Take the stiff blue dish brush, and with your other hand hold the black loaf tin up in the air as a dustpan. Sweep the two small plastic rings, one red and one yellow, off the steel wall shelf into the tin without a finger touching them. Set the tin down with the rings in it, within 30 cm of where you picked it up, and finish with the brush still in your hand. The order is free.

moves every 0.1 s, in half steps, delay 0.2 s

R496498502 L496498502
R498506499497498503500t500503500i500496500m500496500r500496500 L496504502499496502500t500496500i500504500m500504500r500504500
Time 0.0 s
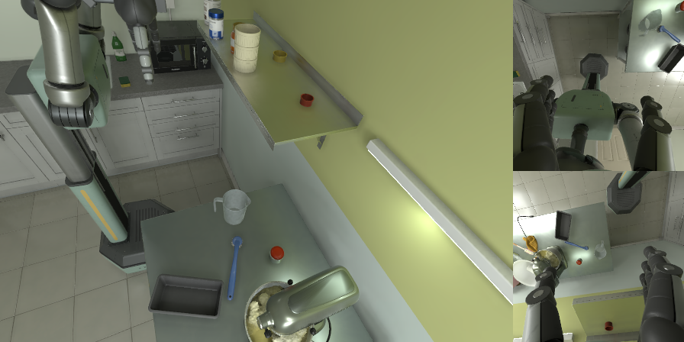C550 R445575392500600500471500596126t500425645i523574647m500574647r477574647e380555435 L412574480500600500529500404126t500576645i523426647m500426647r477426647e356556534

R502518494496494507500t500507500i500493500m500493500r500493500 L498510499496492505500t500492500i500508500m500508500r500508500
R510540485493488515500t500510500i500490500m500490500r500490500 L503520497494486511500t500490500i500510500m500510500r500510500
R517562473487482523500t500511500i500490500m500490500r500490500 L507532495492476516500t500489500i500511500m500511500r500511500
R525582464484474531500t500509500i500489500m500489500r500489500 L509546492489466522500t500491500i500511500m500511500r500511500
R529592459486470535500t500508500i500489500m500489500r500489500 L512558489490460525500t500492500i500511500m500511500r500511500
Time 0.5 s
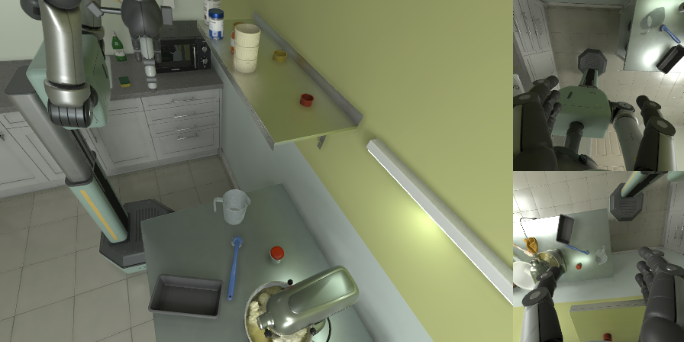C550 R448583388490599493463502593112t500434646i523564647m500564647r477564647e385557436 L413579479493600495540498408112t500566645i523437647m500437647r477437647e359557536

R530598455489466538500t500506499i500489499m500489499r500489499 L510564488491456526500t500494500i500511500m500511500r500511500
R527598452493464536500t500506499i500489499m500489499r500489499 L507566485491452526500t500494500i500511500m500511500r500511500
R523596454498464534500t500506500i500489500m500489500r500489500 L504570483491448526500t500494500i500511500m500511500r500511500
R521598455500462534500t500508499i500489500m500489500r500489500 L504576483494446526500t500492499i500511500m500511500r500511500
R523600457502458533500t500509499i500488500m500488500r500488500 L504580483497446526500t500491499i500512500m500512500r500512500
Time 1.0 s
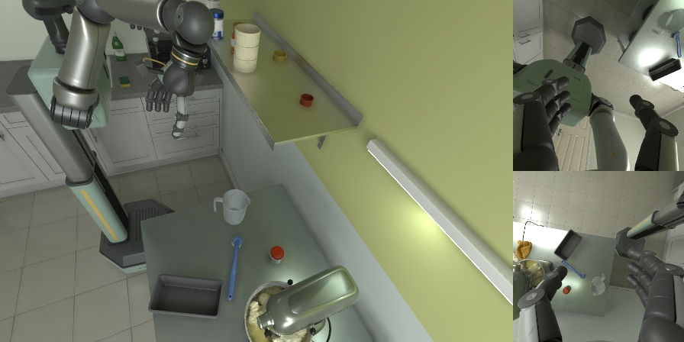C550 R456610375461589477436492576086t500443645i523548646m500548646r477548646e404565438 L417597474474594479575506434086t500557646i523453647m500453647r477453647e365560543

R525602461503458531500t500510500i500488500m500488500r500488500 L505584481498446524500t500490500i500512500m500512500r500512500
R525602464505458528500t500510500i500488500m500488500r500488500 L507586479498444524500t500490500i500512500m500512500r500512500
R522604464508456528500t500510500i500494500m500494500r500494500 L505590478496442523500t500490500i500505500m500505500r500505500
R520602467510456526500t500510500i500495500m500495500r500495500 L504592477498444522500t500490500i500505500m500505500r500505500
R518604468509456523500t500510500i500496500m500496500r500496500 L499594476498444522500t500490500i500504500m500504500r500504500
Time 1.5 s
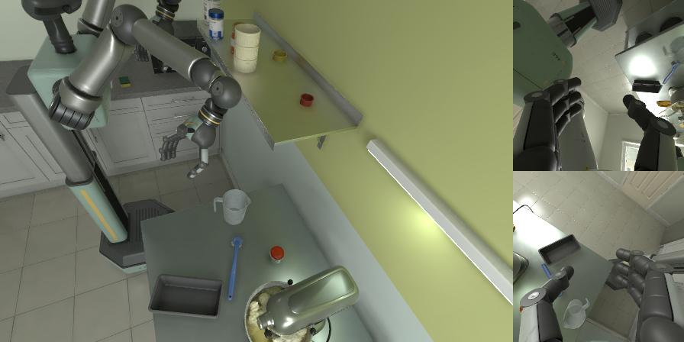C550 R464639363448577462417466545059t500455645i523532647m500532647r477532647e422578438 L419620468468586460594526480059t500545645i523468647m500468647r477468647e371566552

R517606467511454522500t500511500 L498596475498442522500t500489500
R517604470509454520500t500503500i500498500m500498500r500498500 L495594475496444520500t500499500i500502500m500502500r500502500e530534530
R516604472509452520500t500511498i500493499m500493499r500493499 L493596474495444519500t500492498i500505499m500505499r500505499e531534526
R515606473510450519500t500502500i500499500m500499500r500499500 L493596474495442519500t500498500i500501500m500501500r500501500
R513604472509450518500t500504500 L491592477496444520500t500495500
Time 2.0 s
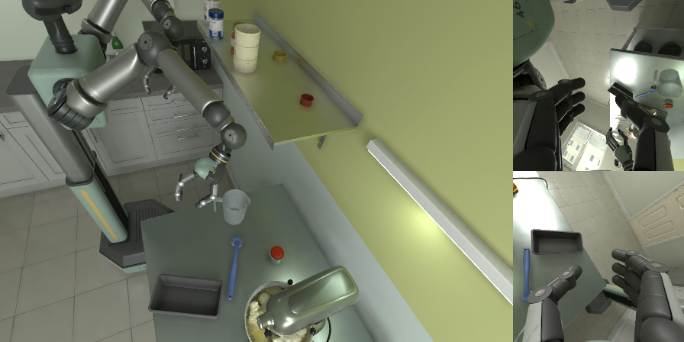C550 R470668354451569447417444504044t500466645i523528646m500528646r477528646e434594440 L420647460477578442585545528045t500535645i523472647m500472647r477472647e380575561

R513606472507448516500i500503501m500503501r500503501 L486592476495444522500t500494499i500502499m500502499r500502499
R511604471507448516500i500502500m500502500r500502500e525568510 L485590474493444521500t500497500i500499500m500499500r500499500e538542508
R511604471506448515500t500501500 L482590478493444521500e540542499
R510604469507448514500 L478588477494444523500e544546494
R510604469505446512500 L478586477492444525500e546552489
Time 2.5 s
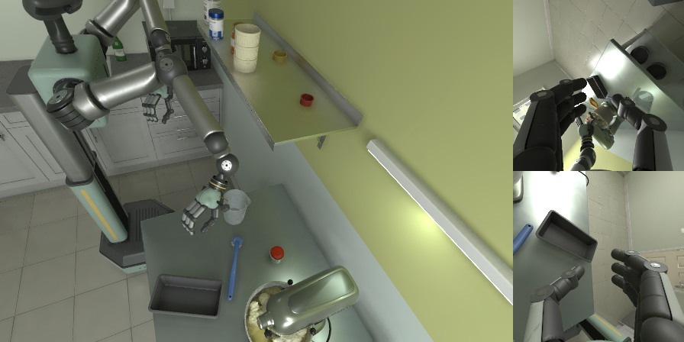C550 R474698345469566432436432463040t500470645i523528646m500528646r477528646e442613443 L418673452496572431549562562038t500529645i523473646m500473646r477473646e390586564

R511608468505444512500 L475584477492444525500i500499500m500499500r500499500e548556480
R513606469507444511500 L475580477491444524500e549558473
R510600472506448508500 L474572478492448522500
R508590475507454504500 L475560480493454521500
R507570482506464502500 L480544483494466516500
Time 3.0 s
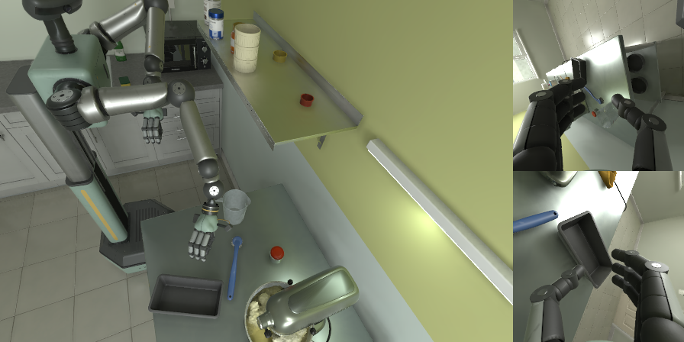C550 R479728336497569427471430435040t500470645i523528646m500528646r477528646e446634443 L413695446516568429498572569040t500529645i523472647m500472647r477472647e403600557

R505546488504476501500 L485528490495476509500
R502522494503488500500 L491514498499486504500
R500504500501496498500 L494504501499496502500
R497498503
hold
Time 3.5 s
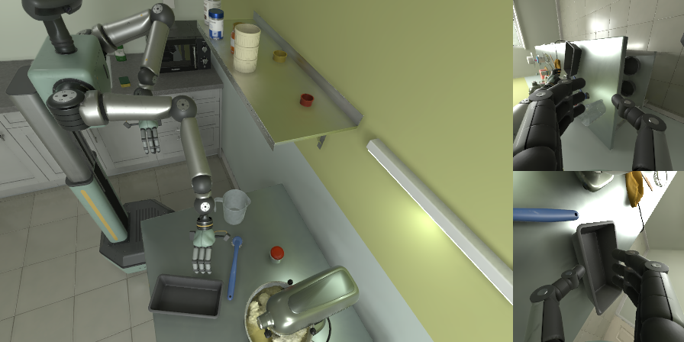C550 R481740333510571431485432428040t500470645i523528646m500528646r477528646e447643440 L410703443524568430478574564040t500529645i523472647m500472647r477472647e408607552

hold
hold
hold
R496496502 L496498502
R496494502
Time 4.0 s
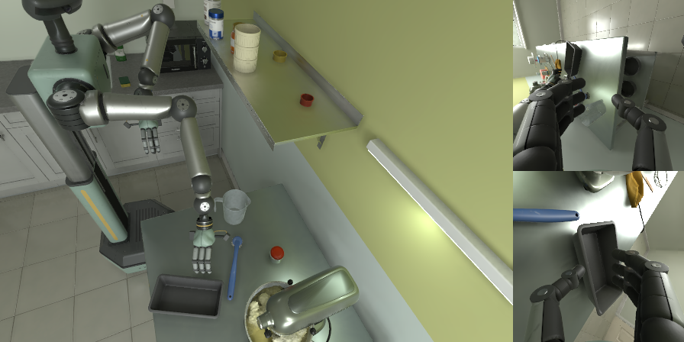C550 R480740333510571431485432428040t500470645i523528646m500528646r477528646e447643440 L410703443524568430478574564040t500529645i523472647m500472647r477472647e408608552

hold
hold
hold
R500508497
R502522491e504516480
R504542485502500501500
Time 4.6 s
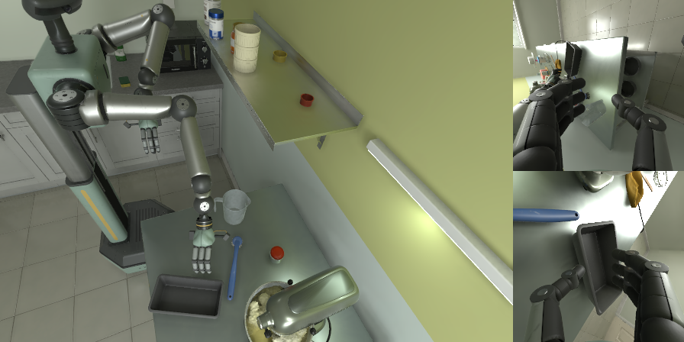C550 R480740333510571431485432428040t500470645i523528646m500528646r477528646e447643439 L410703443524568430479574564040t500529645i523472647m500472647r477472647e408608552

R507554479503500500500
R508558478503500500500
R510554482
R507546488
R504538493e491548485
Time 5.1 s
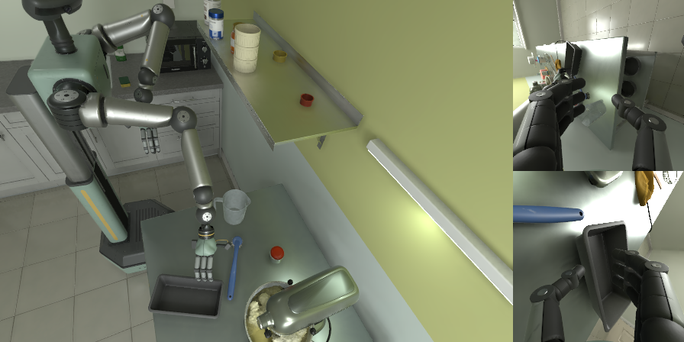C550 R483753328509573432485433427040t500470645i523528646m500528646r477528646e448654430 L410703443524568430479574564040t500529645i523472647m500472647r477472647e408608552

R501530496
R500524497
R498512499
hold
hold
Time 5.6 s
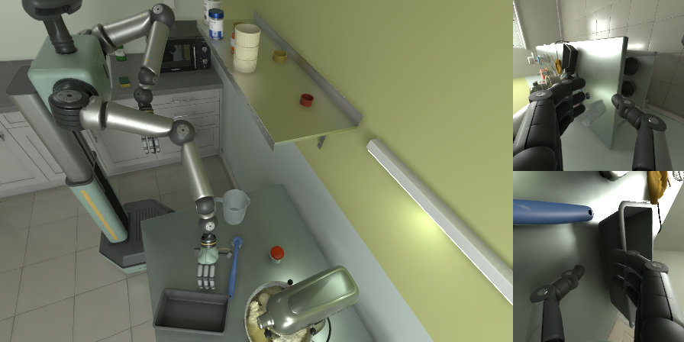C550 R484763326509573432485433427040t500470645i523528646m500528646r477528646e446662427 L410703443524568430479574564040t500529645i523472647m500472647r477472647e407608552

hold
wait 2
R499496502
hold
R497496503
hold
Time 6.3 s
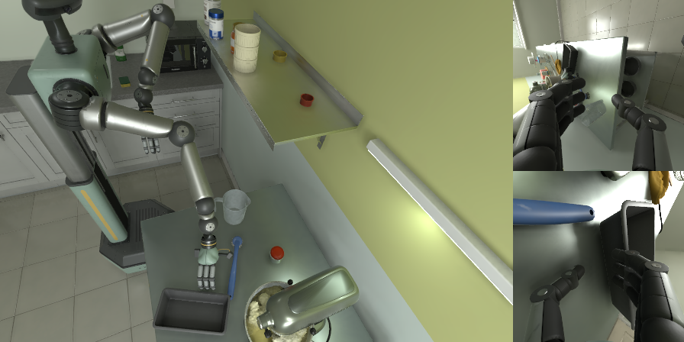C550 R484763326509573432485433427040t500470645i523528646m500528646r477528646e446662427 L410703443524568430479574564040t500529645i523472647m500472647r477472647e407608552

hold
R497484503
R498468506
R499448507
R501434506 L496498502
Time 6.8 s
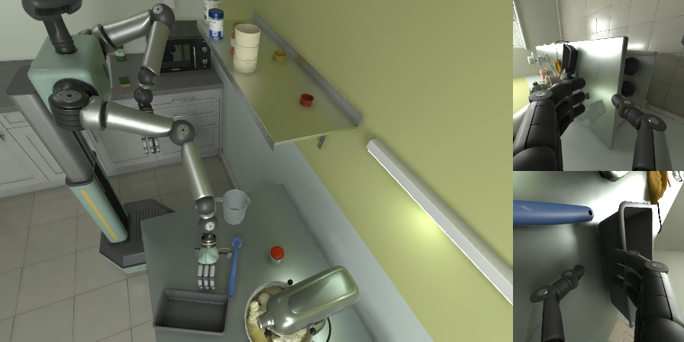C550 R484760327509573432485433427040t500470645i523528646m500528646r477528646e447660429 L410703443523568430479574564040t500529645i523472647m500472647r477472647e407608552

R507436485
R513456462
R519486448e505498444
R522510448
R514530467
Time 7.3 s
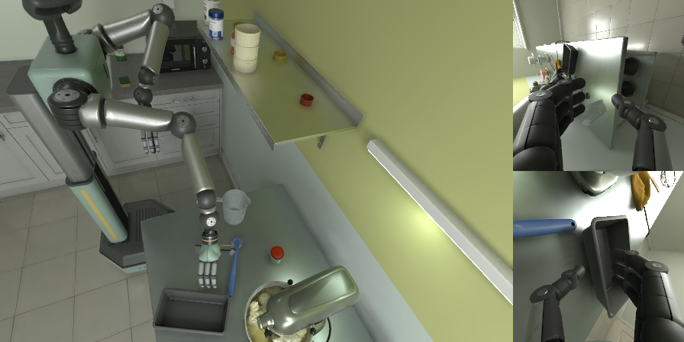C550 R488748321509573432485433427040t500470645i523528646m500528646r477528646e448653425 L410703443524568430479574564040t500529645i523472647m500472647r477472647e408607552

R505540491
R502540501
R501536498
R501532496
R502528494
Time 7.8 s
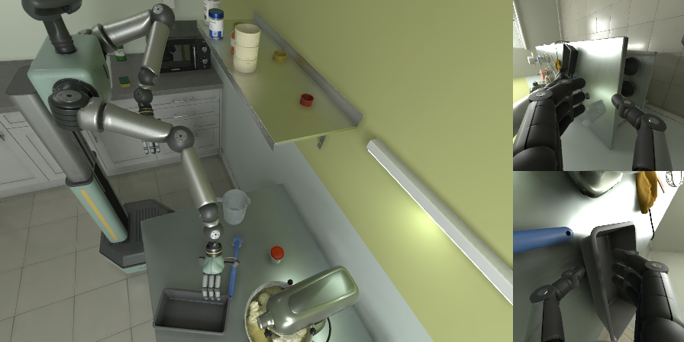C550 R491758316509573432485433427040t500470645i523528646m500528646r477528646e447662417 L410703443524568430479574564040t500529645i523472647m500472647r477472647e408608552

R501516496
hold
hold
hold
hold
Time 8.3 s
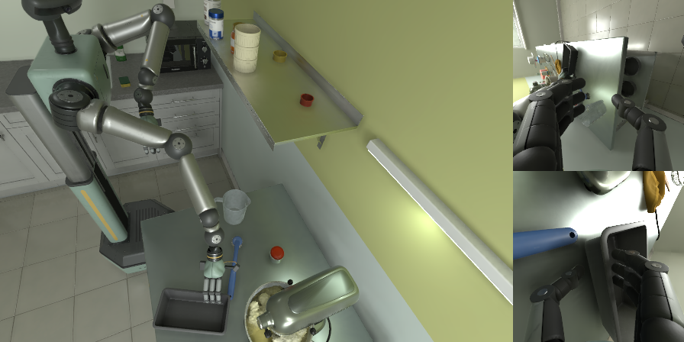C550 R491763314509573432485433427040t500470645i523528646m500528646r477528646e446665414 L410703443523568430479574564040t500529645i523472647m500472647r477472647e408608552

hold
R497500497498502499500t500503500i500497500m500497500r500497500
R498502496497502497500t500505500i500496500m500496500r500496500
Ri500496500m500496500r500496500
R497498500t500505500i500496500m500496500r500496500
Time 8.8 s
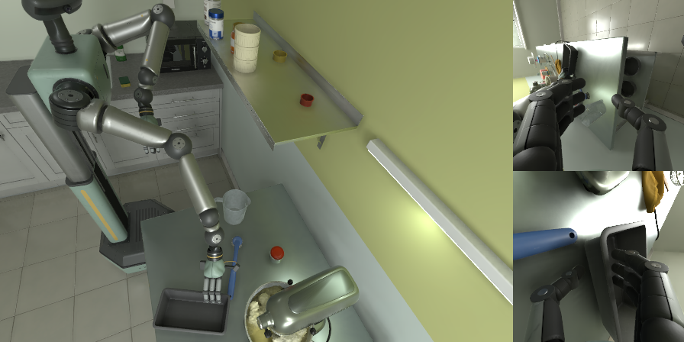C550 R492763314509572431484433428037t500471645i523526646m500526646r477526646e445666414 L410703443524568430479574564040t500529645i523472647m500472647r477472647e408608552

Rt500504500i500496500m500496500r500496500
Rt500504500i500496500m500496500r500496500
Rt500504500i500496500m500496500r500496500
Rt500504500i500496500m500496500r500496500
Rt500504500i500496500m500496500r500496500
Rt500504500i500496500m500496500r500496500
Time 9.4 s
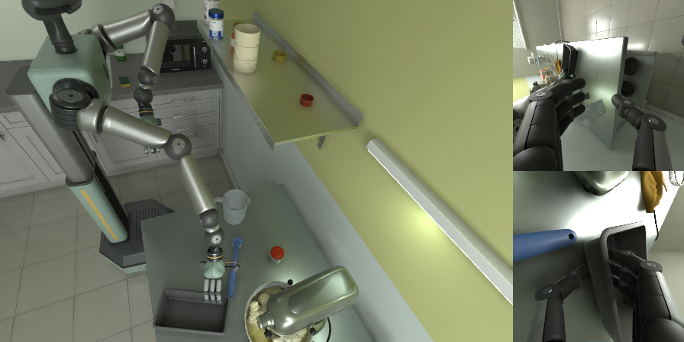C550 R492763314509572431484433428024t500478645i523520646m500520646r477520646e445666413 L410703443524568430479574564040t500529645i523472647m500472647r477472647e408608552

Rt500504500i500496500m500496500r500496500
Rt500504500i500496500m500496500r500496500
Rt500504500i500496500m500496500r500496500
Rt500504500i500496500m500496500r500496500
Rt500504500i500496500m500495500r500501500
Rt500504500i500495500m500501500r500501500
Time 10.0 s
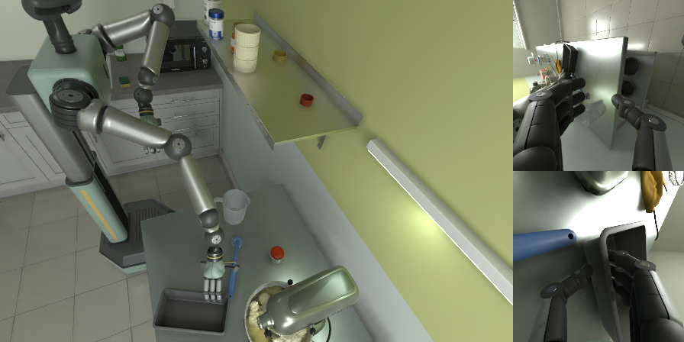C550 R492763314509572431484433428011t500485645i523513646m500514647r477514647e445666413 L410703443524568430479574564040t500529645i523472647m500472647r477472647e408608552

Rt500504500i500501500m500501500
Rt500504500i500501500
Rt500504500
Rt500504501
Rt500504501
Rt500502499i500497499m500498499r500498499
R496490502t500510494i500492497m500493497r500493498 L497500500
R496478502t500518488i500487495m500487495r500488496 L500504497500498500500
R489460507500504500500t500522486i500486494m500486495r500487495 L501508493e504500483
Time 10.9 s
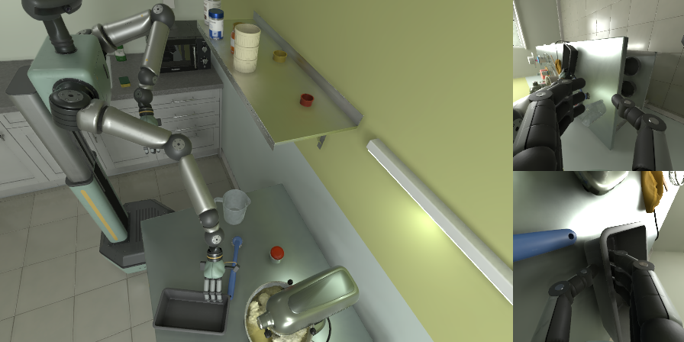C550 R492763314509572431484433428004t500492645i523513647m500514647r477515646e445666414 L410703443524568430479574564040t500529645i523472647m500472647r477472647e408608552

R476444519500510500500t500520488 L503514487500498500500e508508478
R462440539497516500500i500486494m500487495r500488495e513446550 L504518483500496500500
R448448566497524500500m500486494r500486494 L508524481500496500500
R443464588499530502500t500516491r500485493 L511528478500496500500
R447480596499532502500 L512530473500494500500
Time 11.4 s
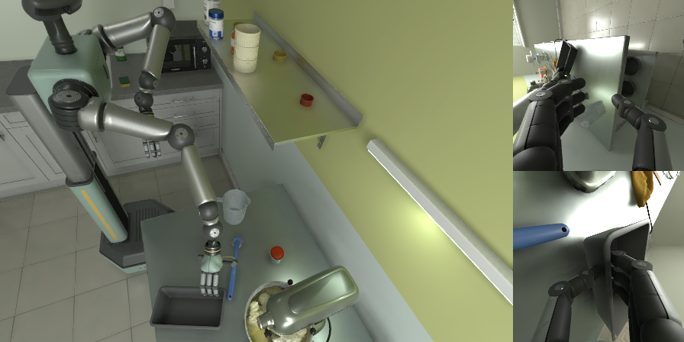C550 R486752319504572430477433430000t500497642i523510646m500512646r477513647e448654426 L412707439525568431477573564040t500529645i523472647m500472647r477472647e410611546

R450486599499534502500 L511530471500494500500
R451486600499536502500e491478560 L513530469501494498500
R454482600499540502500e488480552 L511530471501494498500e509530464
R456480604500546503500e490476541 L510530472498494499500
R460482602500550503500e495474522 L512528473498494499500e511550483
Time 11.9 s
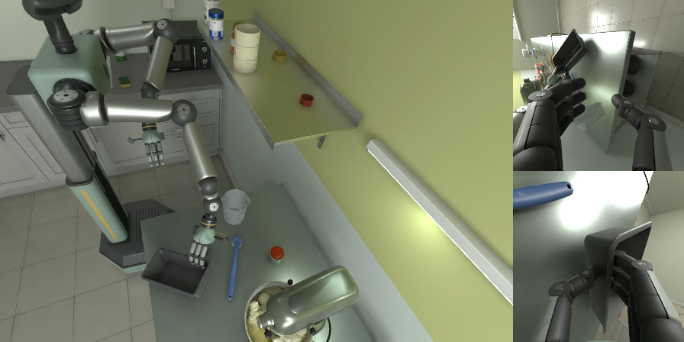C550 R472748345483572433457433439000t500497642i523511647m500512646r477512647e446645444 L417716431528568433473573563040t500529645i523472647m500472647r477472647e414620536

R463488607500552503500e499476507 L512530473500494500500e509566495
R469492597499550502500t500515492i500484492m500485493e502480494 L512524476500494500500e507564495
R474498588499548502500e504490485 L508520478e505548494
R478500570500540503500e507500479 L504516483498498499500e503540497
R485500547500526503500e505504481 L502510488498498499500e503534500
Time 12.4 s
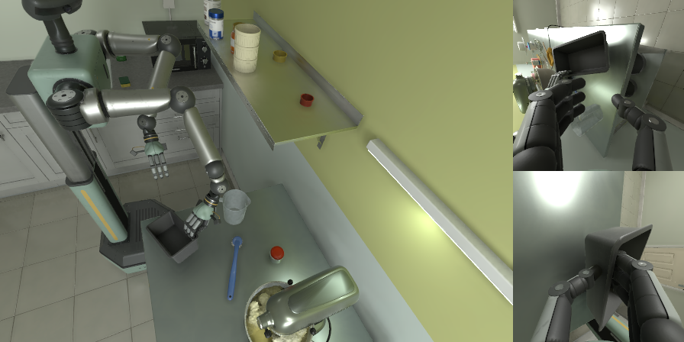C550 R461745372455572447435433464000t500497642i523512647m500512647r477511647e445638448 L421724424532568434470573561040t500529645i523472647m500472647r477472647e416634533

R489500529500516503500e506508484 L501506496500498500500e502526501
hold
hold
Rt500514493i500484493
hold
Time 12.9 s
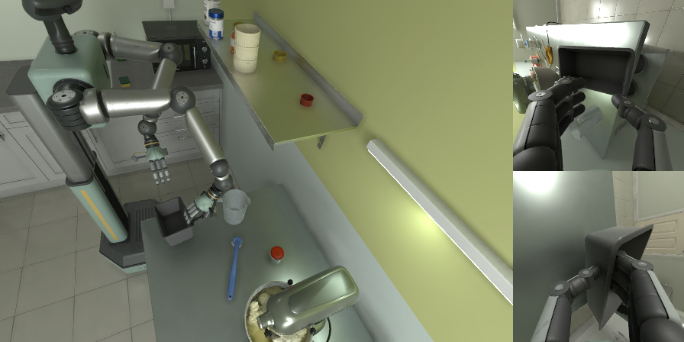C550 R459746381446572456430433476000t500497642i523512647m500512647r477511647e445638447 L422726421533568434470573561040t500529645i523472647m500472647r477472647e416639533

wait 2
R496498502
L495496503
hold
R496496502
Rt500513494r500486493
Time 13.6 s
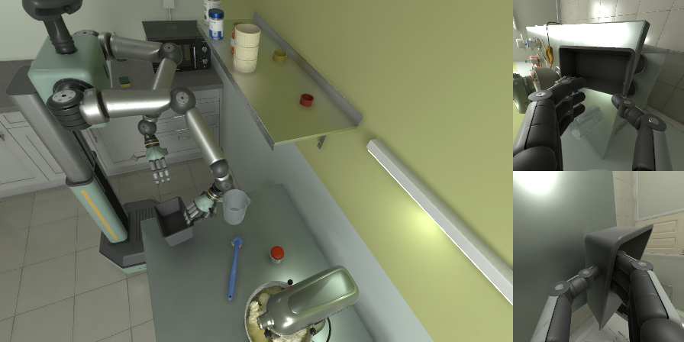C550 R459746381446572456430433476000t500496642i523512647m500511647r477511646e445639446 L421726421533568434470573561040t500529645i523472647m500472647r477472647e416639533

L497500500
R496496502 L497508500495500496500
L497520497491498492500e497552516
L494538495483496489500e491596529
L494556492477496487500e479628535
L494568492473494483500e464644528
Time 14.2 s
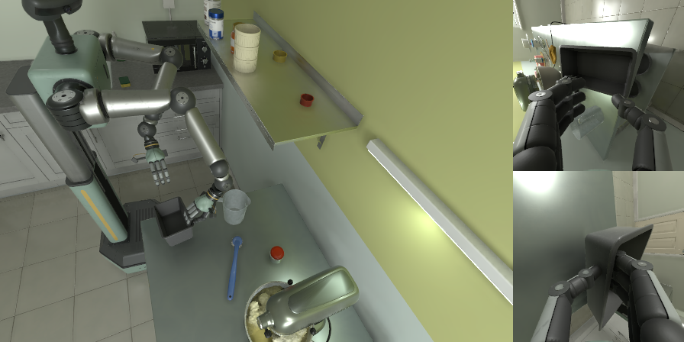C550 R458746381446572456430433476000t500496642i523511647m500511646r477511646e445639446 L421731420537562430472579555040t500529645i523472647m500472647r477472647e415650536

L496572492471494479500e450648516
L495574491473494480500e437642507
Rt500512495i500483492m500485492r500486492 L496570492477496484500e431626502
L498564493486498489500e438596500
L501554493e451566496
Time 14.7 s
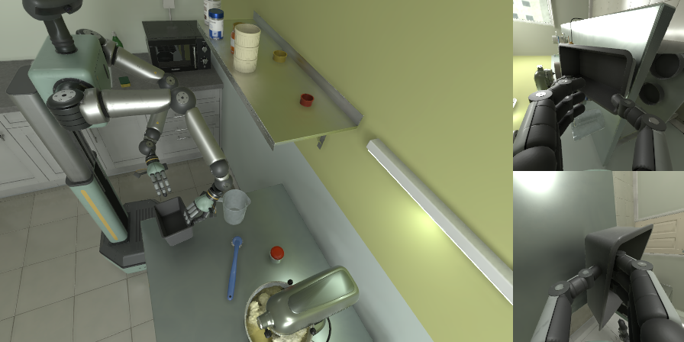C550 R458746381446572456430433476000t500496642i523511647m500511646r477511646e445639446 L421750417548538421484592535040t500529645i523472647m500472647r477472647e401687540

L506542489498498499500e462548492
L509534486e468538489
L507528485e472530487
L506520487e479522488
L504512493
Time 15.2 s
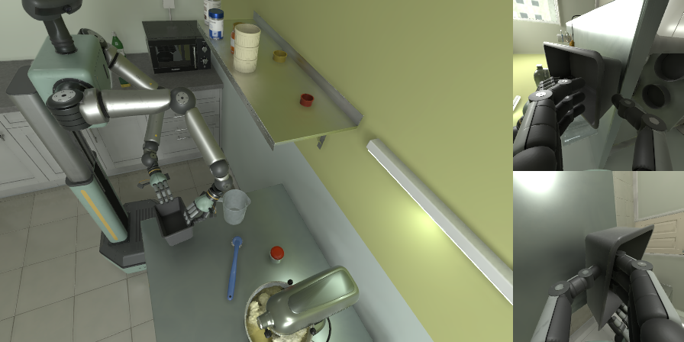C550 R458746381446572456430433476000t500496642i523511647m500511646r477511646e445639446 L423762414549535420486594532040t500529645i523472647m500472647r477472647e391700538

hold
hold
hold
L495500503t500497500i500503500m500503500r500503500
L492502504t500495500i500505500m500505500r500505500
L492502504
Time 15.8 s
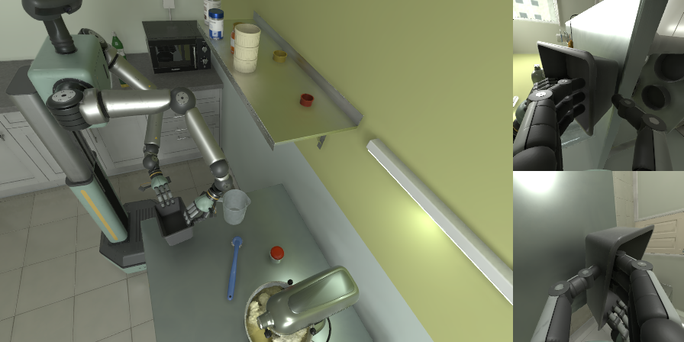C550 R458746381446572456430433476000t500496642i523511647m500511646r477511646e445639446 L424764413549535420486594532039t500529645i523472647m500472647r477472647e389702536

L492502504t500495500i500505500m500505500r500505500
Lt500495500i500505500m500505500r500505500
Li500505500m500505500r500505500
Lt500496500i500505500m500505500r500505500
Lt500496500i500505500m500505500r500505500
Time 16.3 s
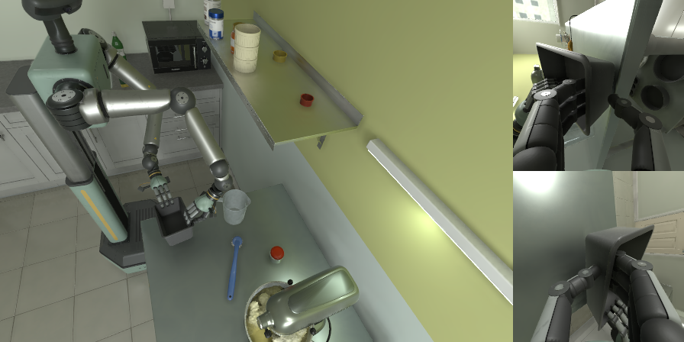C550 R458746381446572456430433476000t500496642i523511647m500511646r477511646e445639446 L423765413549535420486593532025t500522645i523480647m500480647r477480647e389703537

Lt500496500i500505500m500505500r500505500
Lt500496500i500505500m500505500r500505500
Lt500496500i500505500m500505500r500505500
Lt500496500i500505500m500505500r500505500
Rt500512495i500482491m500484492 Lt500496500i500505500m500505500r500506500
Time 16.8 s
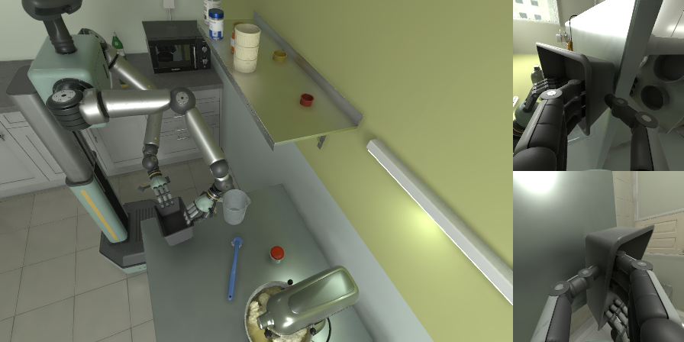C550 R458746381446572456430433476000t500496642i523511647m500511646r477511646e445639446 L423765413549535420486594532014t500517645i523486647m500486647r477486647e389703537

Lt500496501i500505500m500501500r500500499
Lt500496500i500500499r500499499
Lt500495500i500500499
R496498502t500509496i500486493m500488494r500490494 Lt500495500
Rt500503499i500495498m500496498r500496498 Lt500495500
Rt500499500i500501500m500501500r500501500 Lt500499500m500502499
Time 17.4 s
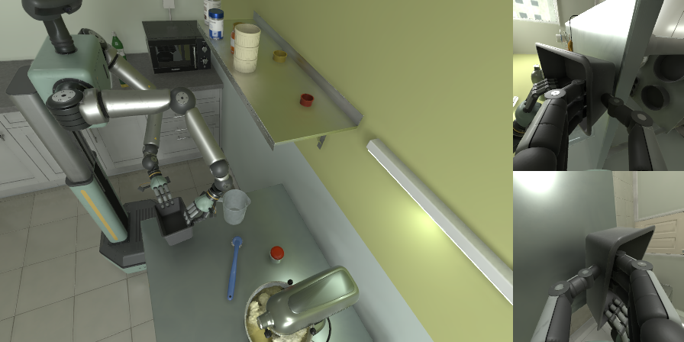C550 R458746381446572456430433476000t500495643i523511647m500511646r477510646e445639446 L423765413549535420486593532006t500511645i523488647m500488647r477487646e389703537

Lt500491495i500506498m500507497r500506498
Rt500499500i500501500m500501500r500501500 Lt500483490i500511496m500512495r500511496
Lt500477485i500515493m500515493r500514494
Rt500498500i500503500m500503500r500503500 Lt500479488i500514494m500515494
Rt500491500i500507499m500507499r500507500 Li500514494r500513495
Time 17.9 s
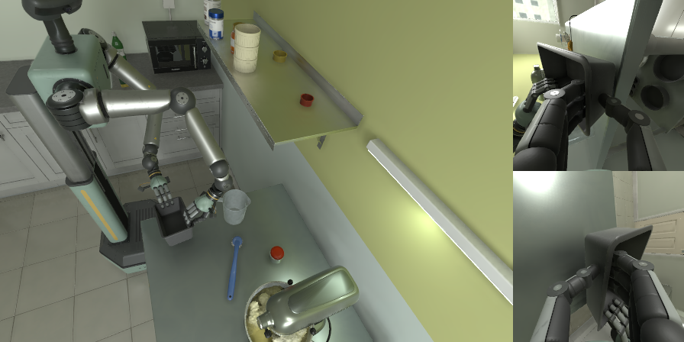C550 R458746381446572456430433476003t500493643i523513647m500513647r477513646e445639446 L423765413549535420485593533000t500507643i523490646m500489646r477488646e389702537

Rt500484501i500510499m500510500r500510500 Lt500482490
Rt500482501i500510499m500511500r500511500 Lm500515493r500514494
Rt500488501i500506500m500507500r500507500 Li500515493m500516493
Rm500502500
Rr500500501
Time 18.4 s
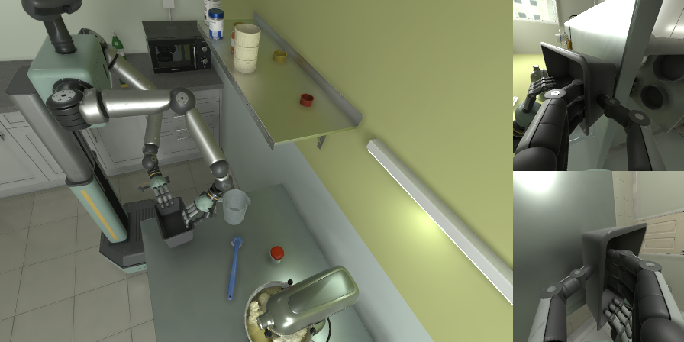C550 R458746381446572456430432476027t500479644i523523646m500523647r477523646e445639446 L423764413549536421485593533000t500506642i523489646m500489647r477488646e389702537

hold
Rr500499500
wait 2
R497496503e503506500
R497492503e500510503
R500482510 Lt500483491r500515493
R502470517
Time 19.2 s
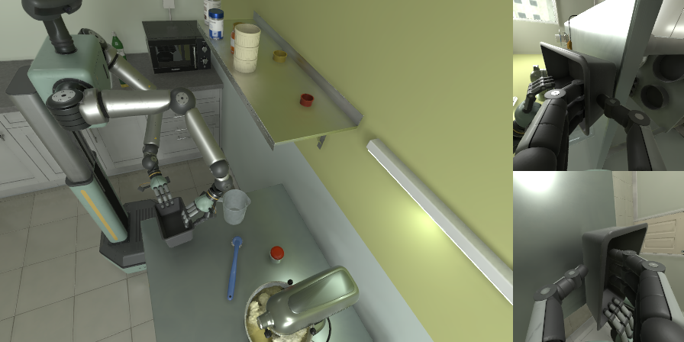C550 R458746381446572456430432476031t500475645i523524646m500524646r477523646e445640447 L423765413549536421485593533000t500506642i523490646m500489647r477488646e389702537

R505456525
R512444526498502496500
R528436500487504484500
R543432470475506471500
R553432448469508459500
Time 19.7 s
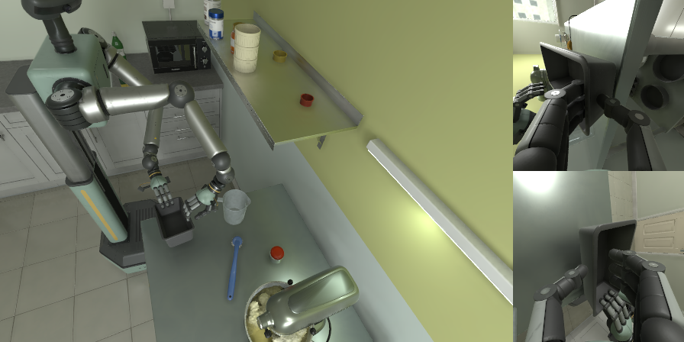C550 R461736386447572455428434478031t500475645i523524646m500524646r477523646e443631452 L423765413549536421485593533000t500506642i523490646m500489647r477488646e389702536

R558436436468510450500
R559436432471512447500
R557440438476512444500
R552446447482510441500e493468499 Lt500484492i500515493
R547450453487510440500e492464501
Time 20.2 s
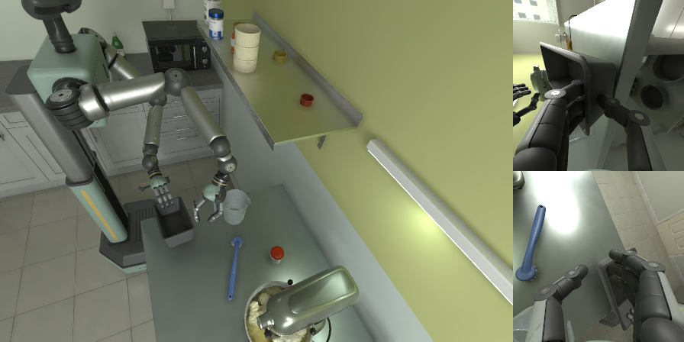C550 R478718370474575440405467500031t500475645i523524646m500524646r477523646e440625457 L423765413549536421485593533000t500506642i523490646m500489647r477488646e389702536

R540456458490508440500e493472499
R536464462493506440500
R531472469496502442500
R527478473499500442500
R523484478500500443500
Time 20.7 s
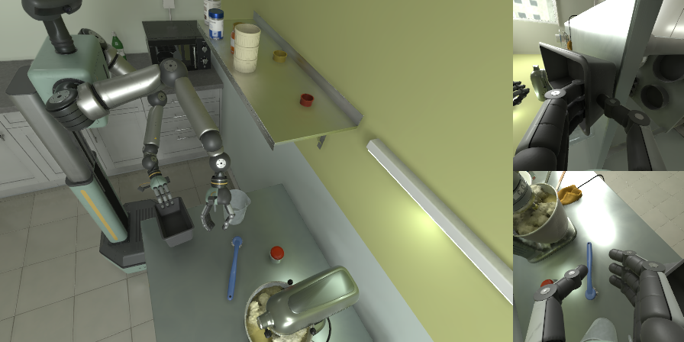C550 R491707357512574434403523509031t500475645i523524646m500524646r477523646e438617457 L423764413549536421485593533000t500506643i523490646m500489647r477488646e389702537

R522488479500498443500 L497498503
R521492481503494443500e510512488 L497494503
R518494481505490444500e515518479 L497486503
R515496482505488447500e518538481 L497476503
R515500482506486448500e522556477 L497466500
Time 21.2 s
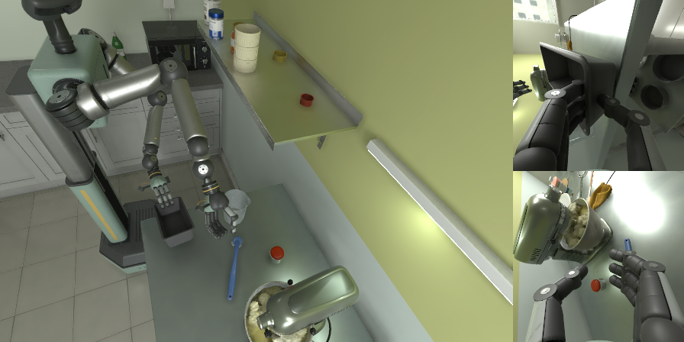C550 R499704351549559436428569509031t500475645i523524646m500524646r477523646e439619455 L423764413549536421485593533000t500506643i523490646m500489647r477488646e389702537

R516502484510482451500e525552464 L497458503498500499500t500484492i500516492m500516492r500515493
R511506483513478453500e528546440 L496454507502498501500
R511506481516472459500e530542423 L495452512503498503500
R509510479518468466500e528546416 L491452514505498504500
R506508477520462475500e519576430 L493448515505498504500
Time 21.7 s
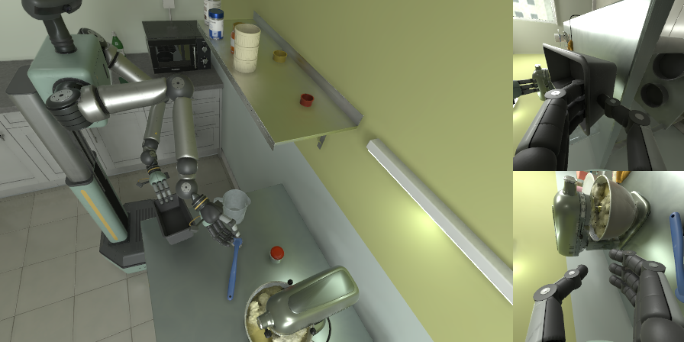C550 R505705346580536452464593509031t500475645i523524646m500524646r477523646e446631443 L422755415549539422483592536000t500507643i523490647m500490647r477489646e393697542

R504506477521458487500e507614454 L493452518505498504500
R501502480523458501500 L495452519506498502500
R503502484521458512500 L493450518506496502500
R502502488518460522500 L494452516506496505500
R499504489515466528500 L491454514506498505500e513478513
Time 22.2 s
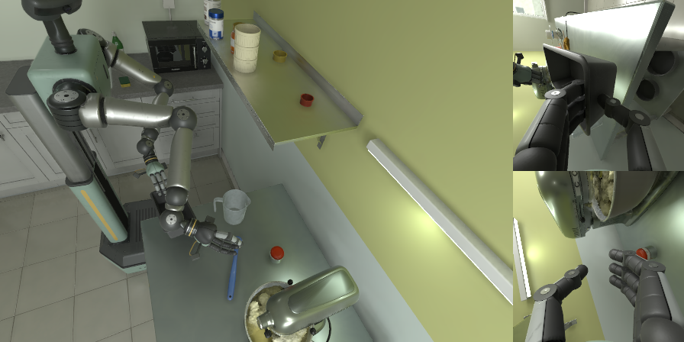C550 R507707340594532490470594519031t500475645i523524646m500524646r477523646e446663429 L421743419549548427478588543000t500507643i523490647m500490647r477489646e398690548

R498504490513468534500 L493452515506498505500e513478513
R498502490511472537500 L493452515505498504500t500484493e508484512
R499502492508476540500 L493452518505496504500e505488509
R498502493507478539500 L493450518506496505500
R497502495504482542500 L494450516507498504500
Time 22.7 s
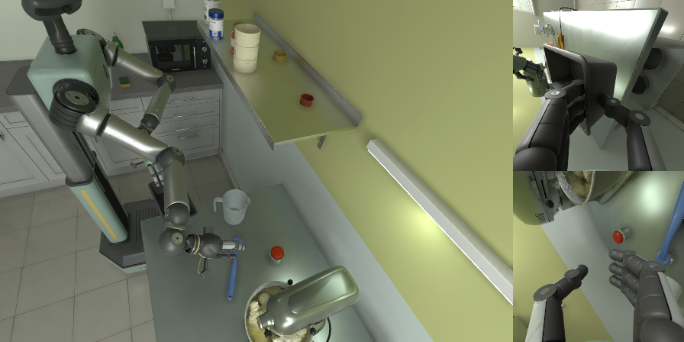C550 R507710337578559523437576517031t500475645i523524646m500524646r477523646e434687406 L420731423547557433471582549000t500507643i523490647m500490647r477489646e400686551

R497504495501486545500 L493452515507498504500
R498506496499490546500 L491452514506498505500e507498479
R498506496494492545500 L493454515505498504500
R500506497490496546500 L494460513505498504500
R500508500489500545500 L494468511503496503500
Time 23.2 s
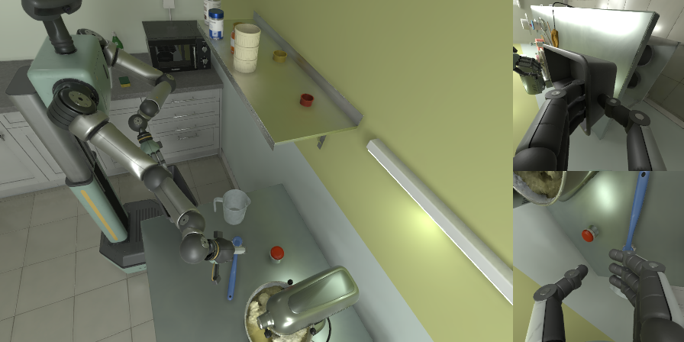C550 R506713335542585533410542507031t500475645i523524646m500524646r477523646e430683385 L419719427546565439466576555000t500507643i523490647m500490647r477489646e401685547

R499508502487504541500 L492474506502498501500
R499508502485504534500 L493482505t500485493i500517491r500515492
R499504502487504525500 L495488503500500497500
R496500502492504516500
R494498501496502507500
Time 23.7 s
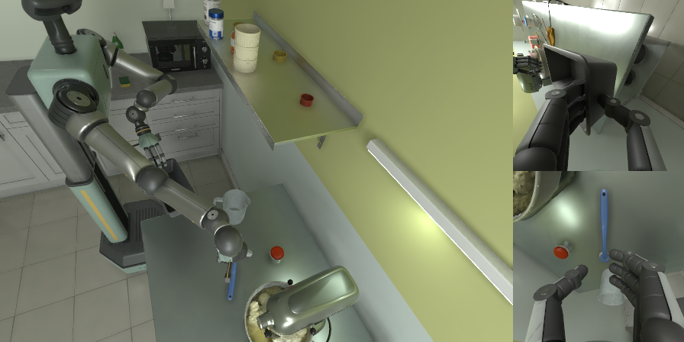C550 R506716334506597521400505505031t500475645i523524646m500524646r477523646e433670377 L419713429545568442463573557000t500507643i523490647m500490647r477489646e404683541

R495498503
L494494501496500499500
hold
L495496503495500496500
hold
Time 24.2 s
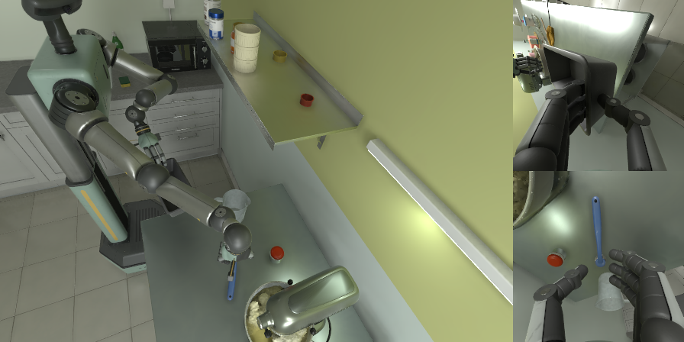C550 R506716334501598519400500506031t500475645i523524646m500524646r477523646e433668377 L418713429545568442463573557000t500507643i523490647m500490647r477489646e404683541

R495496503
hold
L496494502
L494492501
R493494505
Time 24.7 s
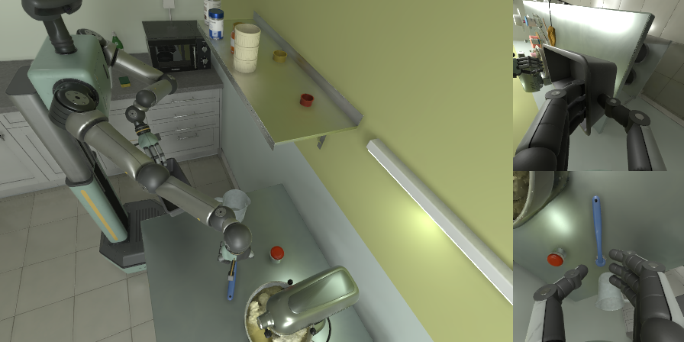C550 R506716334501598519400500506031t500475645i523524646m500524646r477523646e433668377 L418713430545568442463573557000t500507643i523490647m500490647r477489646e403683542

hold
hold
hold
R496500502 L496498502
R496510502e504502498 L496506502e501508496
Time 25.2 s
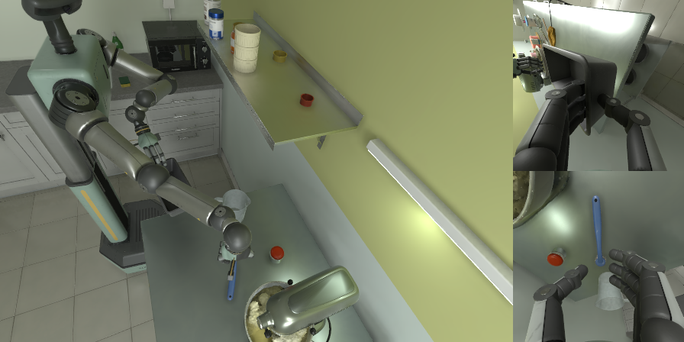C550 R506716334501598519400500506031t500475645i523524646m500524646r477523646e433668377 L418713429545568442463574557000t500507643i523490647m500490647r477489646e404683542

R493522502e503518500 L496520502e501522496
R495534503e503532500 L496532502e501538498
R496542502e501536498 L496540502e496548502
R495552503e502542501 L495550503e493554505
R495550503e502540501 L495550503e494554508
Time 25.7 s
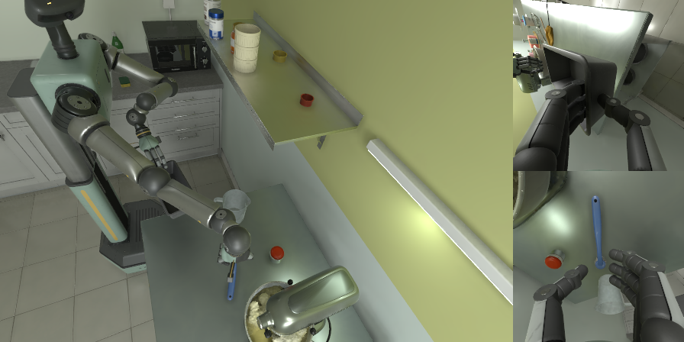C550 R506723334501598519400500506031t500475645i523524646m500524646r477523646e433676377 L418719429545568442463573557000t500507643i523490646m500490647r477489646e404690541

R495546503e503538500 L496546502e495552506
R495546503e503538500 L496544502e497550503
R495540503e503536500 L496538502e499546502
R495540503e503536500 L496538502e499544502
R495540503e503538500 L496538502e499546502
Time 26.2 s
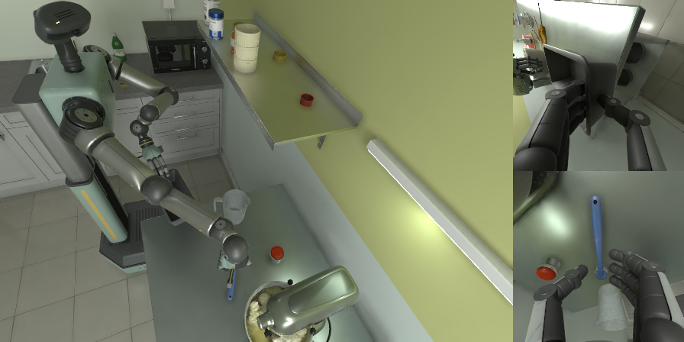C550 R506737334501598519400500506031t500475645i523524646m500524646r477523646e433689377 L418734429545568442463573557000t500507643i523490646m500490647r477489646e403704542

R495542503e501538498 L495540503e499546502
R495542503e501538498 L495540503e499548502
R496540502e503536500 L496538502e500546500
R496532502e501534498 L496530502e503540497
R495518503e501524498 L496518502e504528495
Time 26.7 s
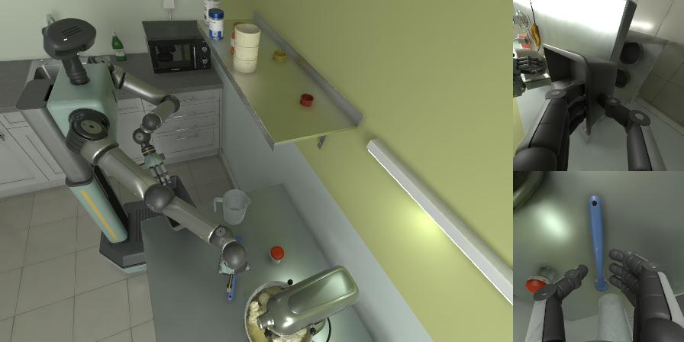C550 R506750334501598519400500506031t500475645i523524646m500524646r477523646e433701377 L418746429545568442463573557000t500507643i523490646m500490647r477489646e404716542

R495506503e502508501 Lt500485494i500518490m500516491r500516491e497514500
hold
hold
L495498503
hold
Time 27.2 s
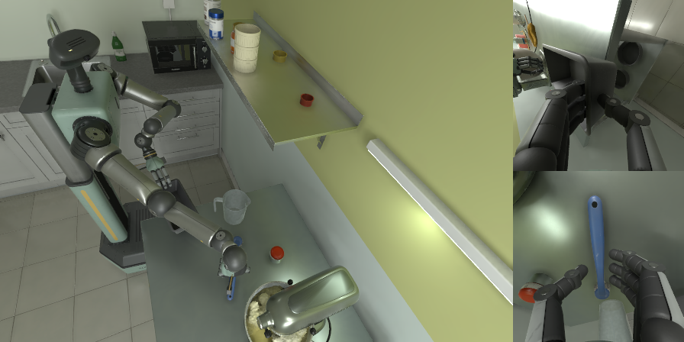C550 R506753334501598519400500506031t500475645i523524646m500524646r477523646e433706377 L418750429545568442463573557000t500507643i523490646m500490646r477489646e404720541

R496500502
R494510498498500499500
R493526496497502497500
R491542498497502497500
R493552499497502497500
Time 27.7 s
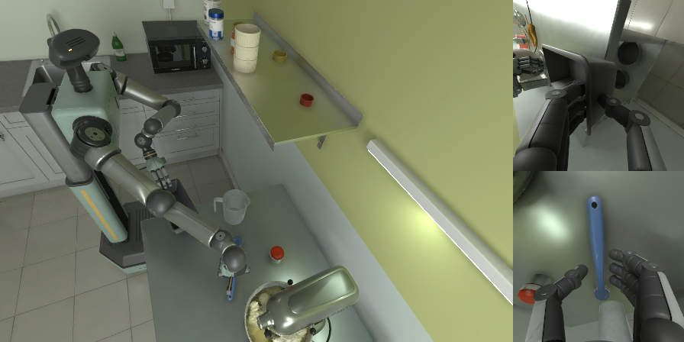C550 R506756334502598518400501506031t500475645i523524646m500524646r477523646e433707377 L418750429545568442463573557000t500507643i523490646m500490646r477489646e404720542

R495546503
R496532505498500499500
R496514505
R496504505
R495498503
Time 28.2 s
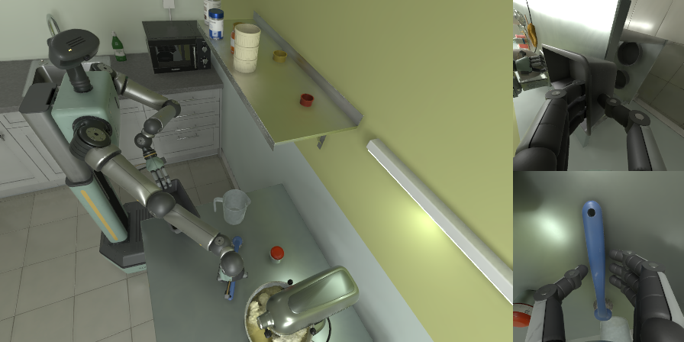C550 R506767334503599517400502507031t500475645i523524646m500524646r477523646e432711378 L418750429545568442463573557000t500507643i523490646m500490646r477489646e404720542

hold
Rt500501500i500499500m500499500r500499500
R497498503t500504500i500496500m500496500r500496500
R497502503i500495500m500495500
R495504503t500504500r500496500
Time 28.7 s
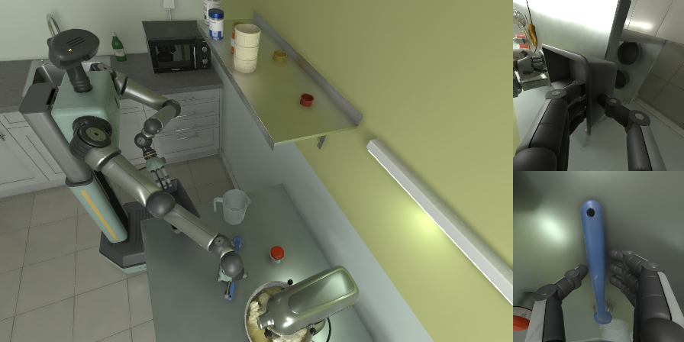C550 R506768334503599517400502507031t500475645i523524646m500523646r477523646e432711378 L418750429545568442463573557000t500507643i523490646m500490646r477489646e404720542

R495504503t500504500i500495500m500495500r500496500
Rt500499500i500495500m500495500r500496500
Rt500499500i500501500m500501500r500496500
Rt500501500i500499500m500499500r500501500
Rt500507498i500498499m500498499r500499499
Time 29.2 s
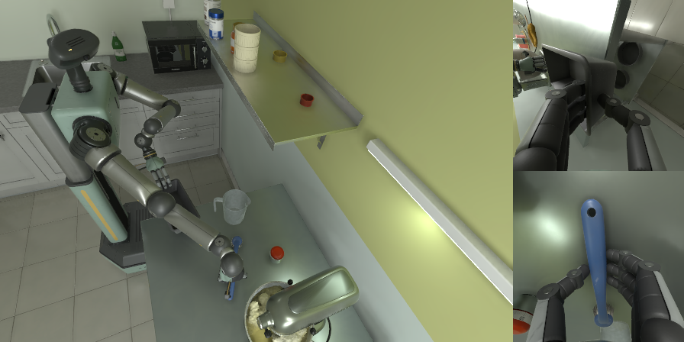C550 R506769334504599517400502507023t500477645i523519647m500518647r477518647e432711379 L418750429545568442463574557000t500507643i523490646m500490646r477489646e404720542

Rt500513496i500494498m500494498r500497499
Rt500515495i500492498m500492498r500494498
R496496502r500493498
R496490502e501488498 L496488502e497494497
R496480502i500492497m500492497e501478498 L496478502e497482497
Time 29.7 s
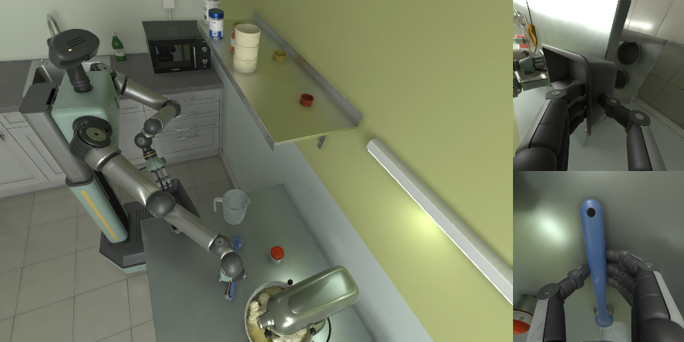C550 R506769334503599517400502507021t500480644i523519647m500519647r477518646e432711379 L418750429545568442463573557000t500507643i523490646m500490646r477489646e404720542

R495468503e501466498 L496466502e497472500
R495454503e501458498 L493454502e500466497
R495452503e501458498 L493452502e501464496
R495460503e501460498 L496458502e498468499
R495470503e501462498 L499466502e495474503
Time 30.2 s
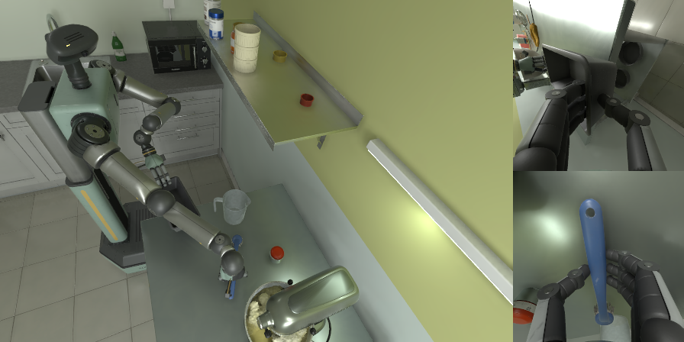C550 R506762334504599516400502507021t500479644i523518646m500518647r477518646e432704378 L418743429545568442463573557000t500507643i523490646m500490646r477490646e405712540

R496468502e501460498 L496466502e495474503
R495468503e501460498 L495468503e495474503
R495468503e501462498 L496468502e495474503
R495466503e501462498 L496464502e496472502
R495466503e501460498 L496464502e496472502
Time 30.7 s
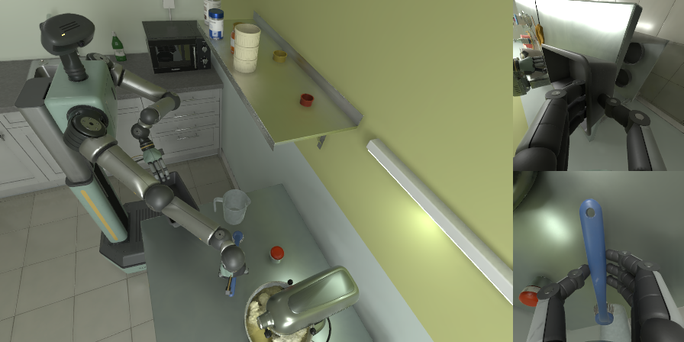C550 R506754334503599517400502507021t500479644i523518646m500518646r477518646e432696379 L418735429545568442463573557000t500507643i523490646m500490646r477489646e405704540

R495468503e501460498 L496466502e495472503
R495466503e501460498 L495466503e495472503
R495466503e501460498 L495466503e495472503
R495466503e501460498 L496464502i500518489m500516492e496472502
R493468502e501462498 L496466502e495474503
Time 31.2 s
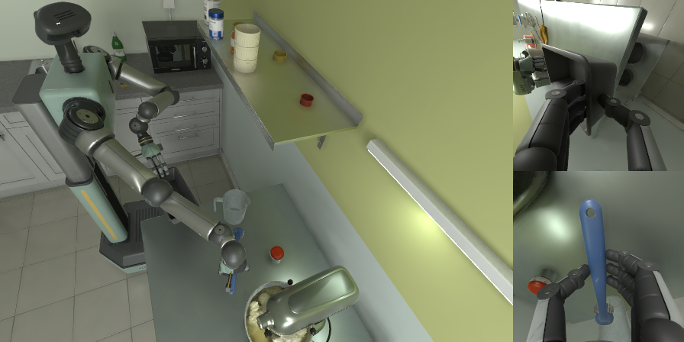C550 R506746334503599517400502507021t500479644i523518646m500518646r477518646e432688379 L418726429545568442463573557000t500507643i523490646m500490646r477490646e405696540

R496466502e501460498 L496466502e495472503
R496468502e501460498 L496466502e495474503
R495466503e501460498 L495466503e496472502
R495466503e501460498 L495464503e496472502
R495466503e501460498 L496466502e495472503
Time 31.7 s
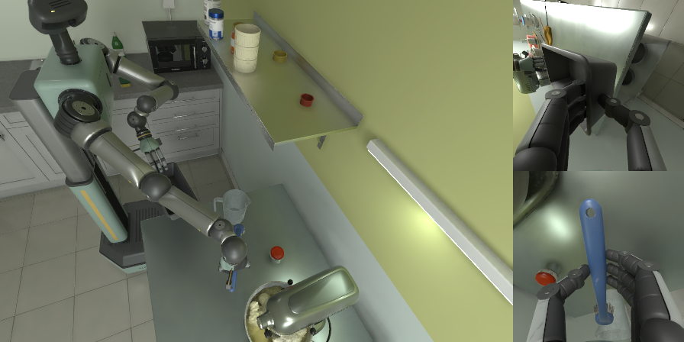C550 R506738334503599516400502507021t500479644i523518646m500518646r477518646e432680378 L418718429545568442463573557000t500507643i523491646m500490646r477490646e405688540

R495466503e501460498 L496466502e495472503
R493472502e501460498 L495472503e492476506
R495484503e501464498 L495482503e490482510
Re501478498 Le492496506
hold
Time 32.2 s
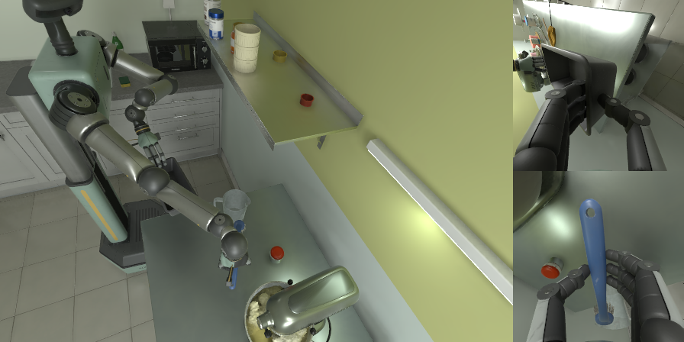C550 R506730334504599516400502507021t500479644i523518646m500518646r477518646e432672378 L418711429546568442463573557000t500507643i523491646m500490646r477489646e405681541

L496494502
hold
hold
R493486505496498499500
R494476511490494500500
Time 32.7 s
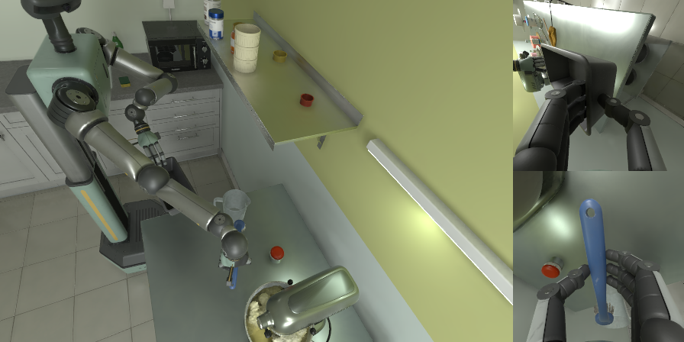C550 R506731334503599517400502507021t500479644i523518646m500518646r477518646e432672379 L418711429545568442463573557000t500508643i523491646m500490646r477489646e404681542

R496460520480488499500
R501444527468482497500
R503432531462476499500
R504428529457472501500
R506430524458468504500
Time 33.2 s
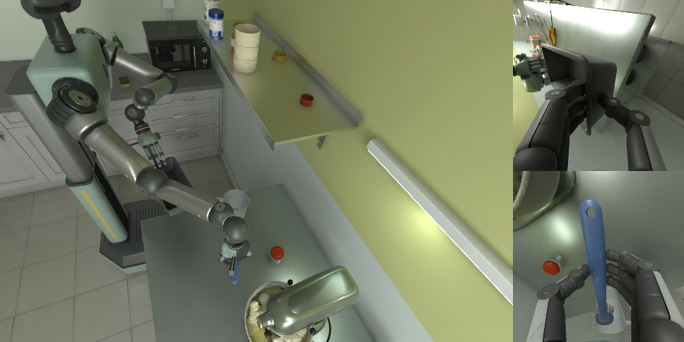C550 R507721337504600498400504496021t500479644i523518646m500518646r477517646e427683381 L418711429545568442463573557000t500508643i523491646m500490646r477489646e404681542

R509434518458466507500
R511438512458464510500
R512440507459464512500
R514440501459462515500i500493498
R515442497458462517500
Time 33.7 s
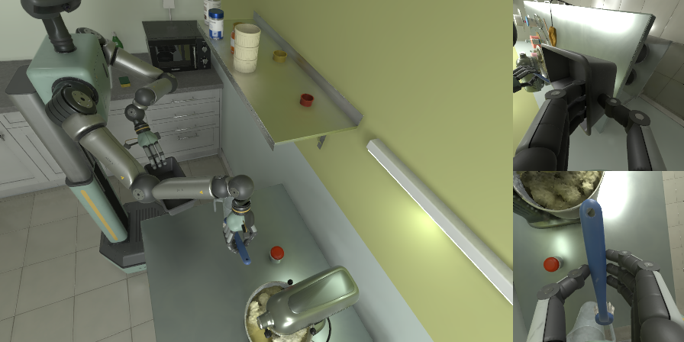C550 R510703341506591459407490465021t500479644i523518646m500518646r477517646e424682375 L418711429545568442463573557000t500508643i523491646m500490646r477489646e404681542

R515446494458462520500
R516446493460462524500
R517446488461462525500
R519446487460460527500
R517446486459462531500
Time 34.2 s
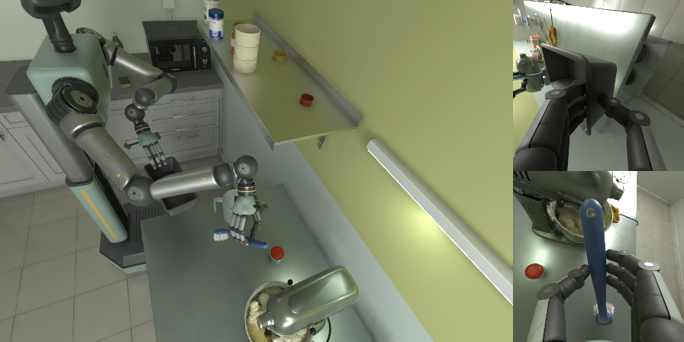C550 R516688338511570429429456445021t500479644i523518646m500518646r477517646e424674368 L418711429545568442463574557000t500508643i523491646m500490646r477489646e404681542

R518444484459462534500
R518444481459462537500 L497490503
R518444481458464538500 L500486503
R517444483460466539500 L505480504497498497500
R518444484458466541500 L508474506498496499500
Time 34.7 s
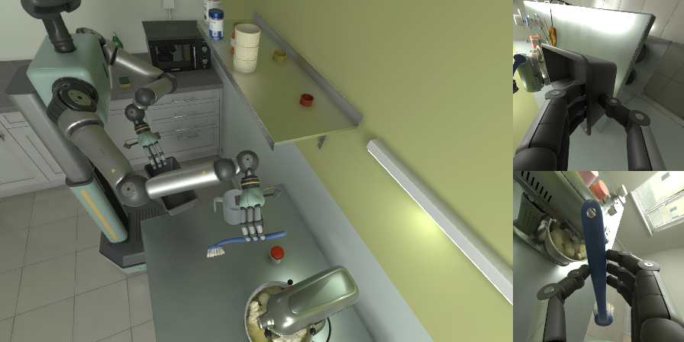C550 R522673333522544413469418451021t500479644i523518646m500518646r477517646e423663361 L419710429545568442463574557000t500508643i523491646m500490646r477490646e405680541

R518442484457468542500 L513464506e514466493
R517440483457470545500 L516458506497496497500e523444498
R516440484458470548500 L522452508497496497500e529422503
R516438487456472550500 L525446510498496499500e529406506
R516436490455474551500 L528442510498496499500e525398508
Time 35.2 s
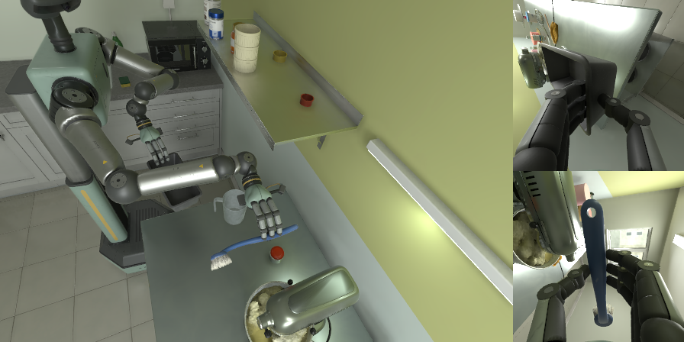C550 R529658328537519409517402486021t500479644i523518646m500518646r477517646e421648354 L423703430547568444461573556000t500508643i523491646m500490646r477490646e410668540

R515436491455476551500 L528442510497494497500e518398510
R512436495454476553500 L529442509497494497500e509414508
R511432496451478553500 L531438510497494497500e506416508
R510432500451480553500e485448493 L531440510498496499500e502430507
R512430505451482553500 L531442510498496499500e501452506
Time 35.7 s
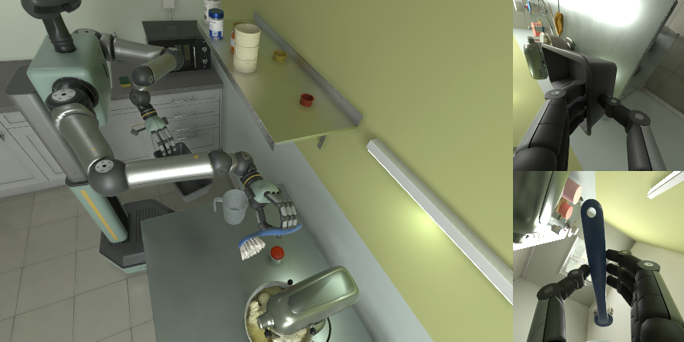C550 R535641325553503415558426534021t500479644i523518646m500518646r477517646e416634350 L432688432550569447458573555000t500508643i523491646m500490646r477489646e416641541

R511426512451482553500e488450495 L531440510497494497500e498446506
R509432518450484554500e485464496 L528446513497494497500e492440506
R509424523448484553500e488472498 L531440510497494497500
R508430528447484555500e496488499 L528444510498496499500
R508426535447484555500 L531440510498496499500
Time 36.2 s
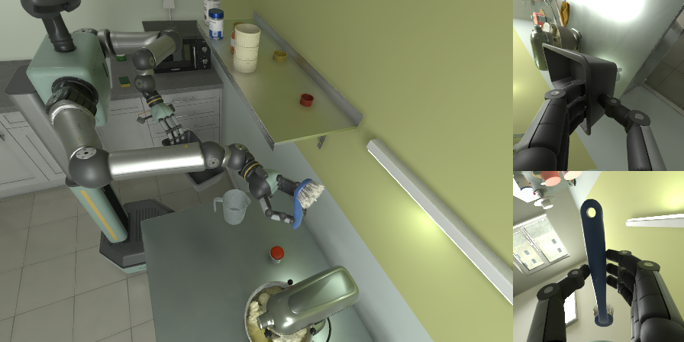C550 R539623327567496426573485567021t500479644i523518646m500518646r477517646e412623348 L442673435552569450455572553000t500508644i523491646m500491646r477490646e414625543

R507426542445484553500 L531440510497494497500e487444503
R505430554447484552500 L531442510498494496500e486440499
R505432563448484553500 L528440510498494496500e488458495
R505438572451482553500 L528442510497494497500
R505442582452480551500 L531442510497496497500
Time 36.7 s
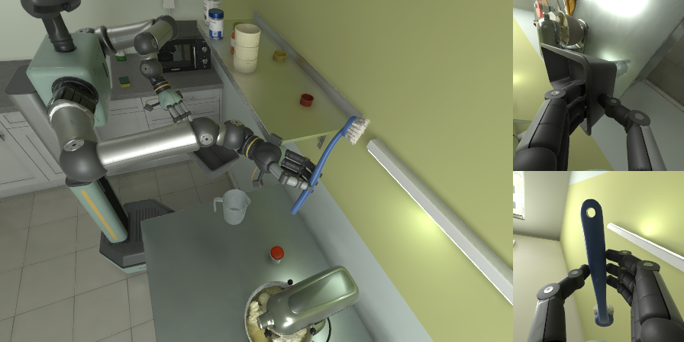C550 R542605339579499439552553567021t500479644i523518646m500518646r477517646e412614350 L451658437554570453452571551000t500508644i523491646m500491646r477489646e411612543

R504452592458478551500 L531444510498496499500
R505460600462476552500 L531442510500494497500
R504470602469474550500 L526446509498494496500
R504482605476472548500e530436577 L522452508498496496500e488468490
R504492608483470548500 L518460507498496496500e484458492
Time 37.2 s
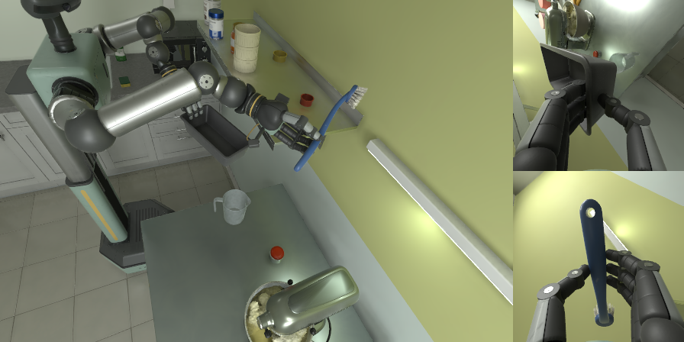C550 R545593363587518454504591542021t500479644i523518646m500518646r477517646e417598363 L460644439556570456449571549000t500508644i523490646m500491646r477489646e409604541

R503498606487472547500 L512466507497496497500e487468494
R504504602493472543500 L508474506
R507510592499476538500 L506482505
R505510572501480530500 L503488503
R500508547500486518500
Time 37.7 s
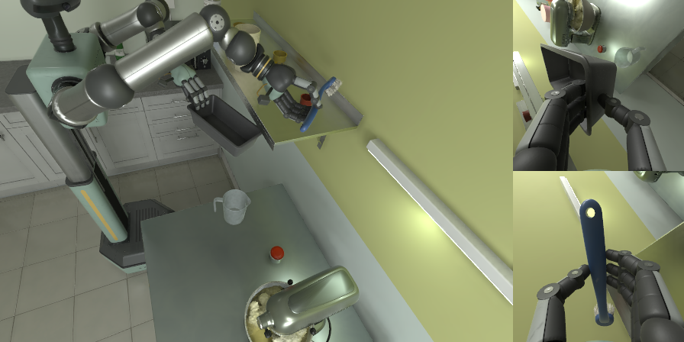C550 R547593391582550473455586524021t500479644i523518646m500518646r477517646e426585389 L465635440557571458448571548000t500508644i523491646m500490646r477489646e406597540

R495502522501494508500
R492496506500498503500
hold
hold
hold
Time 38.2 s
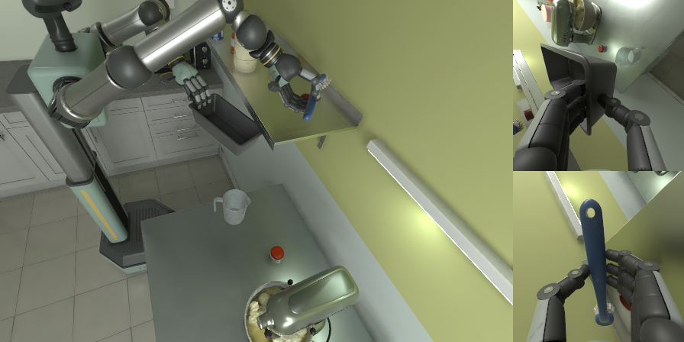C550 R548596400577560480443580520021t500479644i523518646m500518646r477517646e428584398 L466635440557571458448571548000t500508644i523491646m500491646r477489646e406597539

L498496506
R496500505 L498496506
R496500505 L496498507
hold
L495496503
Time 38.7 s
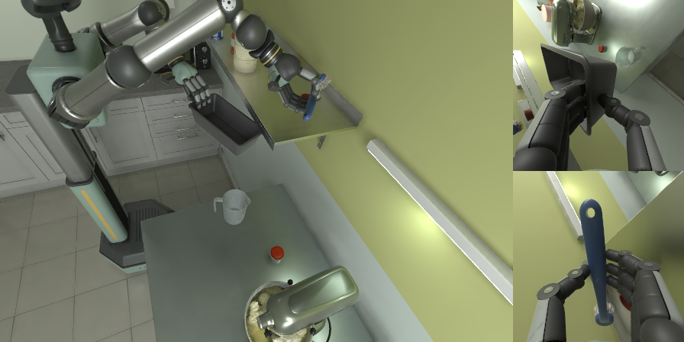C550 R549596400577560480443580520021t500479644i523518646m500518646r477517646e428584398 L466635441557570458448571548000t500508644i523491646m500491646r477489646e406597540

hold
Rr500492497
R495498503
R499508502500502503500 L502490504500498497500
R506520499502502507500 L507484504
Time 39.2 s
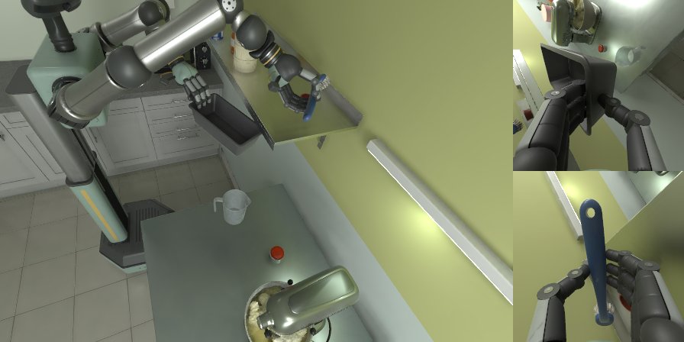C550 R549596400577560480443580520021t500479644i523518646m500518646r477517646e428584398 L466635441557570458448571548000t500508644i523491646m500491646r477489646e406597540

R506530499502502507500 L509482505
R499534502 L509482505498500496500
R488528495 L505486504
R478512489502498501500
R464502483502494501500 L493494499
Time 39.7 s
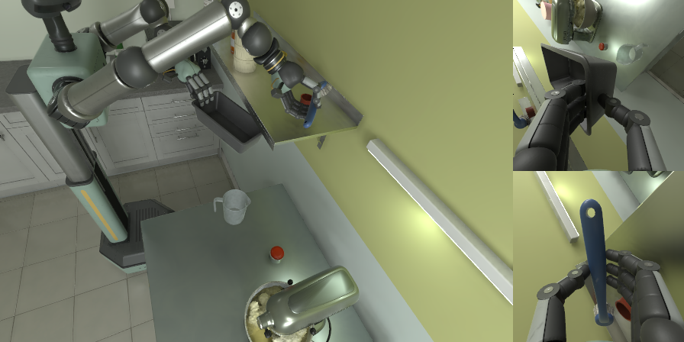C550 R551603400574564480440577521021t500479644i523518646m500518646r477517646e431587398 L469632442558571459448570548000t500508644i523491646m500491646r477489646e405596539

R453498482502490501500
R448498478500490503500
R449498476502490504500
R451498475502490504500
R454498475502490504500
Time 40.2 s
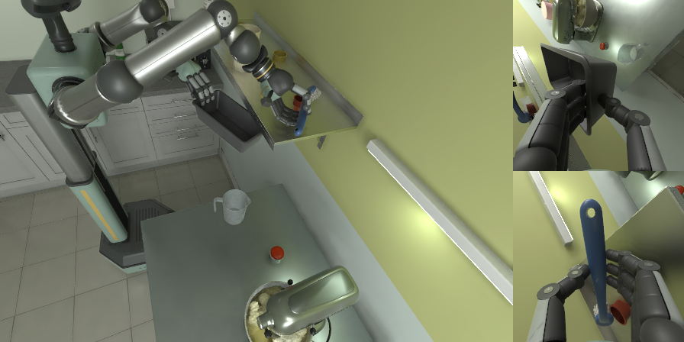C550 R541604394575565485437576517021t500479644i523518646m500518646r477517646e424588381 L469632441558571459448570548000t500508644i523491646m500491646r477489646e405596539

R457498477500490503500
R463498482502492501500
R475496490502496501500
hold
hold
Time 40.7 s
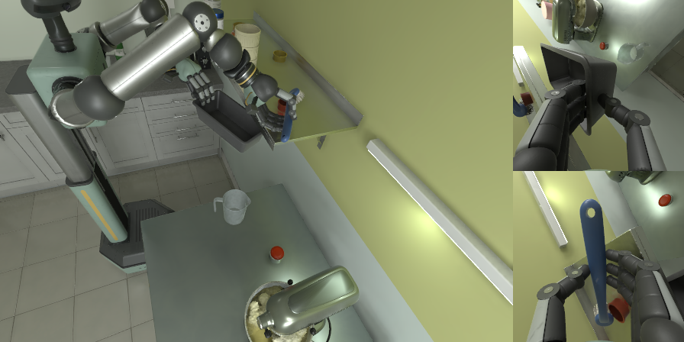C550 R531604387574567492434574513021t500479644i523518646m500518646r477517646e418591370 L469632441558571459448570548000t500508644i523491646m500491646r477489646e405596539

hold
hold
hold
R493496499 L493496499
R491496498 L490494497
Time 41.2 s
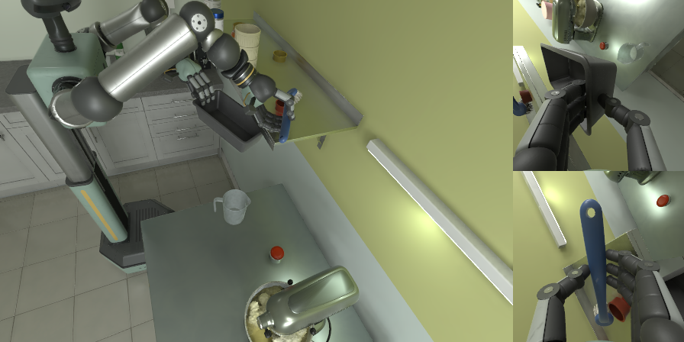C550 R531604388574567492434574513021t500479644i523518646m500518646r477517646e418591371 L469632442558571459448570548000t500508644i523491646m500491646r477489646e405596539

R493496499 L491494498
hold
hold
R496496505
R496496502 L496496502
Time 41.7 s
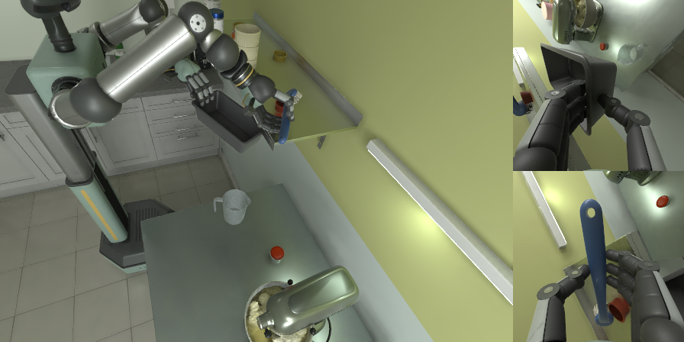C550 R531604387574567492434574513021t500479644i523518646m500518646r477517646e418591370 L469632441558571459448570548000t500508644i523491646m500491646r477489646e405596538

R490496490500498500500 L499496492
R486494476500494500500 L507496479
R479494462500492500500 L510496472
R474496453500492500500 L510498469
R471498453502492501500 L505496481
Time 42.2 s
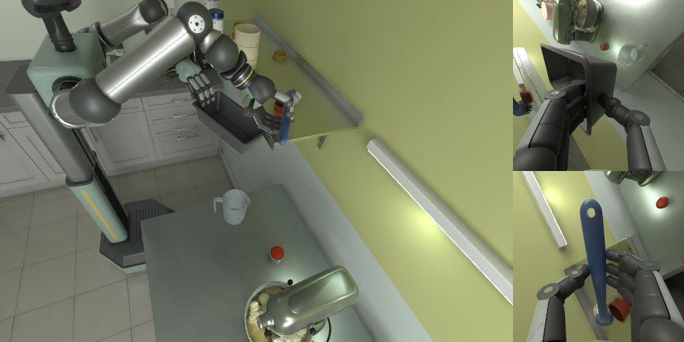C550 R530604383574567494434574511021t500479644i523518646m500518646r477517646e416592367 L471632438558571459448570548000t500508644i523491646m500491646r477489646e405596534

R466496459502490501500e476504475
R465496471500492503500e474498478
R467494480500494503500e480500483
R470496486500494503500 L493496505
R475498487499494502500
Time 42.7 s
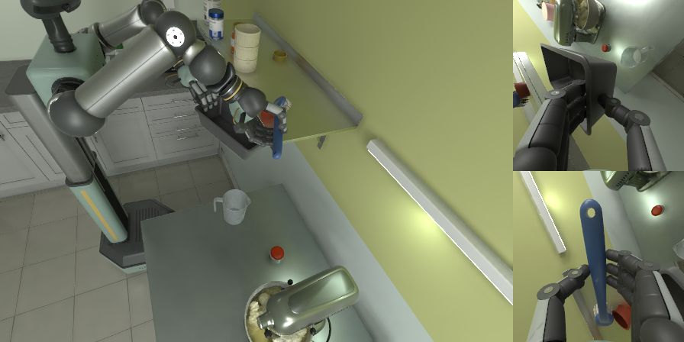C550 R523604371573568500432573506021t500479644i523518646m500518646r477517646e409593360 L472632434558571459448570548000t500508644i523491646m500491646r477489646e406596532

R477498487500496500500
R478496489502496501500 L497496500
R485484506502494501500
R498470527500494500500
R518470559500492497500
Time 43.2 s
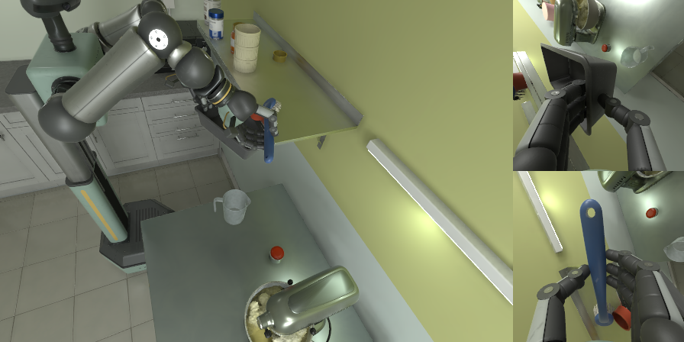C550 R517604368572570504430572503021t500479644i523518646m500518646r477517646e407594357 L472632434558571459448570548000t500508644i523491646m500491646r477489646e406596531

R535478586498488496500
R542486600498486496500
R545486602501486496500 Li500517491m500516491r500517491
R545486599502486494500 L491496508
R542484600502484494500 L484494523
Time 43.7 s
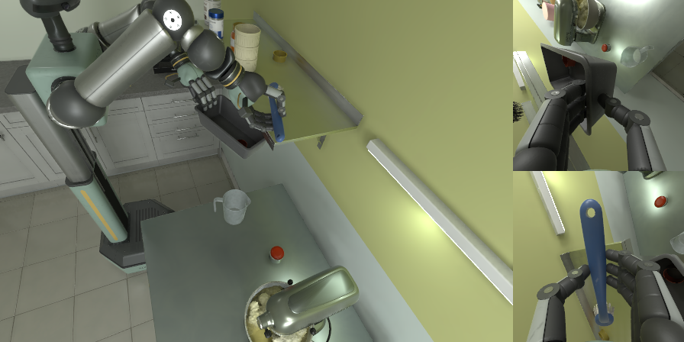C550 R526598388573568511432573495021t500479644i523518646m500518646r477517646e415588369 L472632435558571459448570548000t500508644i523491646m500491646r477489646e406596531

R539484600501484496500 L477494541
R538484604499484494500 L473494555
R535486605499486494500 L472494562e495502556
R531490601501486496500 L472496562e491500555
R526492597501486496500e527494574 L472496560e490500556
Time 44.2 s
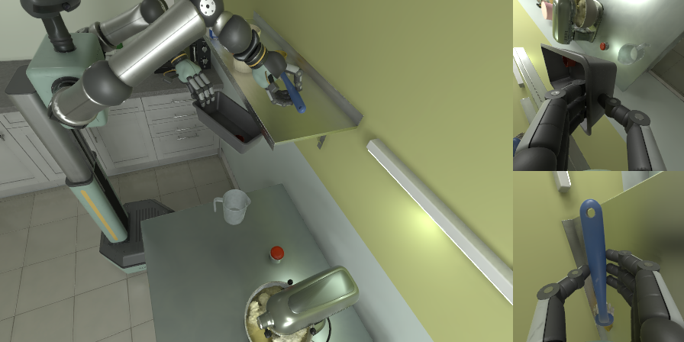C550 R539595415573565522436576486021t500479644i523518646m500518646r477517646e424585387 L468632444558571459448571548000t500508644i523490646m500491646r477490646e405596543

R520494589501486496500 L471496557e481490557
R513496588500486497500 L470494555e477490559
R508498587500486497500 L470494555e481502557
R507498592501486498500 L475496549
R504500589501488498500 L482496540
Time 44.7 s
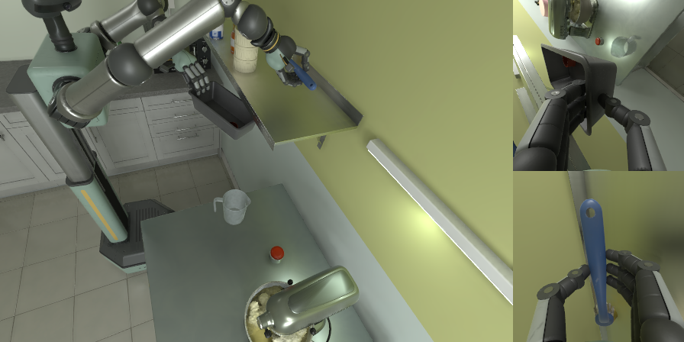C550 R546594441571563531441577478021t500479644i523518646m500518646r477517646e430584405 L461632460558571459448570548000t500508644i523490646m500491646r477490646e399594559

R504502586500488497500 L490496525
R503502581501488498500
R499502564501490498500
R494500545501494498500
R493500521501496498500
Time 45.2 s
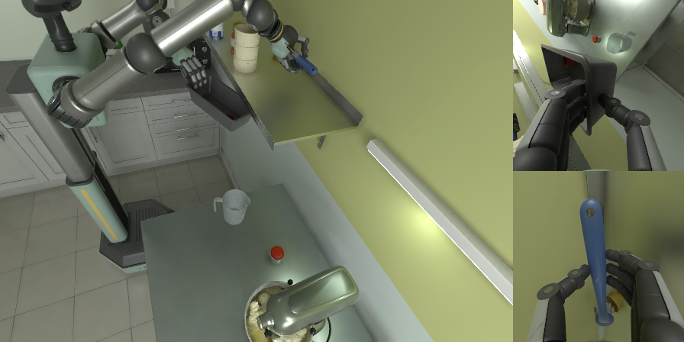C550 R549595464567562540444578472021t500479644i523518646m500518646r477517646e432586425 L459632467558571459448570548000t500508644i523490646m500491646r477490646e398595564

R492498506
hold
hold
hold
hold
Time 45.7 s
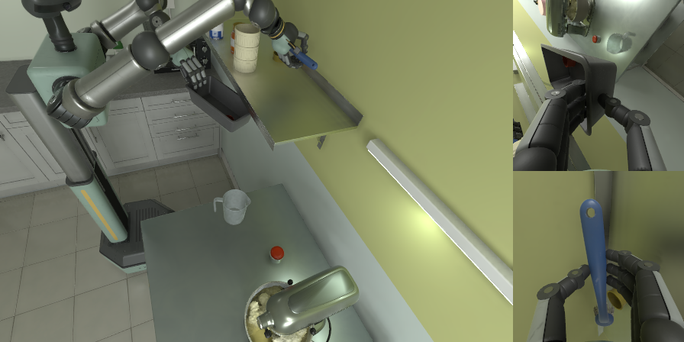C550 R549595468567562542446579471021t500479644i523518646m500518646r477517646e433586427 L459632466558571459448570548000t500508644i523490646m500491646r477490646e398595564

R492502501
R489502501 L496496505
R489502501
hold
R492500501
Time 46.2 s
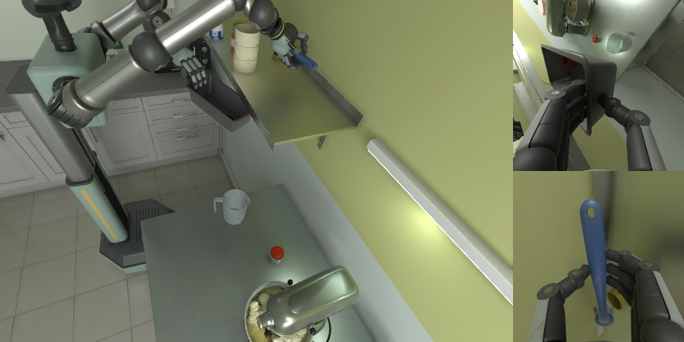C550 R549595468567562542446579471021t500479644i523518646m500518646r477517646e433586426 L459632467558571459448570548000t500508644i523490646m500491646r477490646e398595564

hold
R492500506
R493500518
R492502532500498500500
R490502549500494500500
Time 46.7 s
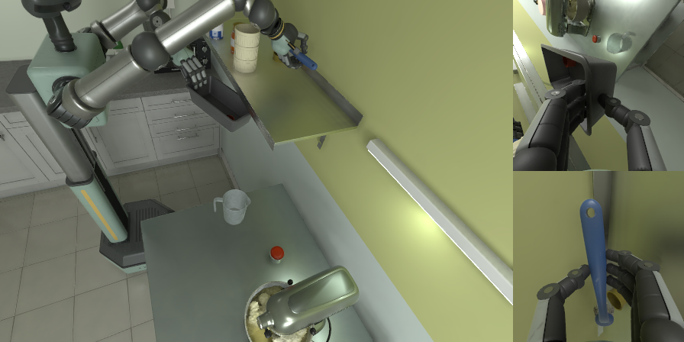C550 R549595470567562542446579471021t500479644i523518646m500518646r477517646e433587428 L459632466558571459448570548000t500508644i523490646m500491646r477490646e398595564

R491504560498494499500
R491510560498494499500
R492516550501494498500
R494528526
R493536505e512512482
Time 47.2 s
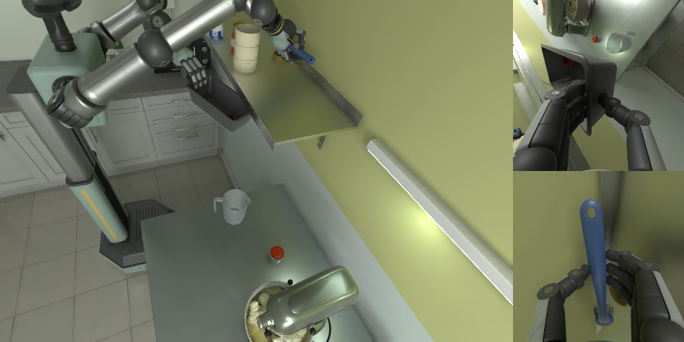C550 R549598484565562545448579467021t500479644i523518646m500518646r477517646e433589437 L459632467558571459448570548000t500508644i523490646m500491646r477490646e398595564

R492528488500502500500e511510478
R488516483500506500500e508506478
R488506477499508502500e505502478
R489500470500510503500e502498481
R493498461500512503500e501500486
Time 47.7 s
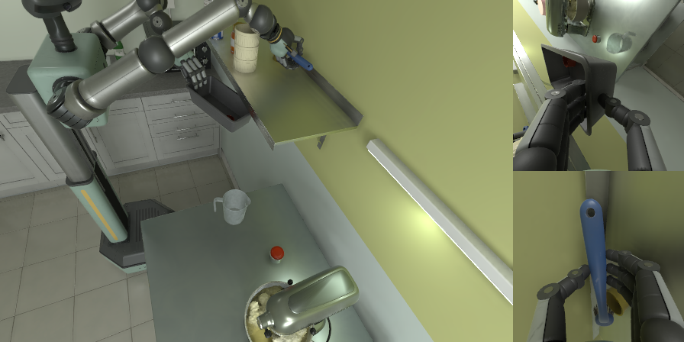C550 R549604482566562543446578469021t500479644i523518646m500518646r477517646e435590429 L459632466558571459448570548000t500508644i523490646m500491646r477490646e398595564

R497500453499512502500e502502494
R501500449499512502500
R502500450500512503500
R504498451500510503500
R503498456499508502500
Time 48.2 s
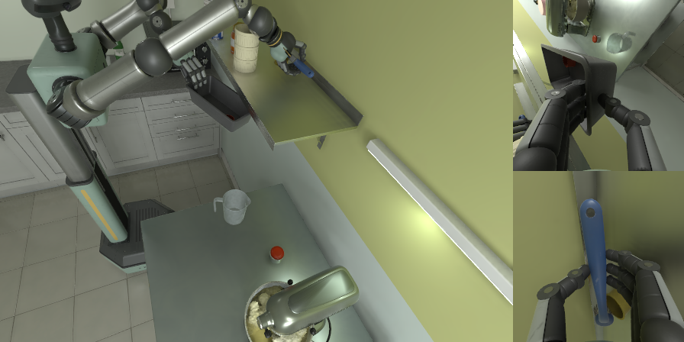C550 R551604469569564535441577475021t500479644i523518646m500518646r477517646e435589424 L459632467558571459448570548000t500508644i523490646m500491646r477490646e398595564

R499500463500506500500
R496500473500506500500
R493500484
hold
R492500501
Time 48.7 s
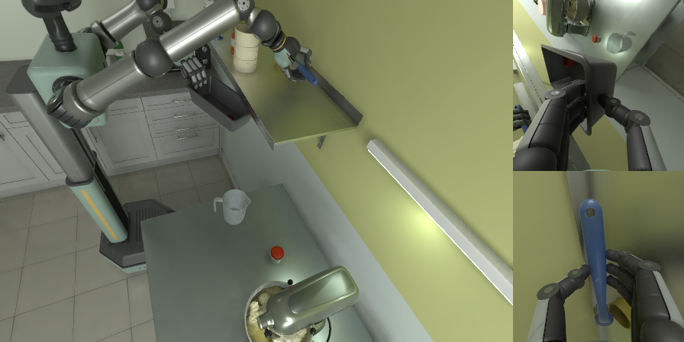C550 R553604460570564531439576478021t500479644i523518646m500518646r477517646e435589424 L459632467558571459448570548000t500508644i523490646m500491646r477490646e398595564

hold
hold
hold
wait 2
R489498501
hold
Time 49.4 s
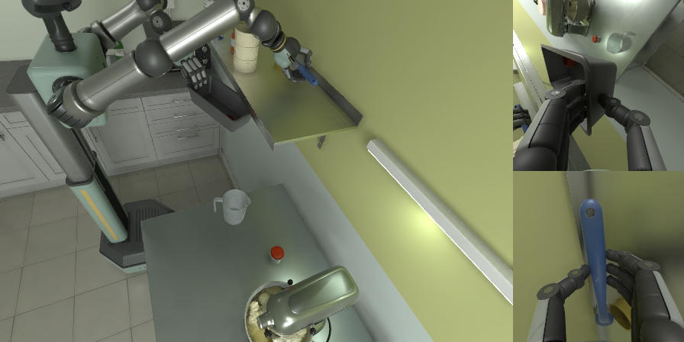C550 R553604460570564531439576478021t500479644i523518646m500518646r477517646e435589424 L459632467558571459448570548000t500508644i523490646m500491646r477490646e398595564

hold
hold
R479502501
R465502495501502498500
R456500481503504500500
R452498470502504501500
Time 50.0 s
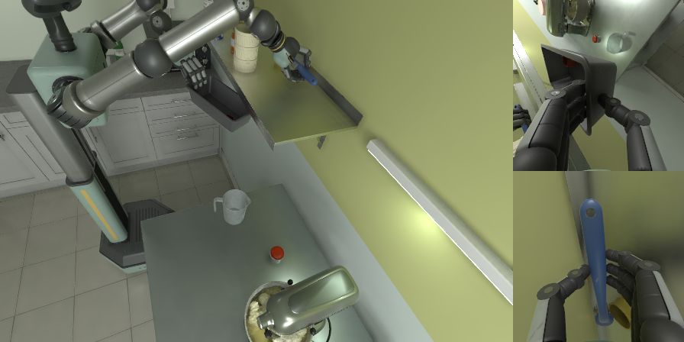C550 R551604460570564531439577478021t500479644i523518646m500518646r477517646e435589414 L459632467558571459448570548000t500508644i523490646m500491646r477490646e398595564

R457496464500504503500
R462498464499506502500
R467500465499506502500
R468498460500506503500
R468498458500506503500
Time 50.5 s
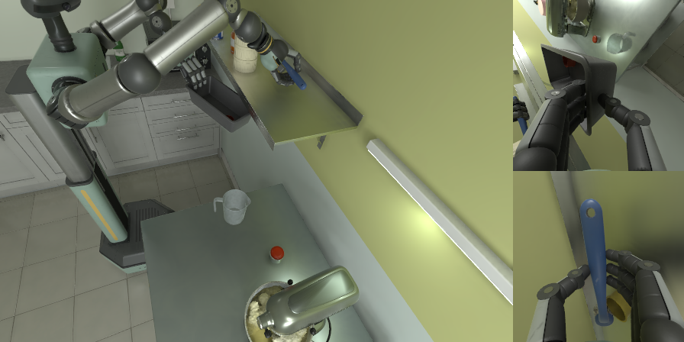C550 R541604450571565527438576482021t500479644i523518646m500518646r477517646e432589396 L459632466558571459448570548000t500508644i523490646m500491646r477490646e398595564

R468498458499506502500
R471498463499506502500e483492473
R478498474502504501500e486490483
R485496487502502501500e494496495
Re503500505
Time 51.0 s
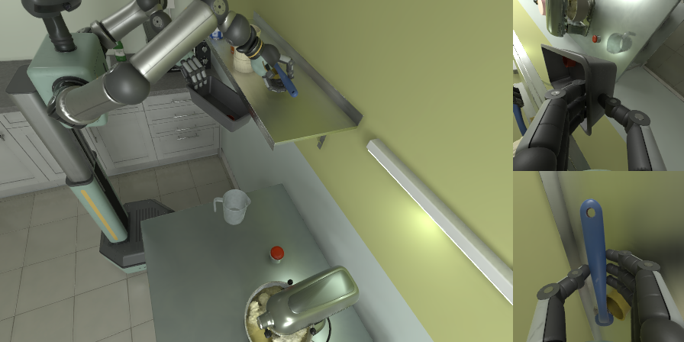C550 R535604439572566523436575485021t500479644i523518646m500518646r477517646e427589386 L459632466558571459448570548000t500508644i523490646m500491646r477490646e398595564

hold
hold
hold
hold
R494494501
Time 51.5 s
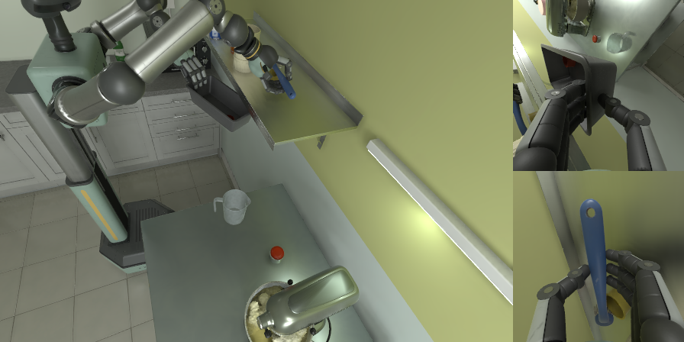C550 R534604438571566522435575485021t500479644i523518646m500518646r477517646e427589386 L459632467558571459448570548000t500508644i523490646m500491646r477490646e398595564

R496492502
R496494502
hold
hold
hold
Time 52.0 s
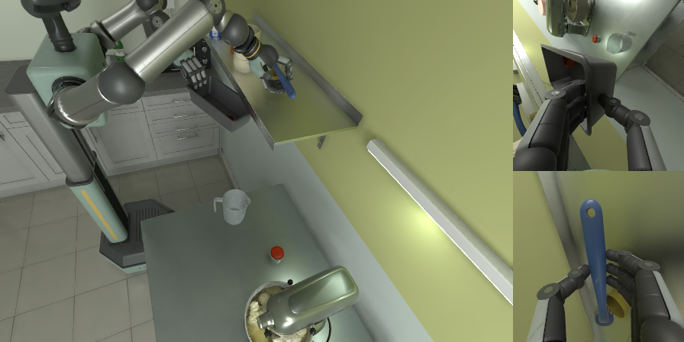C550 R534604438572566523435575485021t500479644i523518646m500518646r477517646e427588386 L459632467558571459448570548000t500508644i523490646m500491646r477490646e398595564

R495496491498504499500
R492496478498508499500
R488496467500508500500e489492491
R485498459500508503500e485490487
R482496456499508502500e483492483
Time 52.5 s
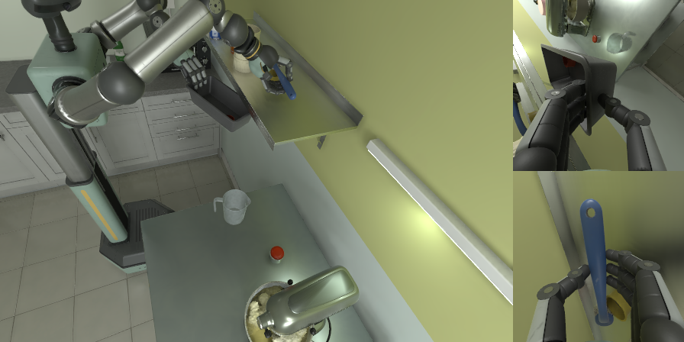C550 R534604435573566519435575487021t500479644i523518646m500518646r477517646e425588384 L459632467558571459448570548000t500508644i523490646m500491646r477490646e398595564

R478498458500510500500e483492480
R473498460502510501500e482496478
R472498461500508503500e483496480
R468498463499508502500e478494479
R467498468499508502500e478496479
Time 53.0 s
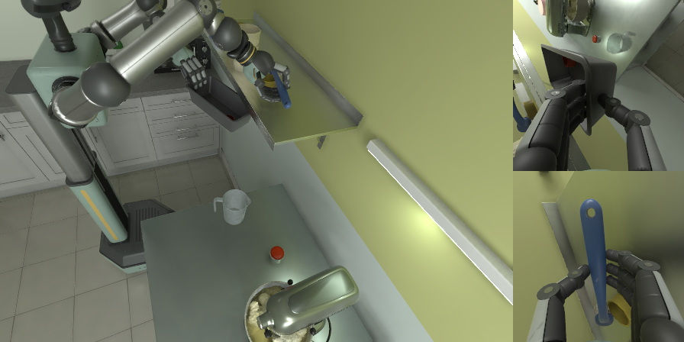C550 R529604422573567514433574493021t500479644i523518646m500518646r477517646e419586377 L459632466558571459448570548000t500508644i523490646m500491646r477490646e398595564

R469496474
R474496481502504501500
R484498492
R493498499
hold
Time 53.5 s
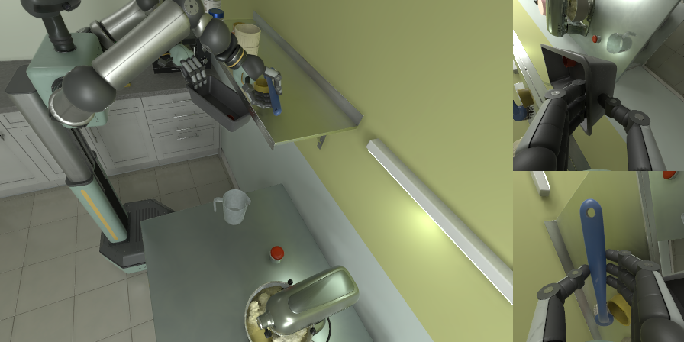C550 R523603414573568510432573496021t500479644i523518646m500518646r477517646e415586371 L459632467558571459448570548000t500508644i523490646m500491646r477490646e398595564

hold
Rt500512496m500492497
hold
hold
hold
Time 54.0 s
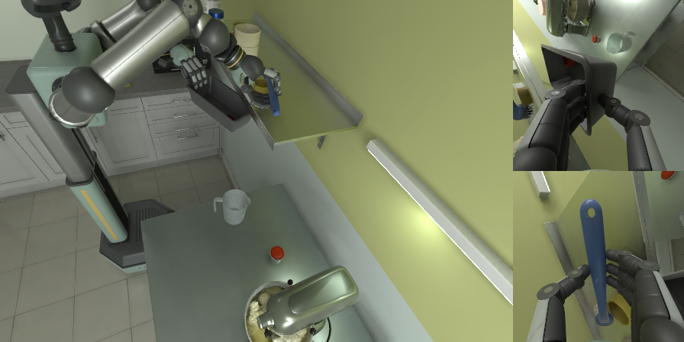C550 R523604414573568510432573496021t500479645i523518646m500518646r477517646e415586372 L459632467558571459448570548000t500508644i523490646m500491646r477490646e398595565

hold
hold
R488496493500502500500 L499496494
R480496481 L506496484498502496500
R470496470500502500500 L509496471
R463496467500502500500 L512494463
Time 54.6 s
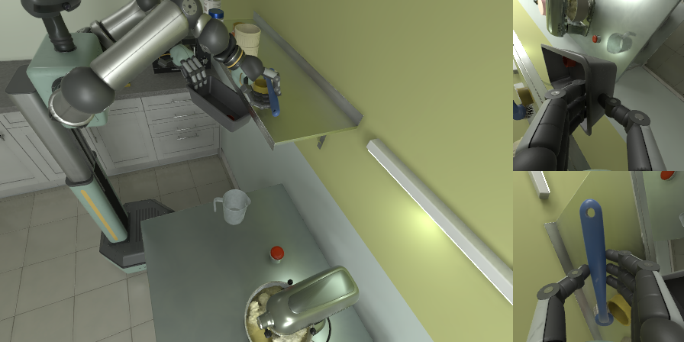C550 R522604413573568509432573497021t500479645i523518646m500518646r477517646e414586370 L460632466558571459448570548000t500508644i523490646m500491646r477490646e399595563

R457496467500504500500 L510494466
R457498470 L505494478
R464498481500502500500 L501496493
R472496490500502500500
R475496492
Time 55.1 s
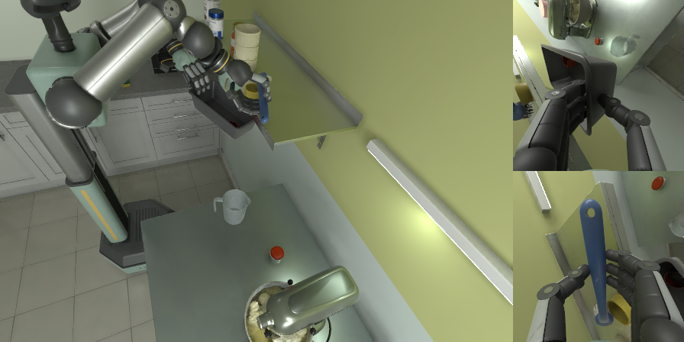C550 R513604403573568507432573499021t500479645i523518646m500518646r477517646e408590362 L463632457558571459448570549000t500508644i523490646m500491646r477490646e401595556

R477496494
R476496491502502501500e486498491
R476498488e485496493
R478498489500502500500e487498494
R478498492e489498494
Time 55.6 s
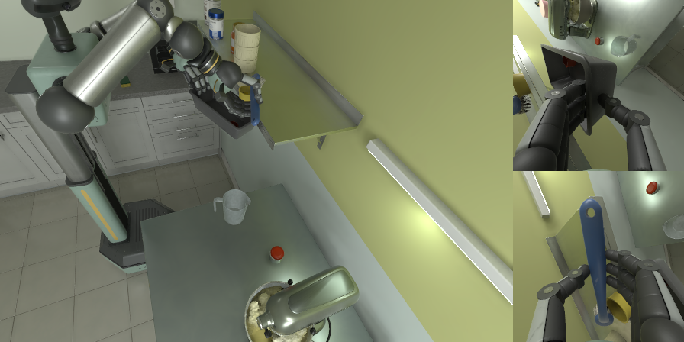C550 R508603401573568506432573500021t500479645i523518646m500518646r477517646e405591358 L464632458558571459448571549000t500508644i523490646m500491646r477490646e401595556

hold
hold
hold
R496498502
R494496501
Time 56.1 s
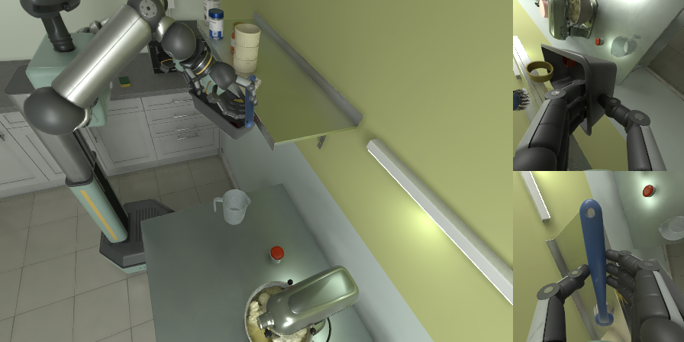C550 R505604399573568506432573500021t500479645i523518646m500518646r477517646e403591357 L463632457558571459449571549000t500508644i523490646m500490646r477490646e401595556

R494484501
R494468501
R495450503e494464526
R495436506e489450535 L495496503
R493426505e491448542 L491506498497502497500
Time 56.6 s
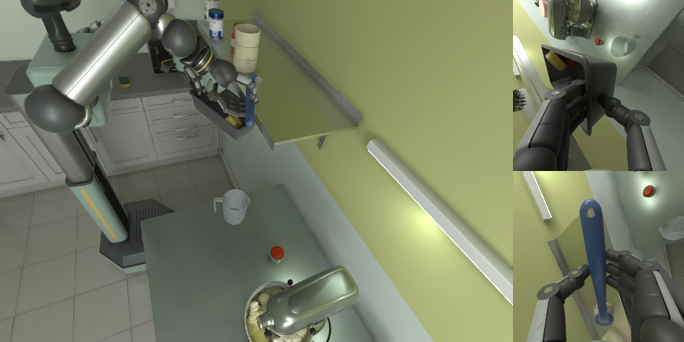C550 R505600398573569506431573500021t500479645i523518646m500518646r477517646e402587360 L463632457558571459449570549000t500508644i523490646m500490646r477490646e401595556

R493426502e493452546 L488520490497504497500
R496428499e495454550 L482542478497512497500
R498430499e495454553 L477560468497518495500
R497430500e497454560 L473574457495530496500
R496430502e499456567 L471582453497540497500e525562505
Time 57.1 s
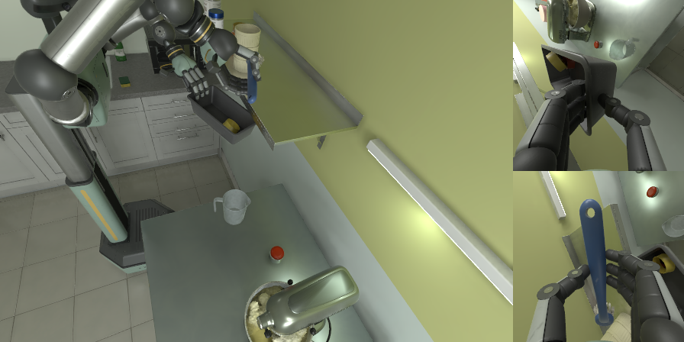C550 R505581399573569506431573500021t500479645i523518646m500518646r477517646e399573372 L461639453555570455452571552000t500508644i523490646m500491646r477490646e404601556

R495430503498502499500e502458577 L468586450497544497500
R495432503e508464582 L468584450495542496500
R493444502e513474575 L468586450495538496500
R493460502e514484561 L468588450497532497500
R494480501e512494536 L469590446496526499500
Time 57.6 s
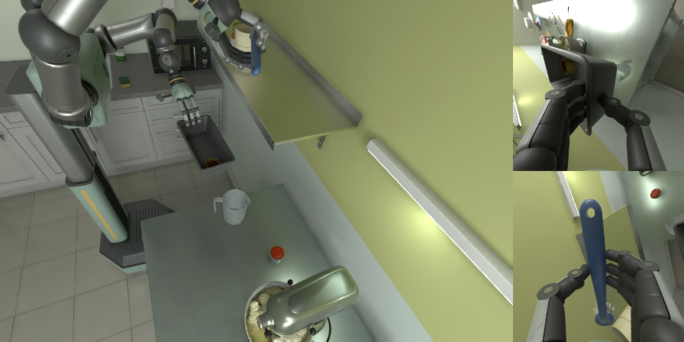C550 R505563399573569506431573500021t500479645i523518646m500518646r477517646e399563392 L454663439536570438473571565000t500508644i523490646m500490646r477490646e411618555

R496492499e510500513 L472588443496518499500
Re507502504 L474584440497510497500
L475582436497506497500
L478576432
L482570428
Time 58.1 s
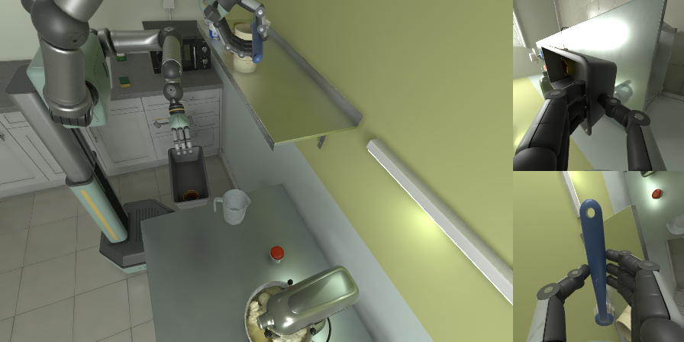C550 R505560398573568506431573500021t500479645i523518646m500518646r477517646e399562396 L448689423524570433486571569000t500508644i523490646m500491646r477490646e415633543

L486566423496500499500
L488562420e495546418
L491556423e491536420
L494544432
L494528451
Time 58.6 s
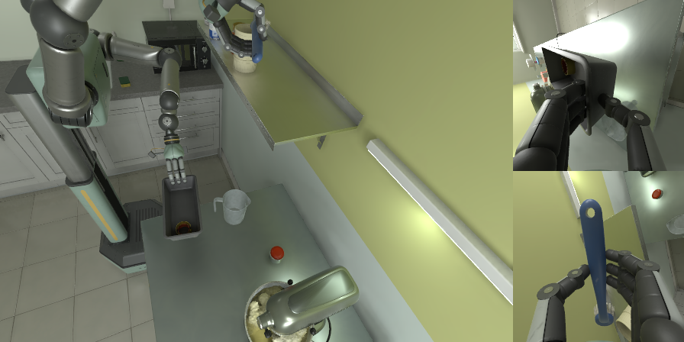C550 R505560399573568505431573500021t500479645i523518646m500518646r477517646e399561395 L445709402523570432486571569000t500508644i523490646m500490646r477490646e415645521

L496516471494500498500
L498504490
hold
hold
L496496502
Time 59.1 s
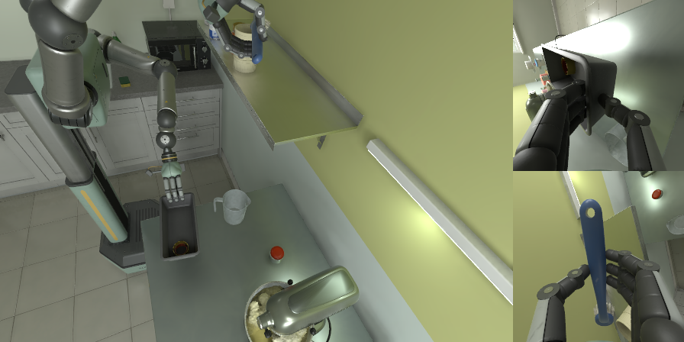C550 R505560399573568505431573500021t500479645i523518646m500518646r477517646e399561396 L445716392524569432487572568000t500508644i523490646m500490646r477490646e413649513

hold
L494496501497500500500
hold
R493500502 L497494503
hold
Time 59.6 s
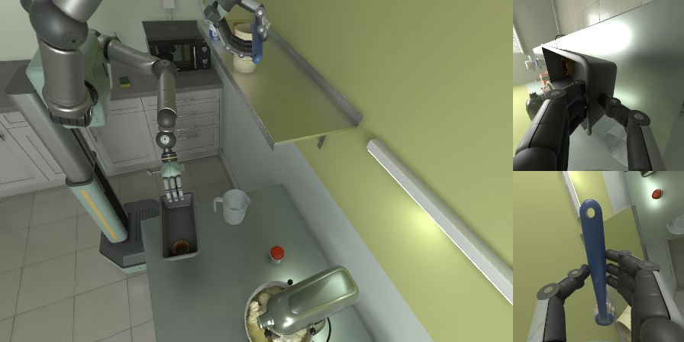C550 R505560398573568505431573500021t500479645i523518646m500518646r477517646e399562395 L445716391523570432486572569000t500508644i523490646m500490646r477490646e413649513

hold
L496496502496500499500
hold
R495502503e508506506 L496498502
R495510503e508516506 L497508503e500514497
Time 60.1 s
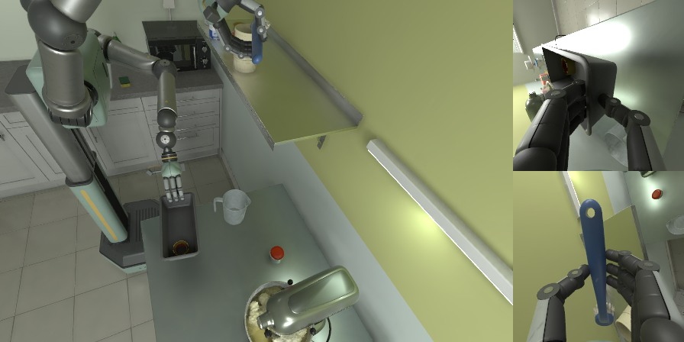C550 R505560398573568505431573500021t500479645i523518646m500518646r477517646e399562395 L445716392523569432486572568000t500508644i523490646m500491646r477490646e413649513

R495524503e508530506 L497522503e500528497
R495538503e506542499 L497536503e498542499
R495550503e503548487 L496546502e498552499
R495550503e501548483 L496546502e498554499
R493544502e504544493 L496540502t500484493i500518490m500517491e498550499
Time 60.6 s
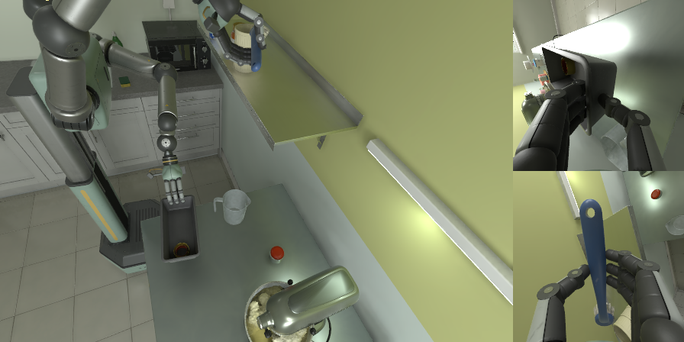C550 R505567399573568505431573500021t500479645i523518646m500518646r477517646e399570393 L445723392523569432486572568000t500508644i523490646m500490646r477490646e413657513

R493536502e506542502 L497536503e500546500
R493534505e506540505 L496534505e500544500
R493536505e506542505 L496534505e500546500
R495536503e508542506 L497534503e500546500
R496538502e507542504 L497534503e498544499
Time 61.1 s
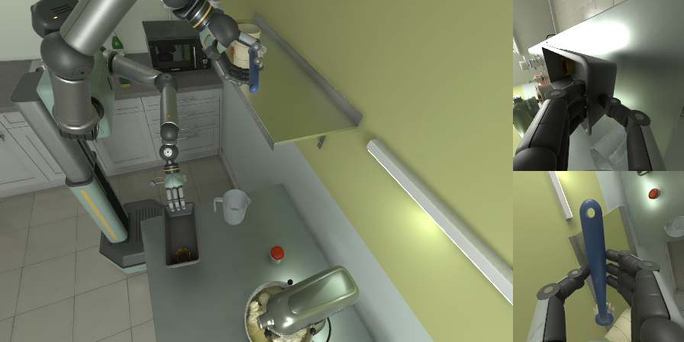C550 R505579398573568505431573500021t500479645i523518646m500518646r477517646e398581392 L445735392523569432486572568000t500508644i523490646m500491646r477490646e413668513

R496540502e506544502 L496536502e498546499
R493538502e506544505 L496536502e498546499
R493532502e509542515 L496530502e500544500
R493522505e512536526 L496520502e500536500
R495508506e510518519 Le500520500
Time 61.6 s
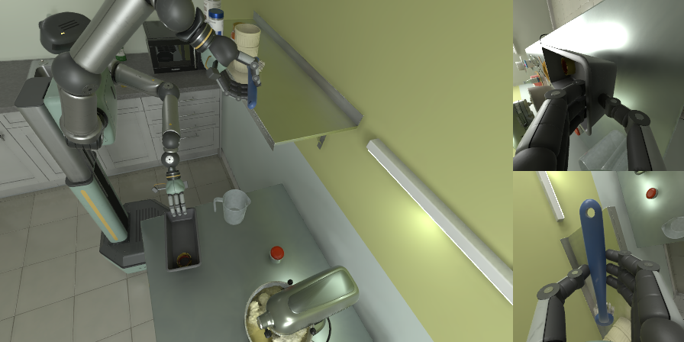C550 R505590398573568505432573500021t500479645i523518646m500518646r477517646e399592393 L445746392523569432486572568000t500508644i523490646m500491646r477490646e413679513

Re506506505
hold
hold
hold
L497512503494500498500
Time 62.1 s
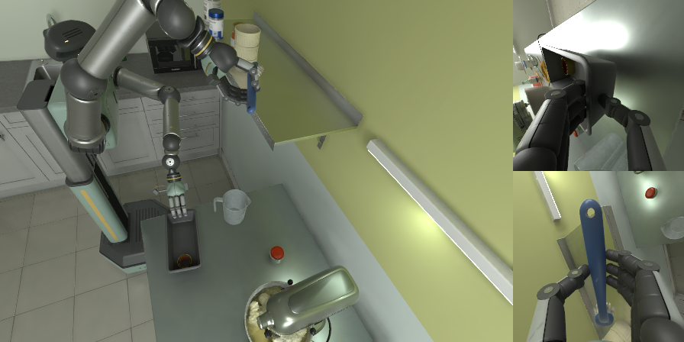C550 R505592399573568505432573500021t500479645i523518646m500518646r477517646e399594395 L445748392523569432486572568000t500508644i523490646m500491646r477490646e413681513

L498528506493500499500
L496542507491500498500
L495548506490500497500
L495542506490500497500
L496528505491498498500
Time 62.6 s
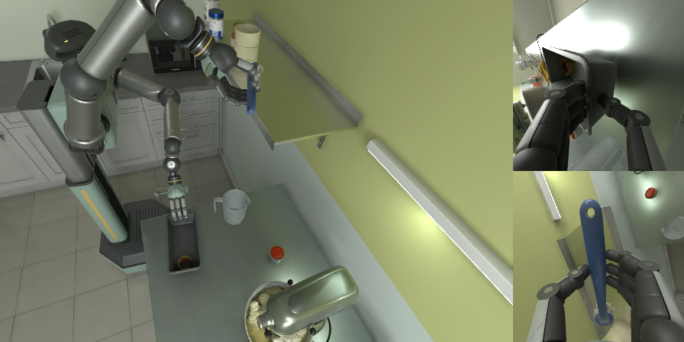C550 R505592399573568505431573500021t500479645i523518646m500518646r477517646e399594396 L445756392524567430487574566000t500508644i523491646m500491646r477490646e412688515

L496518505
L496512502494500498500
L496506502
hold
L497504503
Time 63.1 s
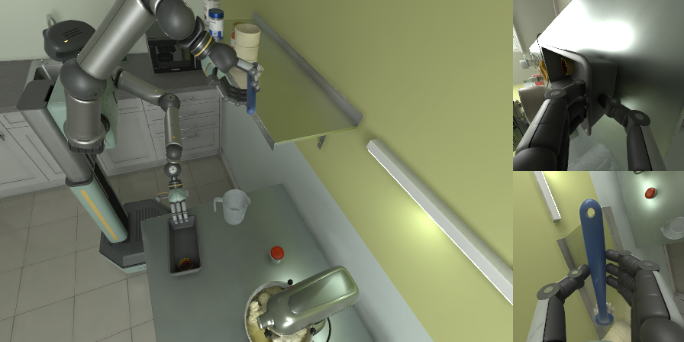C550 R505592399573568505432573500021t500479645i523518646m500518646r477517646e399594395 L444762392525564427487577563000t500508644i523490646m500490646r477490646e412693516

hold
L497504503502500501500t500488495i500514493m500513493r500513493
Lt500496499i500505498m500505498r500504498
L496502505t500501500i500499500m500499500r500499500
hold
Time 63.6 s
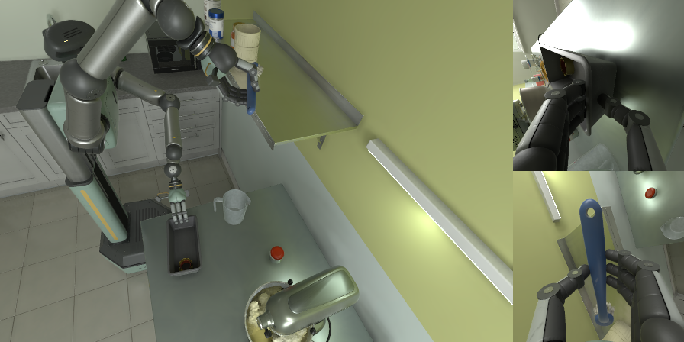C550 R505592398573568505431573500021t500479645i523518646m500518646r477517646e399594395 L444762392525564428487576563000t500507643i523490646m500490646r477489646e411693515

Lt500502500i500500499
Lt500502500i500500499m500500499r500501499
L497498503t500504500i500498499m500498499r500499499
L496490507t500510501i500494499m500494499r500494499
L494480513t500517501i500489500m500490499r500489500
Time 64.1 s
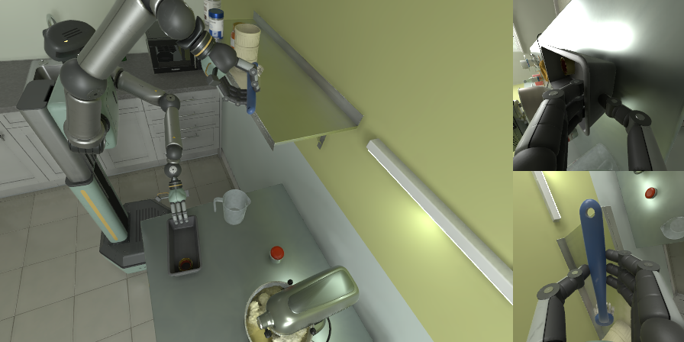C550 R505592399573568505431573500021t500479645i523518646m500518646r477517646e399594395 L444763393525564427487576563004t500509643i523487646m500487647r477486646e411693516

L492470519t500517501i500487500m500487500r500484500e509478520
L491462526t500515501i500488501m500488501r500485501
L489452535t500510500i500491500m500490500r500491500
L487444544t500506500i500495500m500495500r500497500
L487440547i500498500r500501500
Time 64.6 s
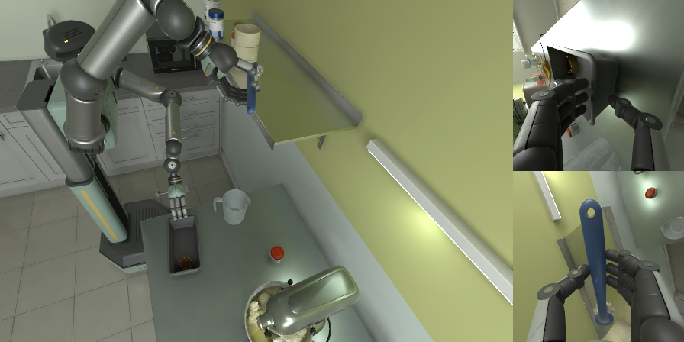C550 R505592399573568505432573500021t500479645i523518646m500518646r477517646e399594396 L443756397525564427487577563036t500527645i523473646m500473647r477470646e414688523

L487446544e507464545
L490458534
L491470521
L492486509
hold
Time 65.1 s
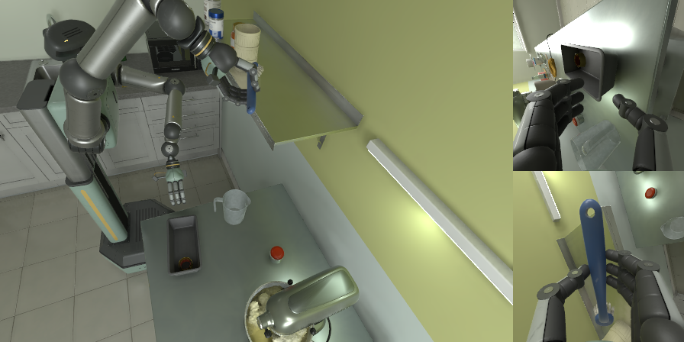C550 R505592399573568505431573500021t500479645i523518646m500518646r477517646e399594395 L441742408525564427487577563043t500531645i523470646m500470646r477470646e415680534

L499498502
hold
hold
hold
hold
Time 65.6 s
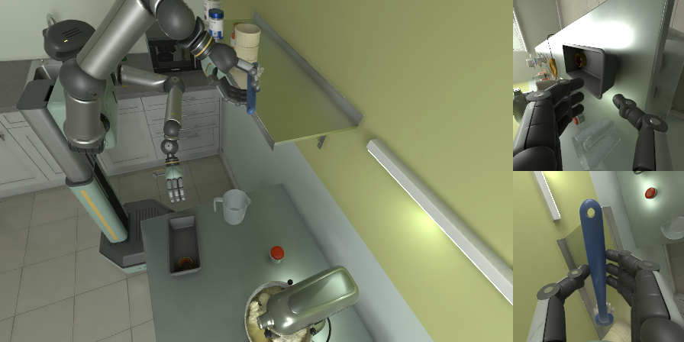C550 R505592398573568505431573500021t500479645i523518646m500518646r477517646e399594395 L440741408525564427487577563043t500531645i523470646m500470646r477470646e416680534

hold
hold
hold
hold
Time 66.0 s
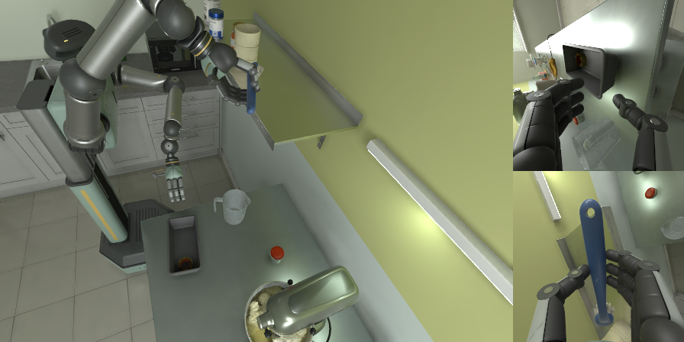C550 R505592398573568505431573500021t500479645i523518646m500518646r477517646e399594395 L440741408525564427487577563043t500531645i523470646m500470646r477470646e415680534

hold
hold
hold
hold
hold
hold
hold
hold
hold
hold
hold
hold
hold
hold
hold
hold
hold
hold
hold
hold
Ri500494498m500493498
done
